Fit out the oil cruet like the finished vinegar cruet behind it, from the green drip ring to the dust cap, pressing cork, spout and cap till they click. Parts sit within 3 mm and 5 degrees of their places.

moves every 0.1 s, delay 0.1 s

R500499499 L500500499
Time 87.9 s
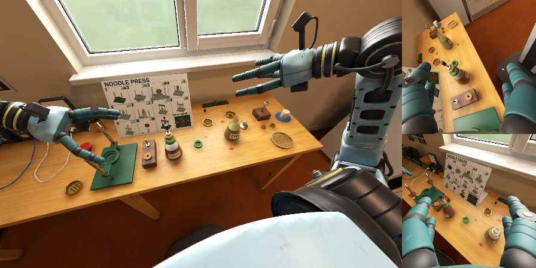C550 R533545339430547554563504578112t519434631i519566631m481566631r481434631e603586290 L435572308579560514492533406112t519566631i519434631m481434631r481566631e391586239

B500500506
B500500520
B500501538
B500501552
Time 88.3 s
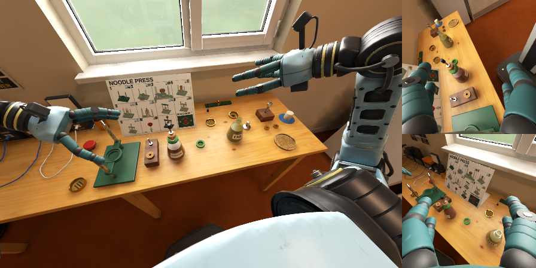C550 R533545339430547554563504578112t519434631i519566631m481566631r481434631e604586289 L435572308579560514492533406112t519566631i519434631m481434631r481566631e391586241

B499501559
L499499498 B499501560
B500500553
B500500539
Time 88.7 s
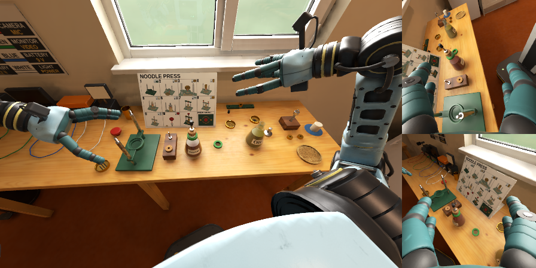C550 R533545339430547554563504578112t519434631i519566631m481566631r481434631e605586288 L435572308579559514492533406112t519566631i519434631m481434631r481566631e392586242

B500500520
R501500499
hold
hold
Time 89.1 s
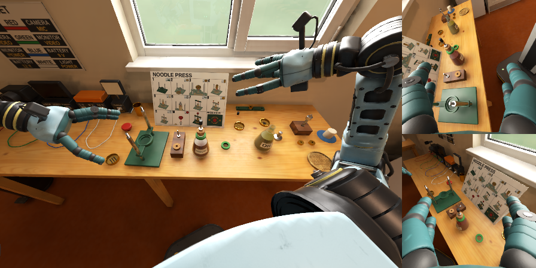C550 R533545339430547554563504578112t519434631i519566631m481566631r481434631e603586290 L435572308579559515492533406112t519566631i519434631m481434631r481566631e391586239

hold
hold
R500512504498501498500t500508500i500492500m500492500r500508500
R500526509496501495500t500512500i500488500m500488500r500512500
R500542514494502493500t500511500i500489500m500489500r500511500
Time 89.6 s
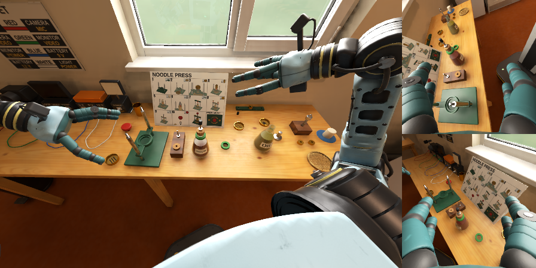C550 R533548340431549554563504578107t519439632i519562632m481562632r481438632e603586290 L435572308579560514492533406112t519566631i519434631m481434631r481566631e391586239

R500551516492502491500t500511499i500490499m500490499r500510499
R500557516491503490500t500511500i500489500m500489500r500511500
R500559515490503489500t500511500i500489500m500489500r500511500
R500560513491504488500t500505500i500490500m500490500r500510500
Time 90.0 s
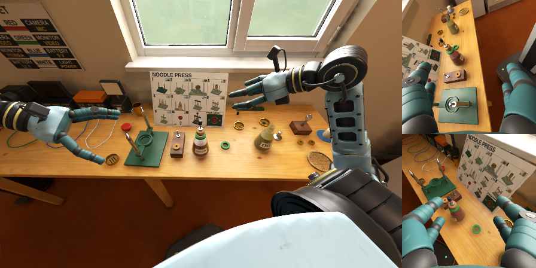C550 R533566346438560550565505576078t519454631i519548631m481548631r481452631e603591286 L435572308579560514492533406112t519566631i519434631m481434631r481566631e391586239

R500560512491503488500t500504500i500496500m500496500r500504500
R499561511492503489500t500501500i500500499m500500499r500500499
R498561511492503491500t500508499i500490499m500490499r500510499
R498561511493504492500t500501500i500499500m500499500r500501500
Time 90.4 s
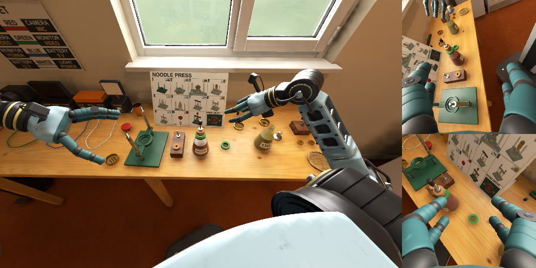C550 R533588351448573545568504573067t519459631i519542631m481542631r481458631e604591281 L435572308579560514492533406112t519566631i519434631m481434631r481566631e391586239

R498561511494504493500t500508499i500487499m500487499r500513499
R498561512496503493500t500498500i500502500m500502500r500498500
R497561511497503494500t500497500r500497500
R496559511498503495500
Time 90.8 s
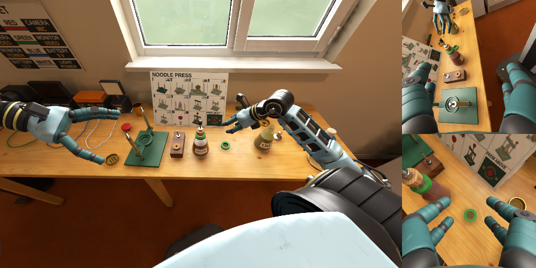C550 R532609355457580541571503570056t519463631i519535631m481535631r481465631e605592280 L435572308579560514492533406112t519566631i519434631m481434631r481566631e391586239

R496557509499503497500e491512498
R496551506500503498500e490515496
R496544502500503498500e490515494
R496534496
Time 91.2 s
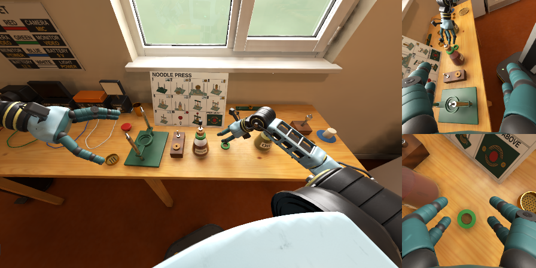C550 R531629359461583541574501567063t519460631i519539631m481539631r481461631e602595279 L435572308579560514492533406112t519566631i519434631m481434631r481566631e391586239

R497525493501502499500
R498515493
hold
hold
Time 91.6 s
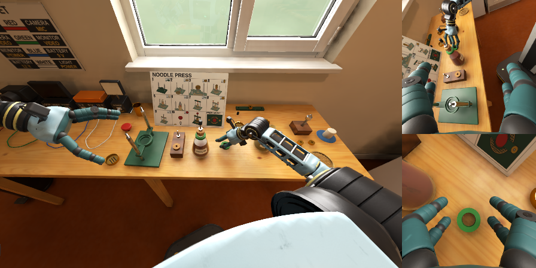C550 R530638357463583542575500566063t519460631i519539631m481539631r481461631e601598277 L435572308579560514492533406112t519566631i519434631m481434631r481566631e391586239

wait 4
R500499498
hold
hold
R500499499
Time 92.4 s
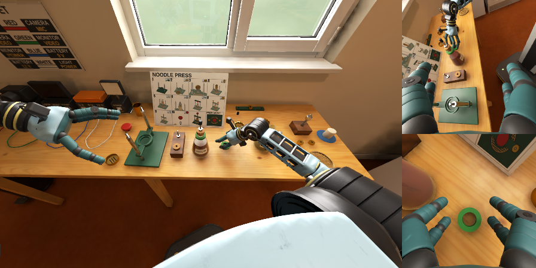C550 R530638357463583542575500566063t519460631i519539631m481539631r481461631e601598276 L435572308579560514492533406112t519566631i519434631m481434631r481566631e391586239

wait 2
R500505500
R500511500
R500514500500501500500
R500512500
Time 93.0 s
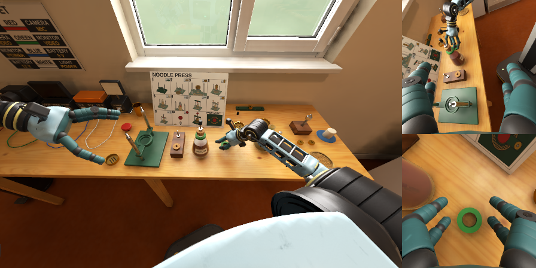C550 R530640357463583542575500566063t519460631i519539631m481539631r481461631e600599276 L435572308579560514492533406112t519566631i519434631m481434631r481566631e391586239

R500508500
R500503499
hold
hold
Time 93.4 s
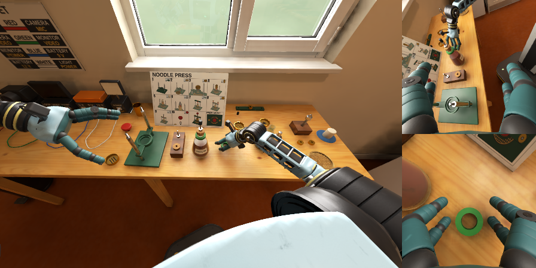C550 R530643357463583542576500565063t519460631i519539631m481539631r481461631e599600276 L435572308579560514492533406112t519566631i519434631m481434631r481566631e391586239

hold
R500500499t500512500i500488500m500488500r500512500
hold
R500501499t500512500i500488500m500488500r500512500
Rt500508500i500492500m500492500r500508500
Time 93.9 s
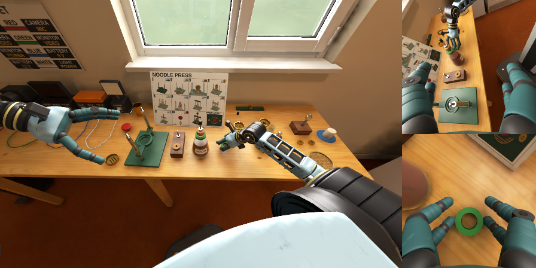C550 R530643357464583542576500565044t519470631i519530631m481531631r481469631e600600276 L435572308579560514492533406112t519566631i519434631m481434631r481566631e391586239

Rt500501499i500497499m500496499r500504499
Rt500502499i500494498m500491498r500510498
Rt500503499i500492498m500487497r500513497
Rt500504499i500493498
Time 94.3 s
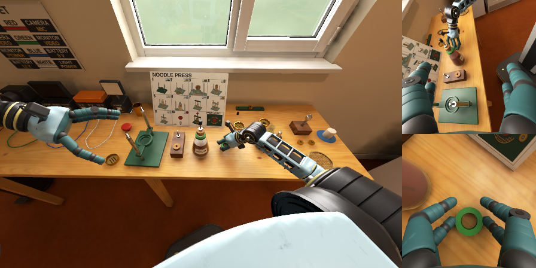C550 R530644357464583542576500565032t519475630i519523630m481530631r481470631e600600276 L435572308579560514492533406112t519566631i519434631m481434631r481566631e391586239

hold
hold
R500494499
R501486500
R508471502500503500500
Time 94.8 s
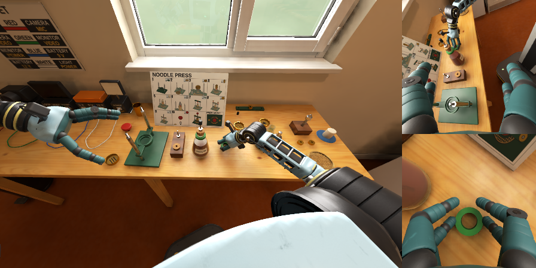C550 R530643357464583542576500565024t519478629i519518628m481530631r481470631e600599276 L435572308579560514492533406112t519566631i519434631m481434631r481566631e391586239

R516458504500506500500e508490503
R527450507500510500500e510489502
R535448509500511500500e510488501
R541449510500512500500e510488500
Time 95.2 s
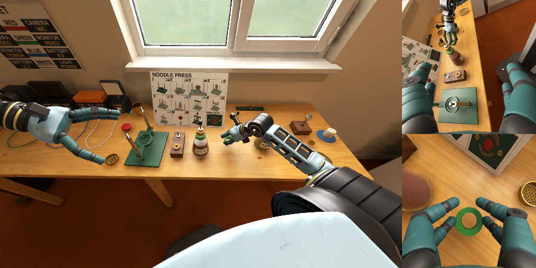C550 R534631359466583544580500560024t519478629i519518628m481530631r481470631e602596276 L435572308579559514492533406112t519566631i519434631m481434631r481566631e391586239

R545450511500512499500e508489500
R548453510500512499500
R551455507500513499500
R554461503500514500500
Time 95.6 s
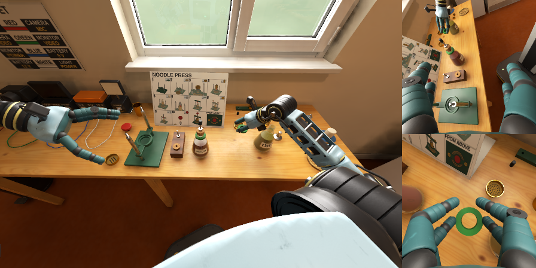C550 R550613363473583549587500549024t519478629i519518628m481530631r481470631e605593276 L435572308579559514492533406112t519566631i519434631m481434631r481566631e391586239

R555469499500515499500
R553482494500514499500
R547494489500512499500
R538504488500510499500
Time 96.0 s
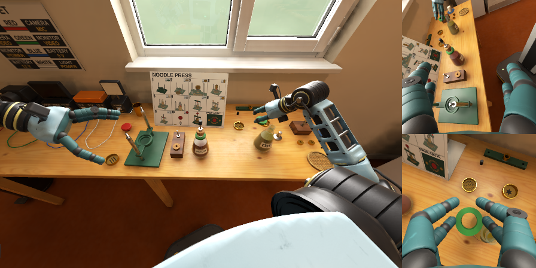C550 R568602363481583553594500534024t519478629i519518628m481530631r481470631e606592272 L435572308579559514492533406112t519566631i519434631m481434631r481566631e391586239

R529508488500508499500
R518507492
hold
hold
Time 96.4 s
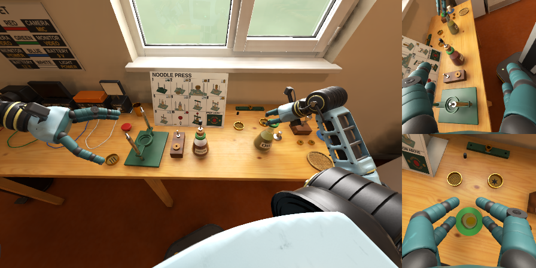C550 R580604360486583554597500524024t519478629i519518628m481530631r481470631e605595265 L435572308579560514492533406112t519566631i519434631m481434631r481566631e391586239

hold
hold
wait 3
R499501498
R499503498
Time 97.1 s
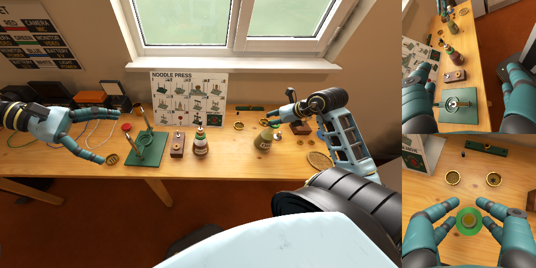C550 R580604360487583554597500524024t519478629i519518628m481530631r481470631e605595265 L435572308579560514492533406112t519566631i519434631m481434631r481566631e391586239

R499505498
R500506499
R500506499
R500506499
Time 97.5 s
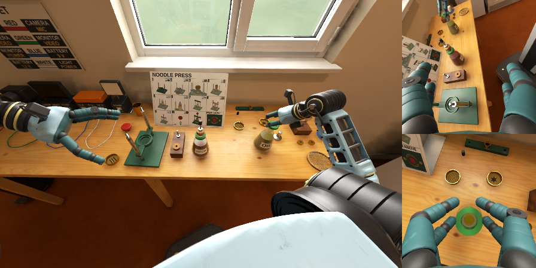C550 R580606360487583554597500524024t519478629i519518628m481530631r481470631e605596264 L435572308579560514492533406112t519566631i519434631m481434631r481566631e391586239

R500506498
R500506498
R500506498
R500506499
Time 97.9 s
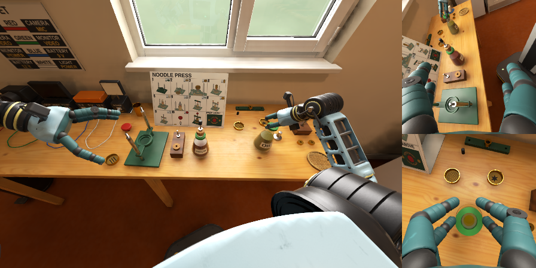C550 R580609359487583554597500524024t519478629i519518628m481530631r481470631e604597263 L435572308579560514492533406112t519566631i519434631m481434631r481566631e391586239

R500506499
R500506499
R500506499
R500506499
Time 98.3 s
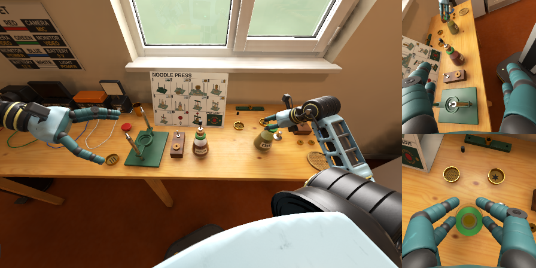C550 R580611359487583554597500524024t519478629i519518628m481530631r481470631e604597262 L435572308579560514492533406112t519566631i519434631m481434631r481566631e391586239

R500506499
R499505499
R499503499
hold
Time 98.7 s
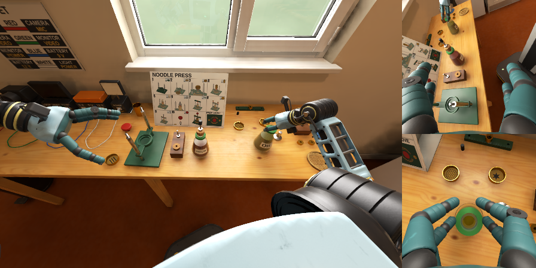C550 R580613360487583554597500524024t519478629i519518628m481530631r481470631e604598261 L435572308579560514492533406112t519566631i519434631m481434631r481566631e391586239

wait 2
Rt500498501i500502501m500490498r500510498
Rt500491501i500510502m500498499r500502499
Rt500485502i500518503m500507500r500493500
Rt500486501i500519502m500509500r500491500
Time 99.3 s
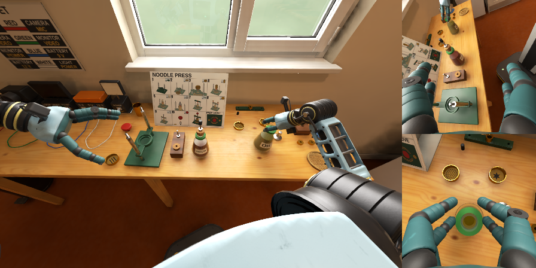C550 R580614360487583554597500524034t519473630i519523630m481531631r481469631e604598261 L435572308579560514492533406112t519566631i519434631m481434631r481566631e391586239

Ri500513501m500509500r500491500
Rm500505500r500495500
hold
hold
hold
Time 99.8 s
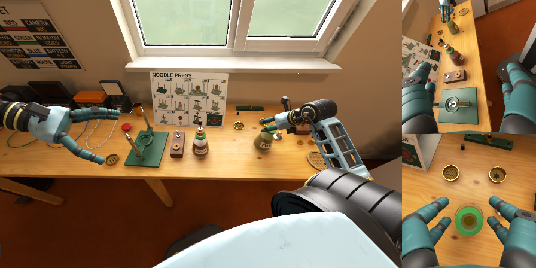C550 R580614360487583554597500524061t519461631i519539631m481539631r481461631e604598261 L435572308579560514492533406112t519566631i519434631m481434631r481566631e391586239

R500491499
R500483499
R500477499
R497475500
R486473505500499500500
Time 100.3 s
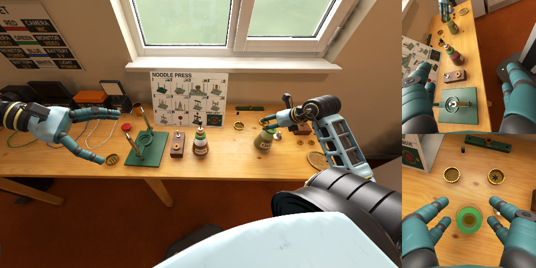C550 R580609360487583554597500524061t519461631i519539631m481539631r481461631e604597263 L435572308579560514492533406112t519566631i519434631m481434631r481566631e391586239

R470472511500497500500e506486533
R454475517500494500500
R443481520501492500500
R437487519501492501500
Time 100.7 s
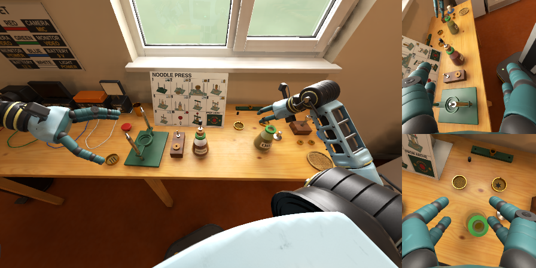C550 R571600363485583554596500527061t519461631i519539631m481539631r481461631e606592273 L435572308579560514492533406112t519566631i519434631m481434631r481566631e391586240

R435490517501492501500
R435493514501493501500e501457544
R437495511500493501500e494459544
R439497510500494502500e480484542
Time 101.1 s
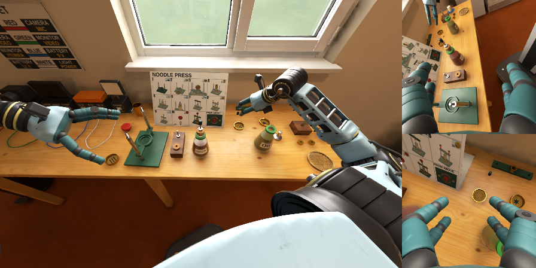C550 R549596370481583552594499535061t519461631i519539631m481539631r481461631e608578289 L435572308579560514492533406112t519566631i519434631m481434631r481566631e391586239

R438497508500494502500e464513541
R433498506501493502500
R429498503501492501500
R427499500502492501500
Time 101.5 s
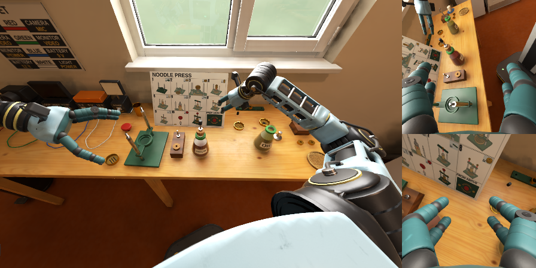C550 R528596373477583550591500541061t519461631i519539631m481539631r481461631e598578304 L435572308579560514492533406112t519566631i519434631m481434631r481566631e391586239

R427501496501492501500
R429504492501492501500
R431507488501492501500
R433512483501492501500e451514511
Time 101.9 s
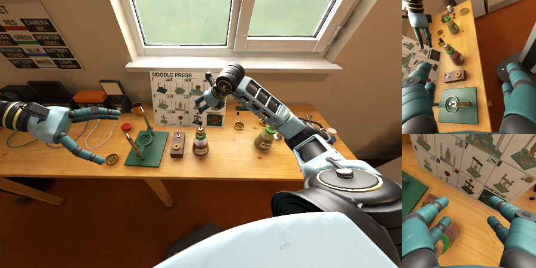C550 R503596373473583549587500549061t519461631i519539631m481539631r481461631e579584314 L435572307579560514492533406112t519566631i519434631m481434631r481566631e391586239

R435516479501492501500
R440523473501492501500
R446529468501491501500
R456537464501491501500
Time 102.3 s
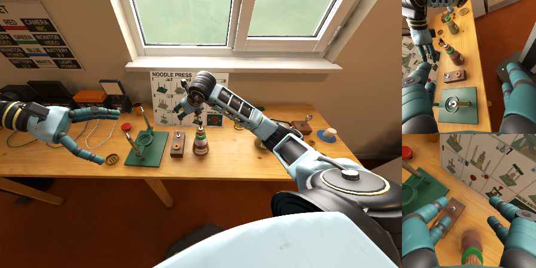C550 R481602366469583547583499556061t519461631i519539631m481539631r481461631e564588317 L435572307579560514492533406112t519566631i519434631m481434631r481566631e391586239

R467543463500491501500
R479545465500493502500e497522483
R489544470500494502500e504521483
R496537476500495501500e508517485
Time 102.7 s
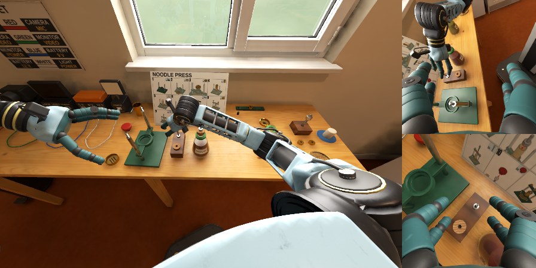C550 R468616355464582544577499564061t519461631i519539631m481539631r481461631e559595314 L435572307579559514492533406112t519566631i519434631m481434631r481566631e391586239

R501530482500496501500
R502519488
R502510494500499500500
hold
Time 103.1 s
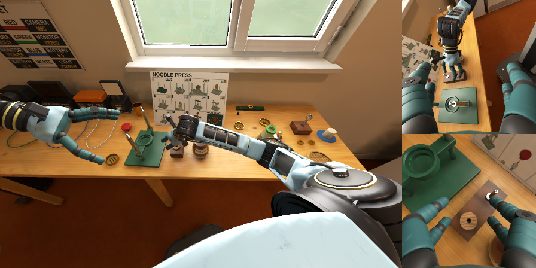C550 R467627348461582542574500568061t519461631i519539631m481539631r481461631e562599309 L435572307579559514492533406112t519566631i519434631m481434631r481566631e391586239

hold
hold
R500505500t500504500i500497500m500496500r500504500
R500510500t500503500i500496500
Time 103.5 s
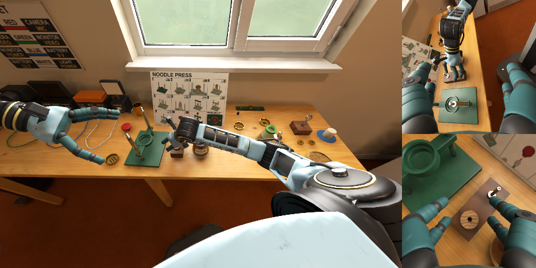C550 R467628347461582542573500568061t519461631i519539631m481539631r481461631e562600309 L435572307579559514492533406112t519566631i519434631m481434631r481566631e391586239

R500513500t500506499i500491499m500490499r500510499
R500511500t500502500i500498500m500498500r500502500
Rt500506499i500493499m500493499r500507499
Rt500499500i500501500m500501500r500499500
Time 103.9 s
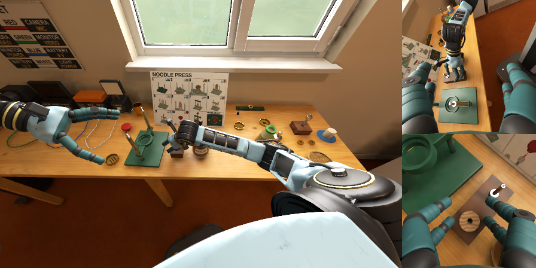C550 R467632348461582542573500568051t519466631i519533631m481533631r481467631e562600308 L435572307579559514492533406112t519566631i519434631m481434631r481566631e391586239

hold
R501500500m500503501
hold
Rt500506500i500494500m500494500r500506500
R501500499t500512500i500488500m500488500r500512500
R501501499t500512500i500488500m500488500
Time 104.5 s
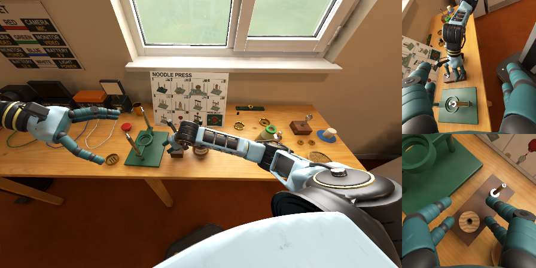C550 R467633348461582542573500568050t519467631i519533631m481533631r481468631e562601308 L435572307579559514492533406112t519566631i519434631m481434631r481566631e391586239

Rt500511500i500488500m500488500r500511500
Rt500499500i500499500m500498500r500501500
Rt500500499i500496498m500494497r500506498
R501501500t500503498i500493497m500489496r500511496
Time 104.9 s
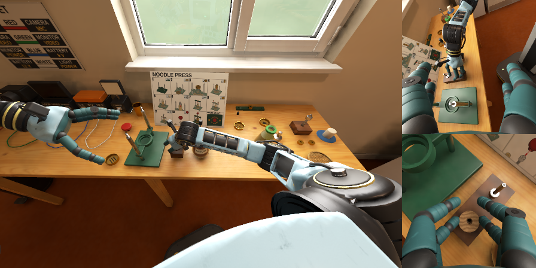C550 R467633348461582542573500568026t519478631i519521631m481524632r481476631e562601308 L435572307579559514492533406112t519566631i519434631m481434631r481566631e391586239

Rt500506498i500491497m500487496r500512496
Rt500504499
Ri500497499
hold
hold
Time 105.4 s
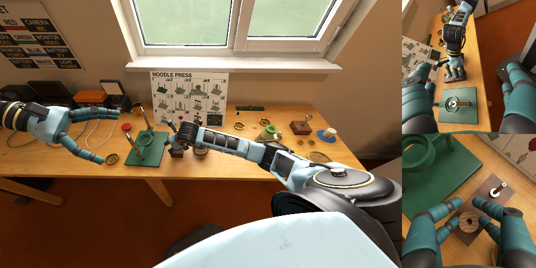C550 R467633348461582542573500568013t519483629i519512628m481523631r481477631e562601308 L435572307579559514492533406112t519566631i519434631m481434631r481566631e391586239

R501492499
R501484499
R500478499
R500474500500501500500
R501464504500505500500
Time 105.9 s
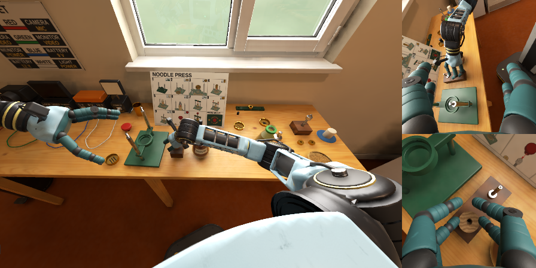C550 R467629348461582542573500568013t519483629i519512628m481523631r481477631e562600309 L435572307579559514492533406112t519566631i519434631m481434631r481566631e391586239

R503453509500510500500
R507446518500516500500
R512446526500521500500e486469524
R522452533500523500500e498458527
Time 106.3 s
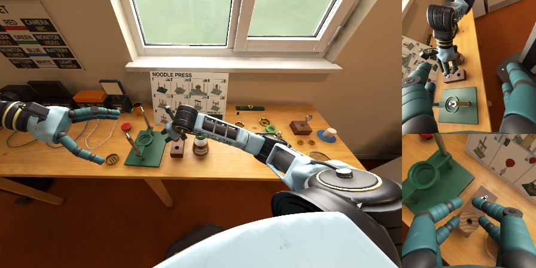C550 R468615351466582546580500560013t519483629i519512628m481523631r481477631e558595313 L435572307579559514492533406112t519566631i519434631m481434631r481566631e391586239

R533459538500524500500e509458524
R545468536500523500500e519468515
R554476532500522500500e528473508
R561482525500520500500e535479502
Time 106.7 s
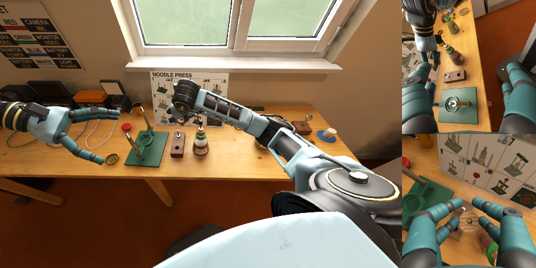C550 R478600363479582553594501535013t519483629i519512628m481523631r481477631e560582321 L435572307579559514492533406112t519566631i519434631m481434631r481566631e391586239

R564487520500518499500
R566490514500516499500
R567493509500515499500
R569495504500515500500
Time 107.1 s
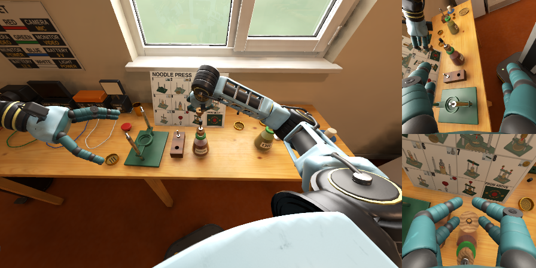C550 R500595372492582556599501514013t519483629i519512628m481523631r481477631e573576320 L435571307579559514492533406112t519566631i519434631m481434631r481566631e391586239

R570497500500515499500
R569498497500514499500
R569500494500513499500
R569501491500513499500
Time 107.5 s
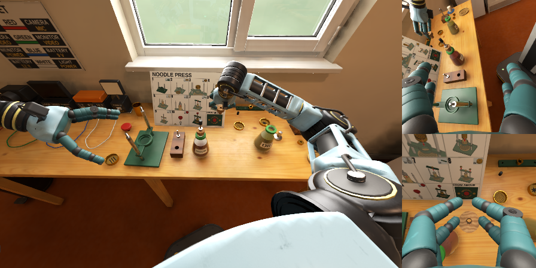C550 R524593373502582557600501496013t519483629i519512628m481523631r481477631e590571313 L435571307579559514492533406112t519566631i519434631m481434631r481566631e391586239

R568501488500513499500
R567502486499513500500
R567503484499513500500
R565505481499513500500
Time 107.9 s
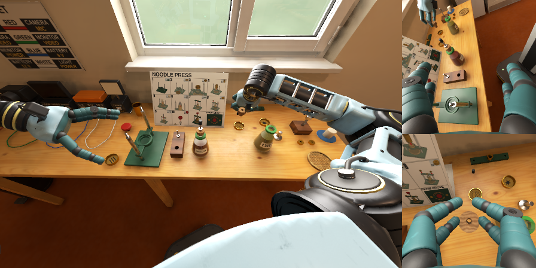C550 R548594370511582557598501480013t519483629i519512628m481523631r481477631e607559299 L435571307579559514492533406112t519566631i519434631m481434631r481566631e391586239

R562506479499514499500
R555507479499514500500
R548507480500513500500
R538508482500511500500
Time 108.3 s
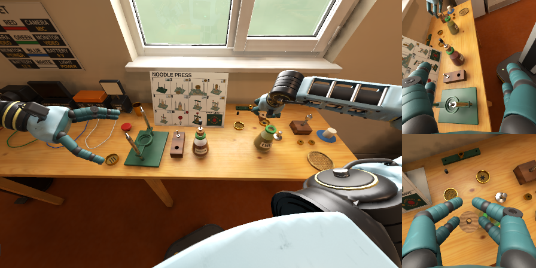C550 R570597364520582554594500465013t519483629i519512628m481523631r481477631e615538282 L435571308579559514492533406112t519566631i519434631m481434631r481566631e391586239

R528507484500509500500
R516505489499506500500
R507502494
hold
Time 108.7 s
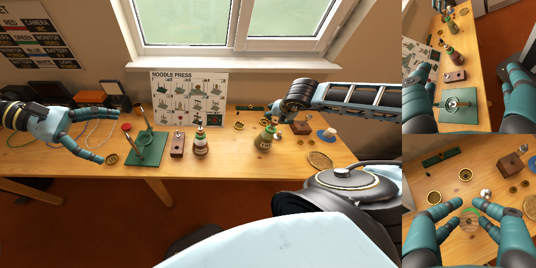C550 R581599358525582551589501454013t519483629i519512628m481523631r481477631e615531274 L435571308579560514492533406112t519566631i519434631m481434631r481566631e391586240

hold
hold
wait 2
R500501501
R501502502
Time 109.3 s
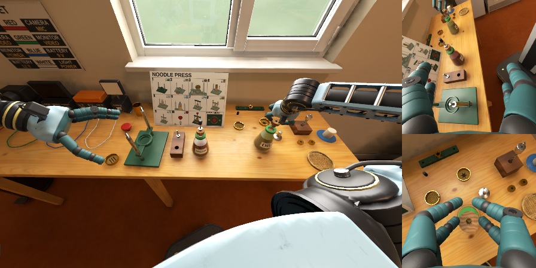C550 R582599358526582550589500454013t519483629i519512628m481523631r481477631e615531274 L435571308579560514492533406112t519566631i519434631m481434631r481566631e391586239

R501504503
R501504502
R500504501
R500504500
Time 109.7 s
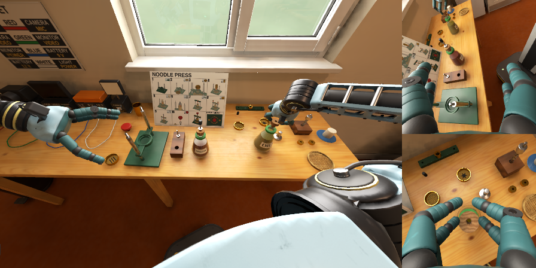C550 R582601359526582550589500454013t519483629i519512628m481523631r481477631e615532275 L435571308579560514492533406112t519566631i519434631m481434631r481566631e391586239

R500505499
R500505499
R500505499
R499504499
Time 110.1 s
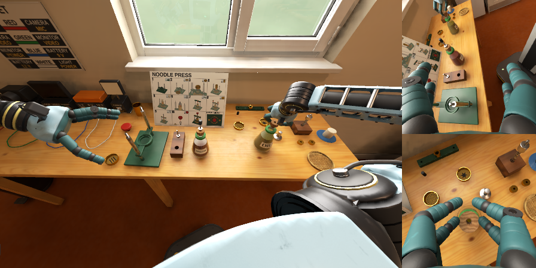C550 R582603359526582550589500454013t519483629i519512628m481523631r481477631e615532276 L435571308579560514492533406112t519566631i519434631m481434631r481566631e391586239

R499504499
R500505498
R500505498
hold
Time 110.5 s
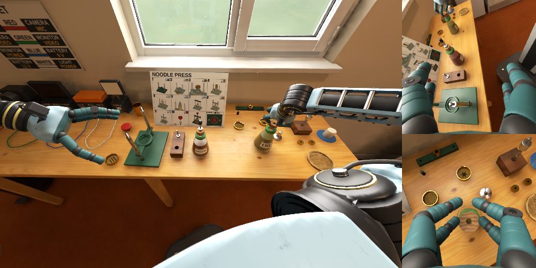C550 R582605360526582550589500454013t519483629i519512628m481523631r481477631e615533277 L435571308579560514492533406112t519566631i519434631m481434631r481566631e391586239

hold
R500500499
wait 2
Rt500499500i500501500m500490497r500510497
Rt500494501i500508502m500497499r500503499
Rt500488502i500516503m500505500r500495500
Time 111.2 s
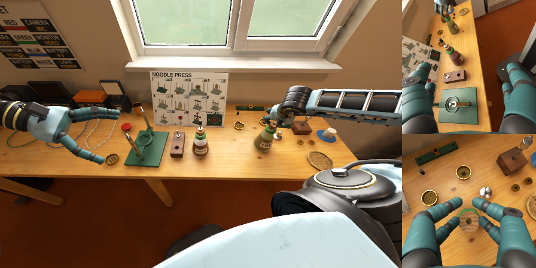C550 R583606359526582550589500454014t519482629i519513628m481523631r481477631e615533277 L435571308579560514492533406112t519566631i519434631m481434631r481566631e391586240

Rt500487502i500518503m500509500r500492500
Rt500491501m500509500r500491500
Rm500506501r500494501
Rm500502500r500498500
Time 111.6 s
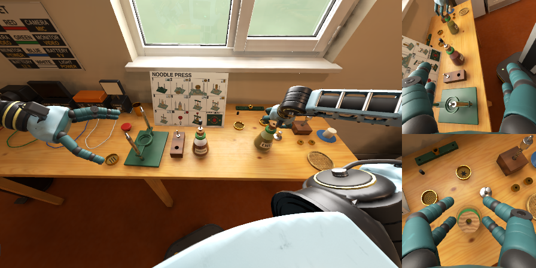C550 R582606359526582550589500454045t519469631i519530631m481531631r481469631e615533277 L435571308579560514492533406112t519566631i519434631m481434631r481566631e391586239

hold
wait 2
R499491499
R500484498500500499500
R504482495
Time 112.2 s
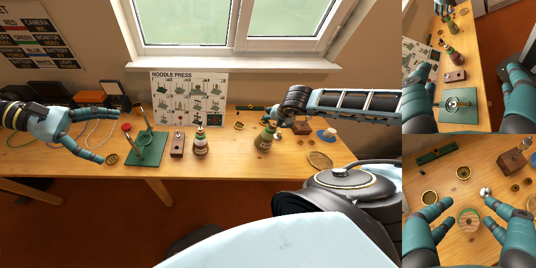C550 R582604359526582551589500454047t519468631i519532631m481532631r481468631e615533277 L435571308579560514492533406112t519566631i519434631m481434631r481566631e391586239

R510486492
R515492489
R517496488
R514502489
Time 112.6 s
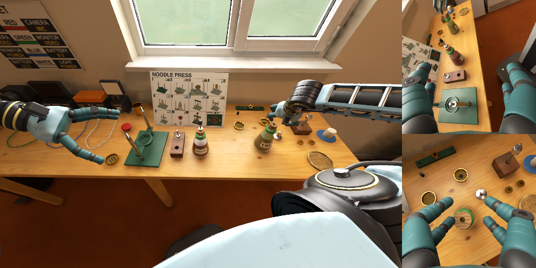C550 R586600357527582551589500454047t519468631i519532631m481532631r481468631e615529272 L435571308579560514492533406112t519566631i519434631m481434631r481566631e391586239

R510506492
R506508495
R503509498
R501509499
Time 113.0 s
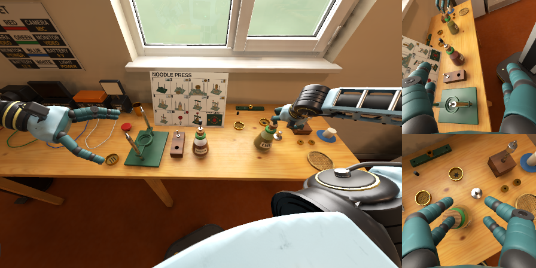C550 R589602355527582550589500454047t519468631i519532631m481532631r481468631e614526269 L435571308579560514492533406112t519566631i519434631m481434631r481566631e391586240

R500509499
R500509499
R501511499r500499501
R501511499
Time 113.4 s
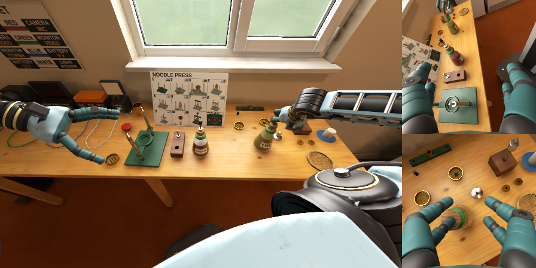C550 R590604356526582551589501453047t519468631i519532631m481532631r481469630e615527270 L435572308579559515492533406112t519566631i519434631m481434631r481566631e391586240

Rr500498502
hold
Rr500498503
Rr500497503
R501507499
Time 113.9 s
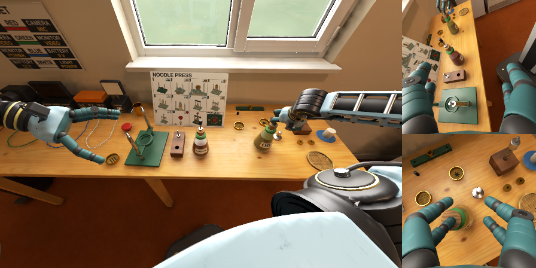C550 R590604356525582552588502453047t519468631i519532631m481532631r481470630e615527270 L435572308579559515492533406112t519566631i519434631m481434631r481566631e391586240

R501497499r500496503
R499485500
R484477504r500496502
R465474507r500499500
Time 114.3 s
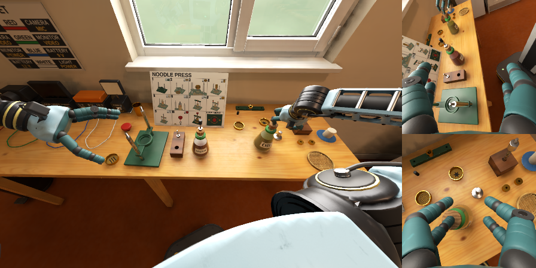C550 R589602355526582550588501453047t519468631i519532631m481532631r481466633e614526269 L435571308579560514492533406112t519566631i519434631m481434631r481566631e391586239

R448478510r500502499
R439482512r500502498
R436486513500496500500
R436489512501491500500
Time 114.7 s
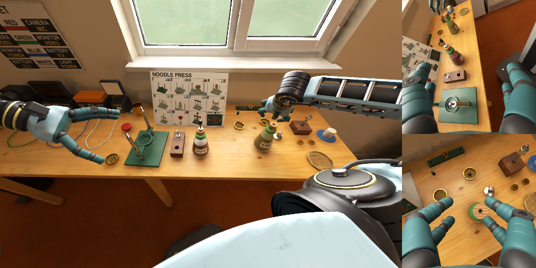C550 R572594359527582550589499454047t519468631i519532631m481532631r481468632e615534280 L435571308579560515492533406112t519566631i519434631m481434631r481566631e391586240

R435491511501487500500e478573554
R435492510501484500500e467570550
R433493510501482500500
R432495509501482500500
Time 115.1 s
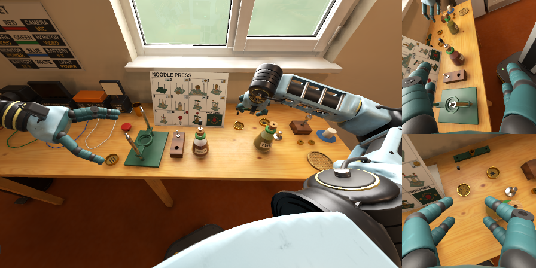C550 R549591363518582554595500468047t519468631i519532631m481532631r481468631e608558298 L435572308579560514492533406112t519566631i519434631m481434631r481566631e391586239

R432497509501482500500
R432498507501482500500
R433501506501481501500e456511528
R434503505501481501500e459505524
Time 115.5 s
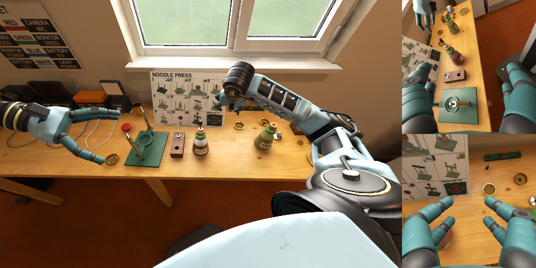C550 R525591366507582556599499489047t519468631i519532631m481532631r481468631e591573312 L435572307579560514492533406112t519566631i519434631m481434631r481566631e391586239

R434506504501480501500
R434509502501479501500
R436512500502478501500
R439516499501477501500
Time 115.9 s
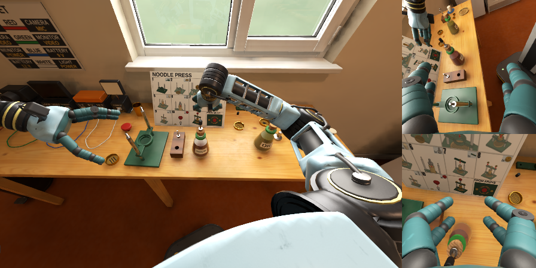C550 R502593368493582556599499513047t519468631i519532631m481532631r481468631e577575319 L435572307579560514492533406112t519566631i519434631m481434631r481566631e391586239

R444519497501476501500
R449522495501477501500
R452529493501483502500
R456535491
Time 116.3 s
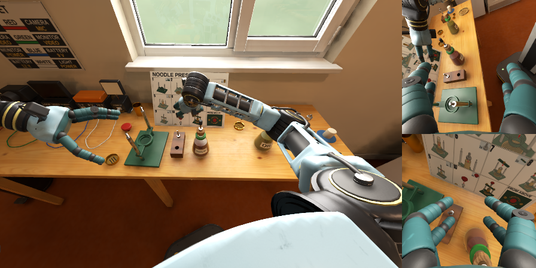C550 R482600367479582553592499539047t519468631i519532631m481532631r481468631e566578322 L435572307579560514492533406112t519566631i519434631m481434631r481566631e391586239

R464540491500496501500
R473540492
R483535497
R491528501
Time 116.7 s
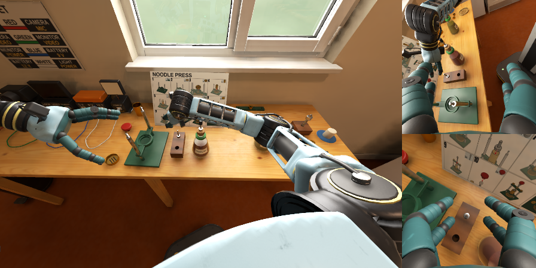C550 R469613365475582552590499544047t519468631i519532631m481532631r481468631e557582321 L435572307579560514492533406112t519566631i519434631m481434631r481566631e391586239

R497518503
hold
hold
hold
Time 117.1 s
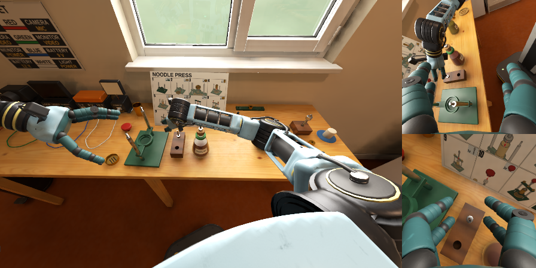C550 R467619365475582552590500544047t519468631i519532631m481532631r481468631e555585320 L435572307579560514492533406112t519566631i519434631m481434631r481566631e391586239

hold
hold
hold
R502500499
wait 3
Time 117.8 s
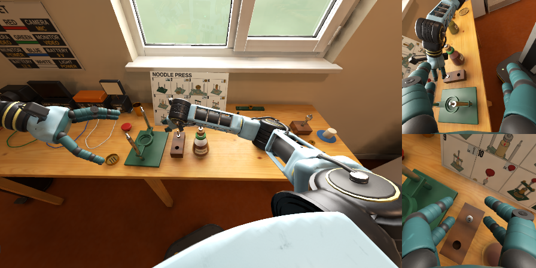C550 R468619365475582552590500544047t519468631i519532631m481532631r481468631e556585320 L435572307579559514492533406112t519566631i519434631m481434631r481566631e391586239

R500509499t500506500i500494500m500494500r500506500
R501517499t500512500i500488500m500488500r500512500
R501524499t500501500i500498500m500498500r500502500
R501523499t500504499i500492498m500492499r500508499
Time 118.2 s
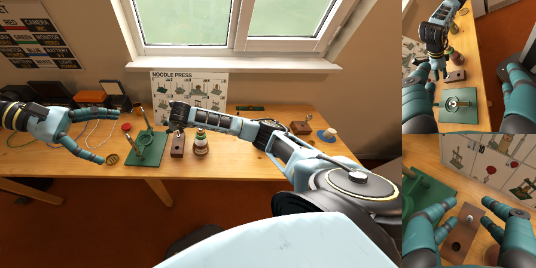C550 R468623365475582552590500544033t519476631i519525631m481525631r481475631e556586319 L435572307579559514492533406112t519566631i519434631m481434631r481566631e391586239

R501520499t500504500i500496500m500496500r500505500
R501516499500499501500t500504500r500504500
R501509499t500499500i500500501m500500501r500500501
Rt500503500i500494499m500494499r500506499
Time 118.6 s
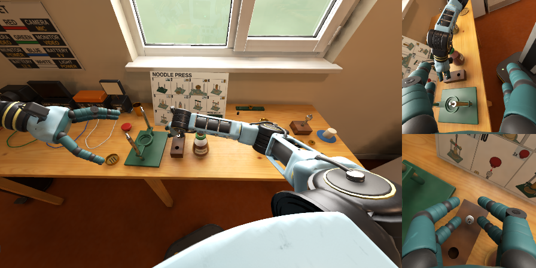C550 R468630365474582552590500544026t519479631i519521631m481521631r481479631e556588318 L435572307579559514492533406112t519566631i519434631m481434631r481566631e391586239

R501501499t500499500i500499500m500500501r500501500
Rt500503500i500495499m500495499r500505499
Rt500501500i500502500m500501500r500499500
Rt500504500i500496500m500495500r500504500
R500499500t500504500
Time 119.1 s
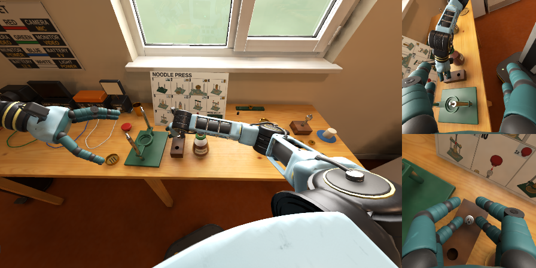C550 R468631365474582552589500545022t519480631i519518631m481518631r481482631e557589318 L435572307579559514492533406112t519566631i519434631m481434631r481566631e391586239

Rt500504500
R500500500t500504500i500496500m500495500r500504500
Rt500504500i500496500m500495500r500504500
Rt500504500i500496500m500495500
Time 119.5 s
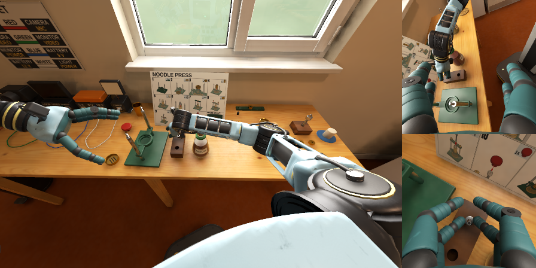C550 R468631366474582552589500545012t519485631i519514631m481513631r481486631e557589318 L435572307579559514492533406112t519566631i519434631m481434631r481566631e391586239

Rt500504500i500496500m500495500r500504500
Rt500504500i500496500m500495500r500504500
Rt500504500i500496500m500500499r500499500
Rt500504500i500496500m500500499r500499500
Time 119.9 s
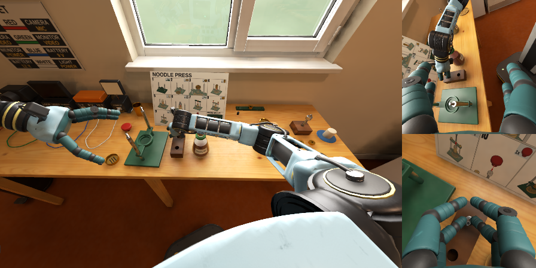C550 R468631366474582552589500545003t519490631i519509631m481510632r481489631e556589318 L435572307579559514492533406112t519566631i519434631m481434631r481566631e391586239

Rt500504501i500496501
Rt500499500i500499500m500498500r500502500
Rt500502498i500495497m500493497r500507497
Rt500506496i500489494m500488495r500512495
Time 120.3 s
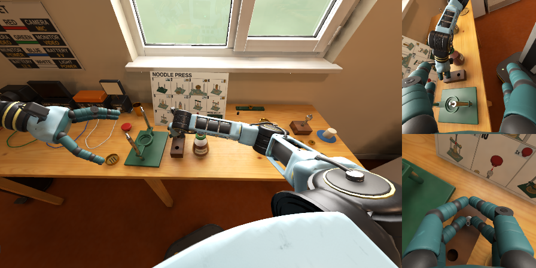C550 R468631366474582552589500545000t519492631i519507631m481510631r481488631e556589318 L435572307579559514492533406112t519566631i519434631m481434631r481566631e391586239

Rt500510495i500486492m500484492r500516492
Rt500503499i500496498m500494498r500507498
R501498499t500501500i500499499m500497499r500504499
R501488499t500500499
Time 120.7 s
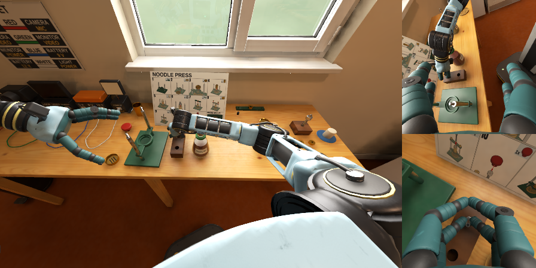C550 R468631366474582552589500545000t519493630i519505630m481508631r481489631e556589318 L435572307579559514492533406112t519566631i519434631m481434631r481566631e391586239

R501476499t500501499
R501468500e497493504
R501464500t500501500
R506459500
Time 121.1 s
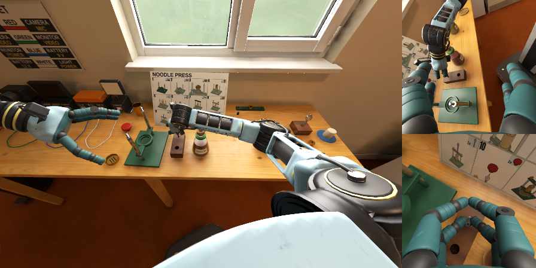C550 R468623366474581552589501545000t519492630i519506630m481509631r481489631e557587319 L435572307579559514492533406112t519566631i519434631m481434631r481566631e391586239

R514453501t500502500i500497499
R529452503
R543456505500501499500
R555464506500505499500
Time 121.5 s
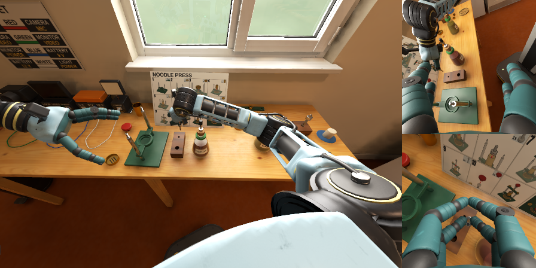C550 R474608366474581552589501545000t519493630i519506630m481509631r481489631e560582321 L435572307579559514492533406112t519566631i519434631m481434631r481566631e391586239

R560470507500511500500
R563476507500516500500
R564479506500520499500
R565482505500521499500
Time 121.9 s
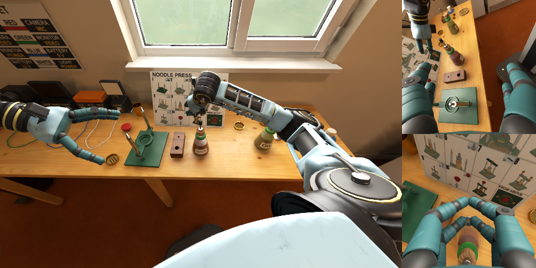C550 R494597369480581555594501533000t519493630i519506630m481509631r481489631e574577320 L435572307579559514492533406112t519566631i519434631m481434631r481566631e391586239

R565483504500521499500
R566484503499520499500
R567486501499520499500
R567487500499520500500
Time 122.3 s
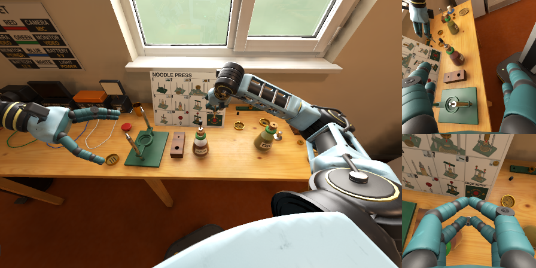C550 R517592371494581558600500509000t519493630i519506630m481509631r481489631e587572315 L435572307579559514492533406112t519566631i519434631m481434631r481566631e391586239

R567488499500520500500
R567488497500520499500
R567489494500521499500
R567491491500521499500
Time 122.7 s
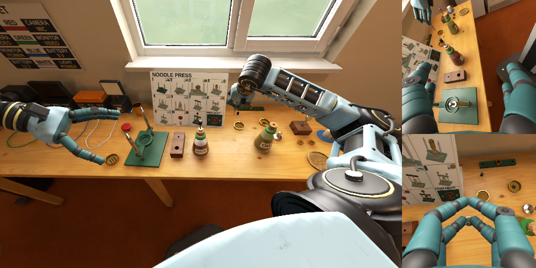C550 R541587371508581558599501486000t519493630i519506630m481509631r481489631e601564306 L435572307579559514492533406112t519566631i519434631m481434631r481566631e391586239

R566494489500521499500
R564497485500521499500
R562500482499521500500
R555504480499520500500
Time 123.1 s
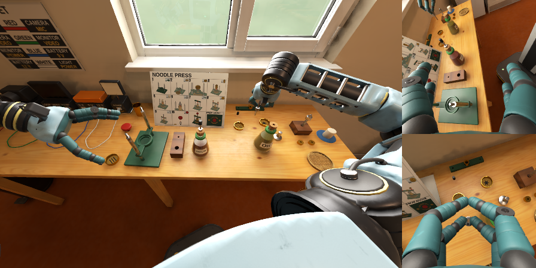C550 R564586367522581554592501461000t519493630i519506630m481509631r481489631e611551293 L435572308579559514492533406112t519566631i519434631m481434631r481566631e391586239

R546507479499517500500
R535509481500512499500
R527509483
R516506488
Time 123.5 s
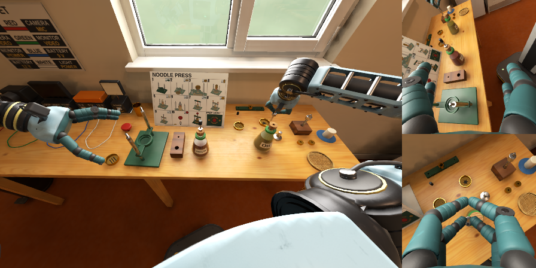C550 R580589361532581549584500445000t519493630i519506630m481509631r481489631e615538280 L435572308579560514492533406112t519566631i519434631m481434631r481566631e391586239

R508502493
hold
hold
hold
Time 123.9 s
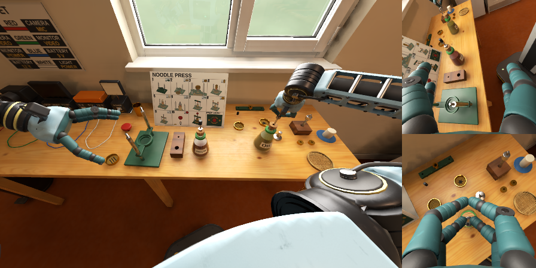C550 R583590359533581549583500444000t519493630i519506630m481509631r481489631e616535276 L435572308579560514492533406112t519566631i519434631m481434631r481566631e391586239

hold
hold
R499499499
R498499499
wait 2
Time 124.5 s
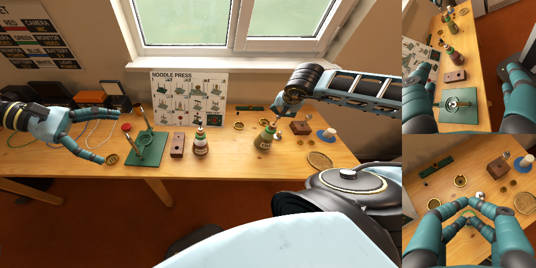C550 R583590359533581548583500444000t519493630i519506630m481509631r481489631e616535276 L435572308579560514492533406112t519566631i519434631m481434631r481566631e391586239

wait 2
R501501499
R502503500
R502505501
R501505500
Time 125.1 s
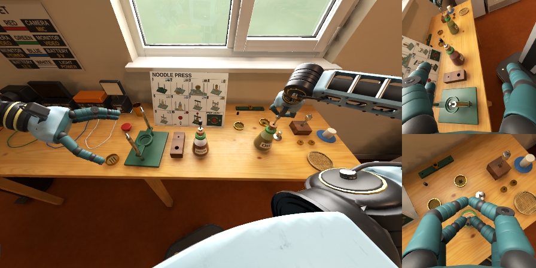C550 R583591359533581548583500444000t519493630i519506630m481509631r481489631e616535276 L435572308579560514492533406112t519566631i519434631m481434631r481566631e391586239

R500505499
R500505498
R500506499
R500506499
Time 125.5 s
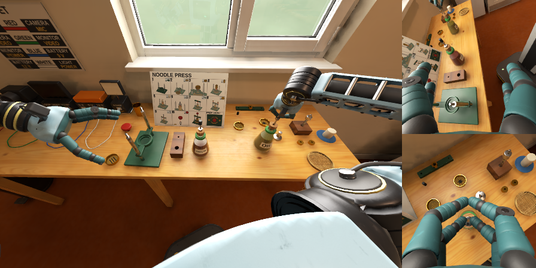C550 R583593359533581548583500444000t519493630i519506630m481509631r481489631e616535276 L435572308579560514492533406112t519566631i519434631m481434631r481566631e391586239

R499506499
R499506499
R499505498
R500505498
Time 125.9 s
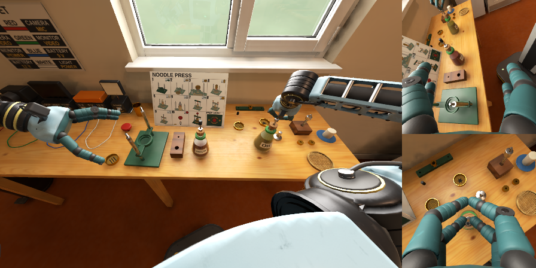C550 R583595359533581548583500444000t519493630i519506630m481509631r481489631e616536277 L435572308579560514492533406112t519566631i519434631m481434631r481566631e391586239

R500505498
R500505499
R500506499
R500506499
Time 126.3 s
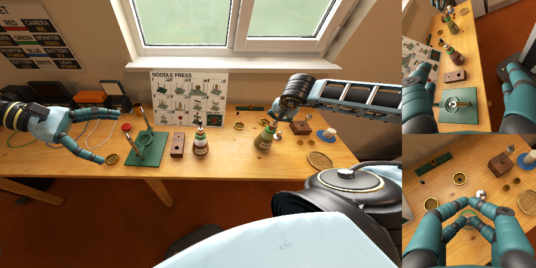C550 R583597359533581548583500444000t519493630i519506630m481509631r481489631e616536277 L435572308579560514492533406112t519566631i519434631m481434631r481566631e391586239

R500506499
R500505499
R500504499
hold
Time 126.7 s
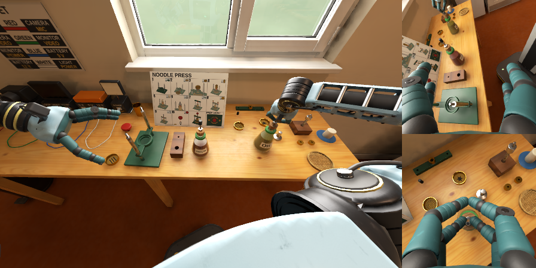C550 R583600359533581548583500444000t519493630i519506630m481509631r481489631e616536278 L435572308579560514492533406112t519566631i519434631m481434631r481566631e391586239

hold
hold
R500503499
R500506499
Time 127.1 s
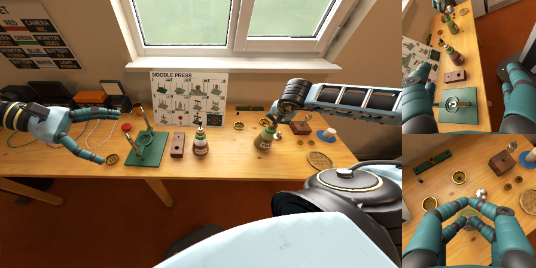C550 R583600359533581548583500444000t519493630i519506630m481509631r481489631e616536278 L435572308579560514492533406112t519566631i519434631m481434631r481566631e391586239

R500508499
R500509499
hold
hold
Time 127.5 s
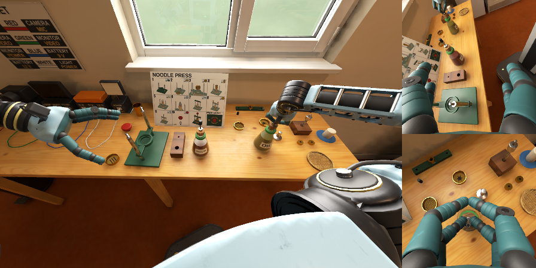C550 R583601360533581549583500444000t519493630i519506630m481509630r481490630e616537279 L435572308579559515492533406112t519566631i519434631m481434631r481566631e391586240

Rm500496499
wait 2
R500504499t500500499i500499499m500497499r500502499
R500501499t500495500i500505500m500503500r500497500
R500500499t500489501i500512501m500510501r500491501
R500499499t500488501i500514501m500512501r500490501
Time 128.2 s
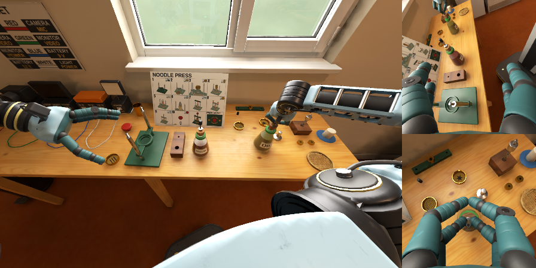C550 R583601360533581548583500444000t519491630i519507630m481509630r481489630e616537279 L435572308579559514492533406112t519566631i519434631m481434631r481566631e391586240

Rm500512501r500490501
R500498498t500496500m500506500r500495500
R500498498m500502500r500498500
hold
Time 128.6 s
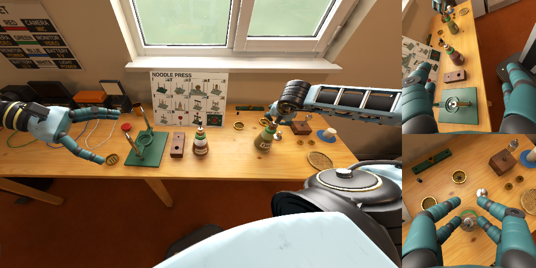C550 R583601359533581548583500444024t519480631i519520631m481521631r481479631e615536278 L435572308579560514492533406112t519566631i519434631m481434631r481566631e391586239

hold
R500489499
R500478499
R500470499
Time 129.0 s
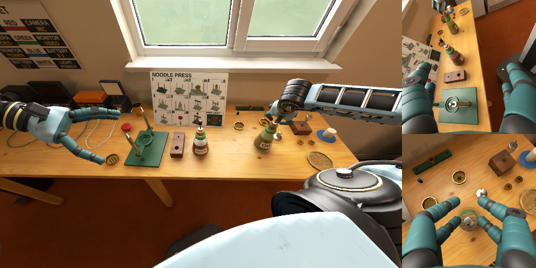C550 R583600359532581548583500444026t519479631i519521631m481522631r481479631e615536278 L435572308579560514492533406112t519566631i519434631m481434631r481566631e391586239

R500471501500499500500
R503485513500494500500
R505502527500489500500
R506518540500487500500
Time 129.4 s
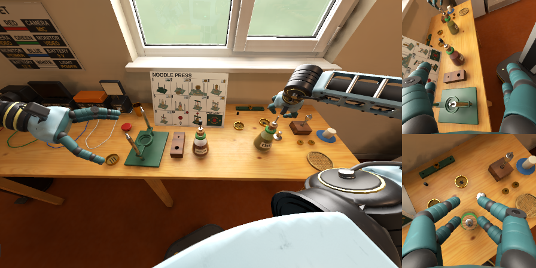C550 R584592362531581550585500447026t519479631i519521631m481521631r481479631e616535277 L435572308579560514492533406112t519566631i519434631m481434631r481566631e391586240

R505527548501487500500
R500531551501488500500
R496532552502489500500
R490533551502490500500
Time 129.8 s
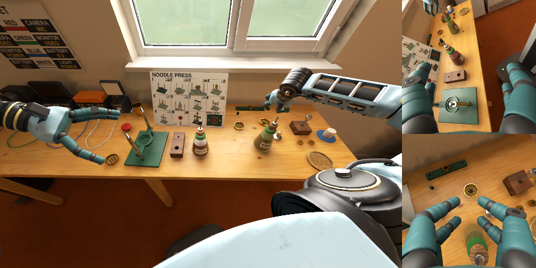C550 R584601379523582553592500461026t519479631i519521631m481521631r481479631e614543285 L435572308579560515492533406112t519566631i519434631m481434631r481566631e391586239

R485533550502490500500
R479533548502490499500
R474532546502490499500
R470532544502490499500
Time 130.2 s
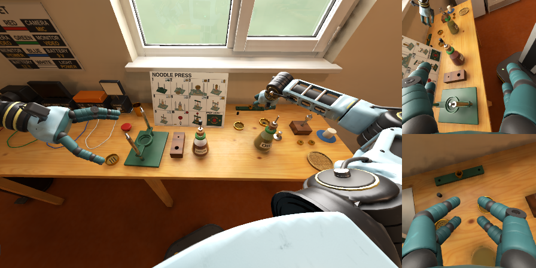C550 R579612397516581556596500472026t519479631i519521631m481521631r481479631e608559297 L435572308579560515492533406112t519566631i519434631m481434631r481566631e391586239

R467531542502490500500e461534533
R465532539502490500500
R466531535502490499500
R471531530502491499500
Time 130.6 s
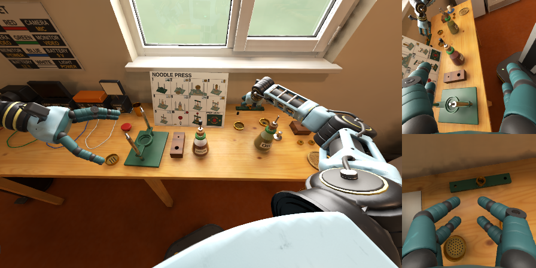C550 R568624412509581558599501484026t519479631i519521631m481521631r481479631e595572309 L435572307579560515492533406112t519566631i519434631m481434631r481566631e391586239

R478529525502492499500
R485525519502493500500
R491521514501495500500
R495513508501497500500
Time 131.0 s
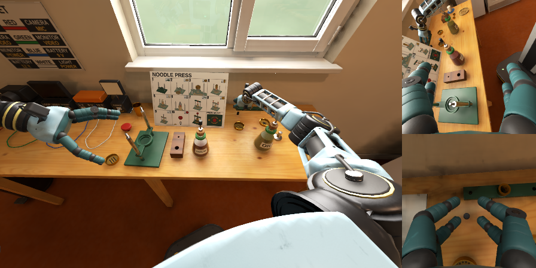C550 R561634421504581559600500493026t519479631i519521631m481521631r481479631e583577315 L435572307579560514492533406112t519566631i519434631m481434631r481566631e391586239

hold
hold
hold
hold
R500506498t500502499i500497499m500497499r500503499
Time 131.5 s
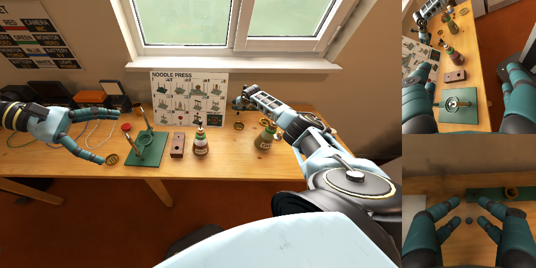C550 R560636423503580559600500495026t519479631i519521631m481521631r481479631e579579317 L435572307579560514492533406112t519566631i519434631m481434631r481566631e391586239

R500513498501500499500t500506499i500492498m500491498r500508498
R499516497t500502500i500497500m500497500r500503500
R500514497t500505499i500493498m500493498r500507498
R499508498t500498501i500503501m500503501r500498501
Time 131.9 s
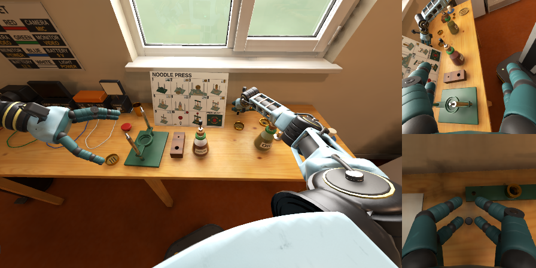C550 R560640422503580560600500495017t519483630i519516630m481516630r481483630e578580317 L435572307579560514492533406112t519566631i519434631m481434631r481566631e391586239

Rr500497501
hold
R500499498
hold
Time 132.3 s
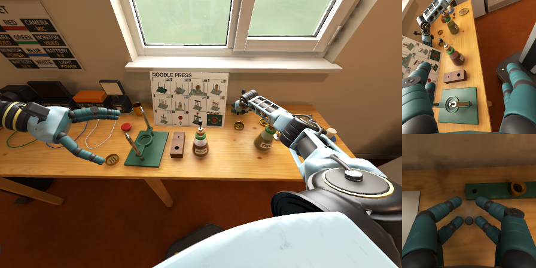C550 R560642422503580560600500495021t519481631i519519631m481519631r481482631e577581317 L435572307579560514492533406112t519566631i519434631m481434631r481566631e391586239

hold
R500500499t500506500i500496500m500495500r500504500
hold
R500500499t500506499i500496500r500505500
Rt500506499i500496500m500495500r500504500
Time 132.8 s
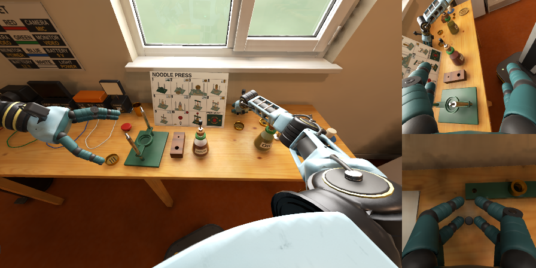C550 R560643422503580560600499495014t519486631i519516631m481515631r481484631e577581317 L435572307579560514492533406112t519566631i519434631m481434631r481566631e391586239

Rt500505500i500496500m500495500r500504500
Rt500504500i500496500m500501500r500499500
Rt500504500i500496500m500501500
Rt500504500i500496500
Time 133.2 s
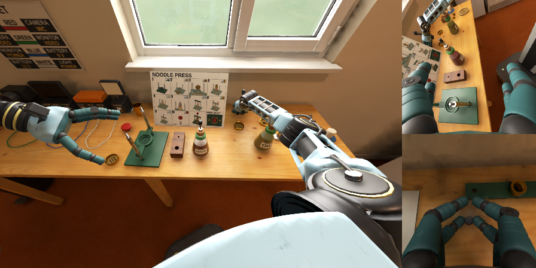C550 R560643422503580560600500495003t519492631i519512631m481514631r481485631e577581317 L435572307579560514492533406112t519566631i519434631m481434631r481566631e391586239

Ri500496500
Rt500502500i500496500
Ri500495500
Rt500503499i500496499m500495499r500504499
Rt500504498i500495497m500493498r500506498
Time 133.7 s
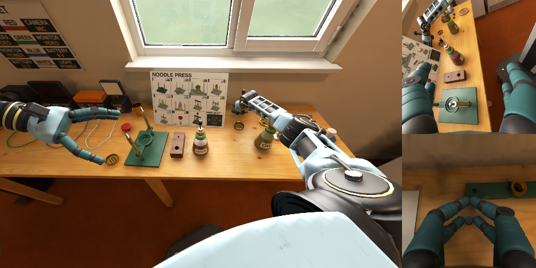C550 R560643422503580560600500495000t519494631i519508632m481514631r481485631e577581317 L435572307579560514492533406112t519566631i519434631m481434631r481566631e391586239

Ri500495497
hold
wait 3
R500493498i500496498
R500485497
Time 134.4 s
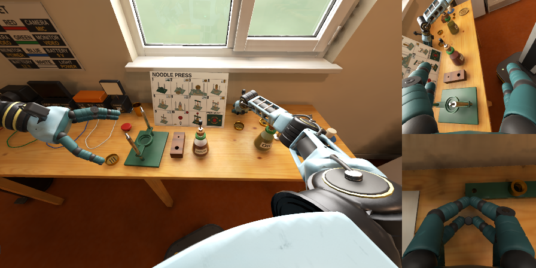C550 R560643422503580560600500495000t519495631i519508631m481512631r481486631e577581317 L435572307579560514492533406112t519566631i519434631m481434631r481566631e391586239

R502471493500505500500
R505458487500509500500
R509450477500513500500t500502499
R513449467500514500500
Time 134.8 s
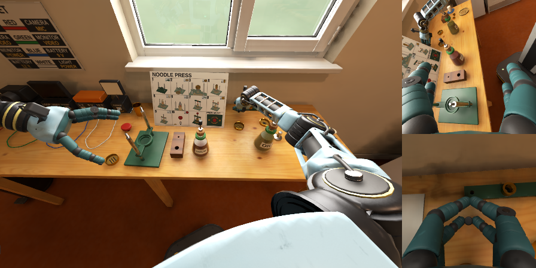C550 R560635420506580560600500490000t519496631i519508631m481512631r481486631e582578315 L435572307579560514492533406112t519566631i519434631m481434631r481566631e391586239

R515452459500514500500
R516454455499514500500
R516456453499513500500
R516458451499512500500i500496498
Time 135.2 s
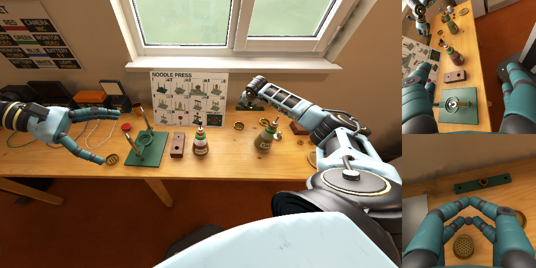C550 R565618408516579559597500474000t519495631i519508631m481512631r481486631e595571309 L435572307579559514492533406112t519566631i519434631m481434631r481566631e391586239

R517459450499512500500
R517459449499512500500
R516460449499512500500
R516461449499512500500
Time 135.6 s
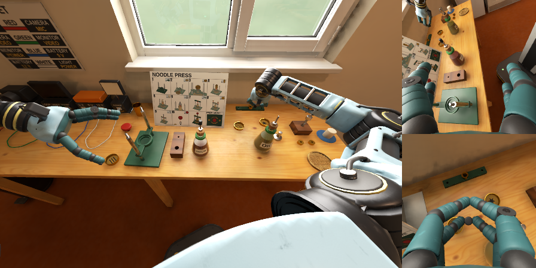C550 R571603391524579556592500460000t519495631i519508631m481512631r481486631e606560300 L435572307579559514492533406112t519566631i519434631m481434631r481566631e391586239

R516463449498512500500
R516467449498512500500
R515474452498509500500t500502499
R514483456499506500500
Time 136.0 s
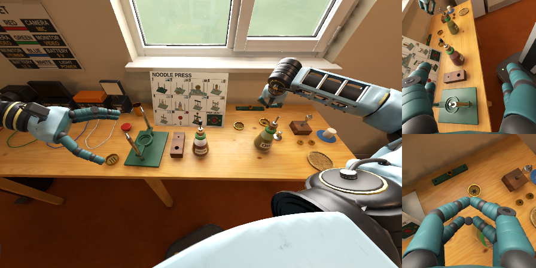C550 R577590374531579552586500448000t519495631i519508631m481512631r481486631e613548290 L435572308579559514492533406112t519566631i519434631m481434631r481566631e391586239

R512493463i500497498
R510500471
R506503482
hold
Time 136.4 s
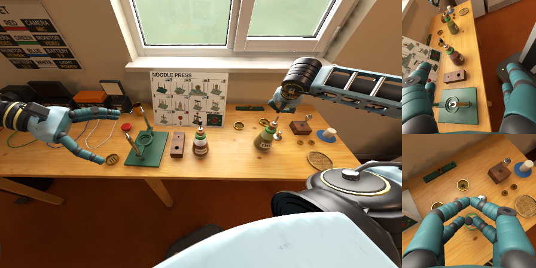C550 R582587361534579551583500444000t519495631i519509630m481512631r481486631e616538278 L435572308579559514492533406112t519566631i519434631m481434631r481566631e391586239

Ri500496499
hold
hold
hold
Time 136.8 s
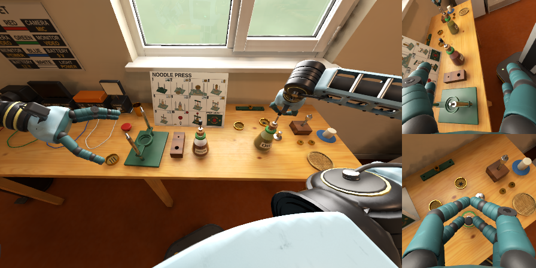C550 R582587359534580550583500444000t519495630i519509630m481512631r481486631e616536276 L435572308579560514492533406112t519566631i519434631m481434631r481566631e391586239

R501501499
R501504499
R501506499
R501506499
R500506499
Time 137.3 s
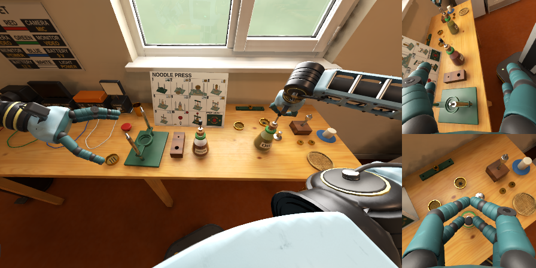C550 R583589359534580550583500444000t519495630i519508631m481512631r481486631e616536276 L435572308579560514492533406112t519566631i519434631m481434631r481566631e391586239

R500506499
R500506498
R500505498
R500503498
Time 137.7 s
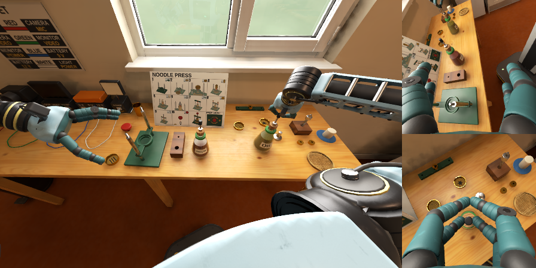C550 R583591359534580550583500444000t519495630i519508631m481512631r481486631e616536276 L435572308579560514492533406112t519566631i519434631m481434631r481566631e391586239

hold
hold
hold
Rt500500499i500498499m500496499r500504499
Rt500492500i500505500m500502499r500500499
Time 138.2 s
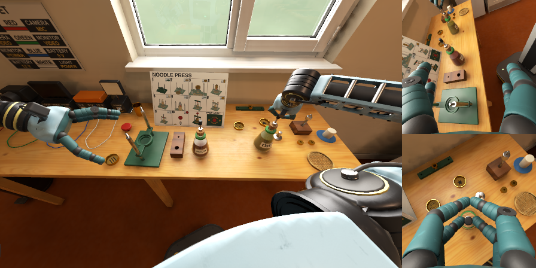C550 R583592359534580550583500444000t519495630i519509631m481512631r481486631e616536276 L435572308579560514492533406112t519566631i519434631m481434631r481566631e391586239

Rt500484501i500513501m500508500r500494500
Rt500482501i500516501m500510500r500492500
Ri500511500r500492500
Rt500495500m500505500r500496500
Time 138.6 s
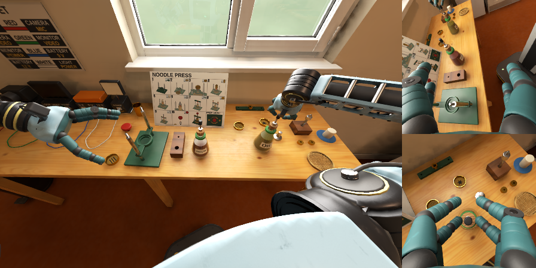C550 R583592359534580550583500444026t519479631i519521631m481520631r481480631e616536276 L435572308579560514492533406112t519566631i519434631m481434631r481566631e391586239

Ri500502500
hold
hold
Rt500501500i500499500
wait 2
R499490499
R500482498
R505480494
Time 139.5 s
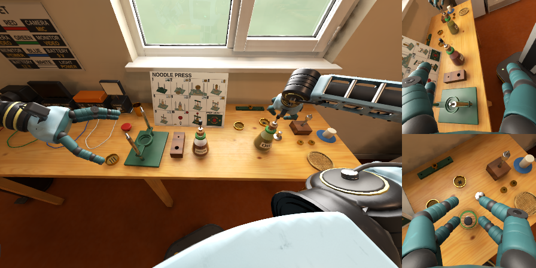C550 R583591359534580550583500444030t519477631i519523631m481523631r481477631e616536276 L435572308579560514492533406112t519566631i519434631m481434631r481566631e391586239

R511486489
R513495488e502493481
R511502489
R507506493
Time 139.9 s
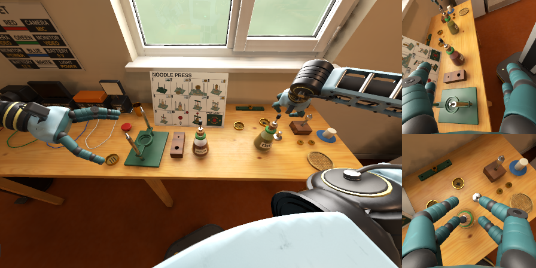C550 R586586356534580550583500444030t519477631i519523631m481523631r481477631e616534271 L435572308579560514492533406112t519566631i519434631m481434631r481566631e391586239

R503507497
R501507499
R500506499
Rr500499501
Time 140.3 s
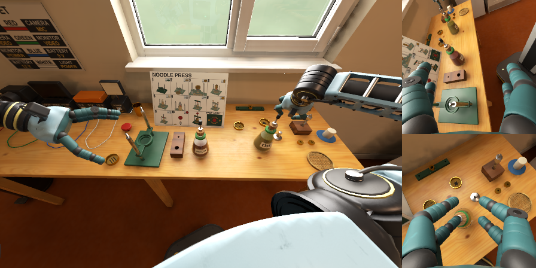C550 R587588355534580550583500444030t519477631i519523631m481523631r481478630e617533269 L435572308579560514492533406112t519566631i519434631m481434631r481566631e391586239

hold
Rr500498501
R501504499499500500500r500498502
hold
hold
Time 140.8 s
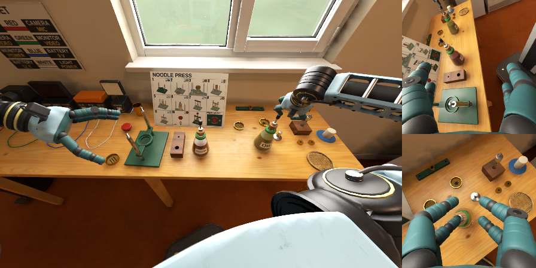C550 R587589355533580550583501444030t519477631i519523631m481523631r481478630e617533269 L435572308579559514492533406112t519566631i519434631m481434631r481566631e391586240

R501498500
R503490501
R512477505496503502500r500498501
R524465509492506506500
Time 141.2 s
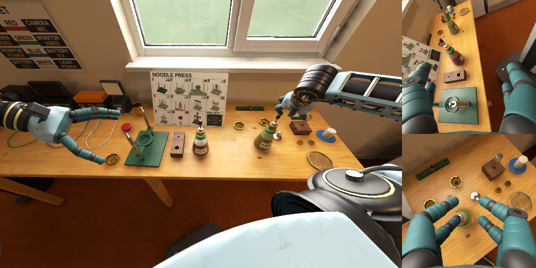C550 R587588355533580550583501444030t519477631i519523631m481523631r481477632e617533269 L435572308579560514492533406112t519566631i519434631m481434631r481566631e391586240

R536459513489509509500r500501499
R543460514488509510500
R543465511489508509500
R539469507491507507500
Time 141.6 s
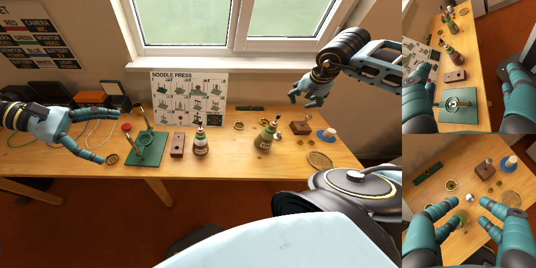C550 R598575359529588537577501437030t519477631i519523631m481523631r481477631e617534271 L435572308579560515492533406112t519566631i519434631m481434631r481566631e391586240

R531474503493506506500e499509515
R523479500495505504500
R513486499497503502500
R506493499
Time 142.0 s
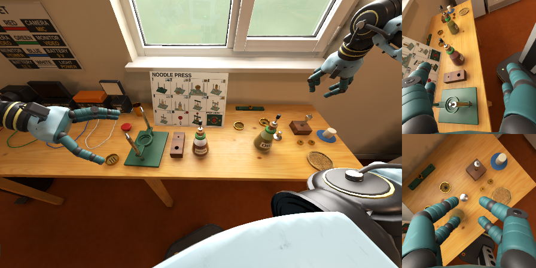C550 R610566361523594526572501431030t519477631i519523631m481523631r481477631e616536276 L435572308579560515492533406112t519566631i519434631m481434631r481566631e391586239

hold
hold
hold
hold
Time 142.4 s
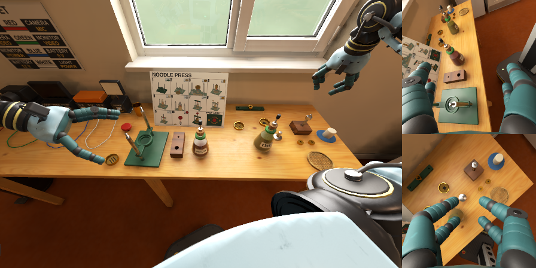C550 R612564361523594524572500430030t519477631i519523631m481523631r481477631e616537277 L435572308579560514492533406112t519566631i519434631m481434631r481566631e391586239

hold
hold
hold
hold
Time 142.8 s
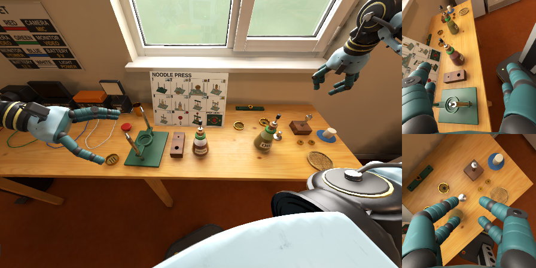C550 R612564361524594524572500430030t519477631i519523631m481523631r481477631e616537277 L435572308579560514492533406112t519566631i519434631m481434631r481566631e391586239

hold
hold
hold
hold
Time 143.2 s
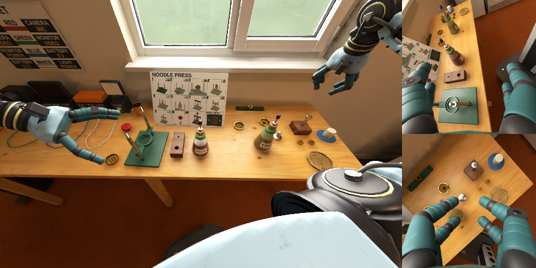C550 R612564361524594524572500430030t519477631i519523631m481523631r481477631e616537277 L435572308579560514492533406112t519566631i519434631m481434631r481566631e391586239

done
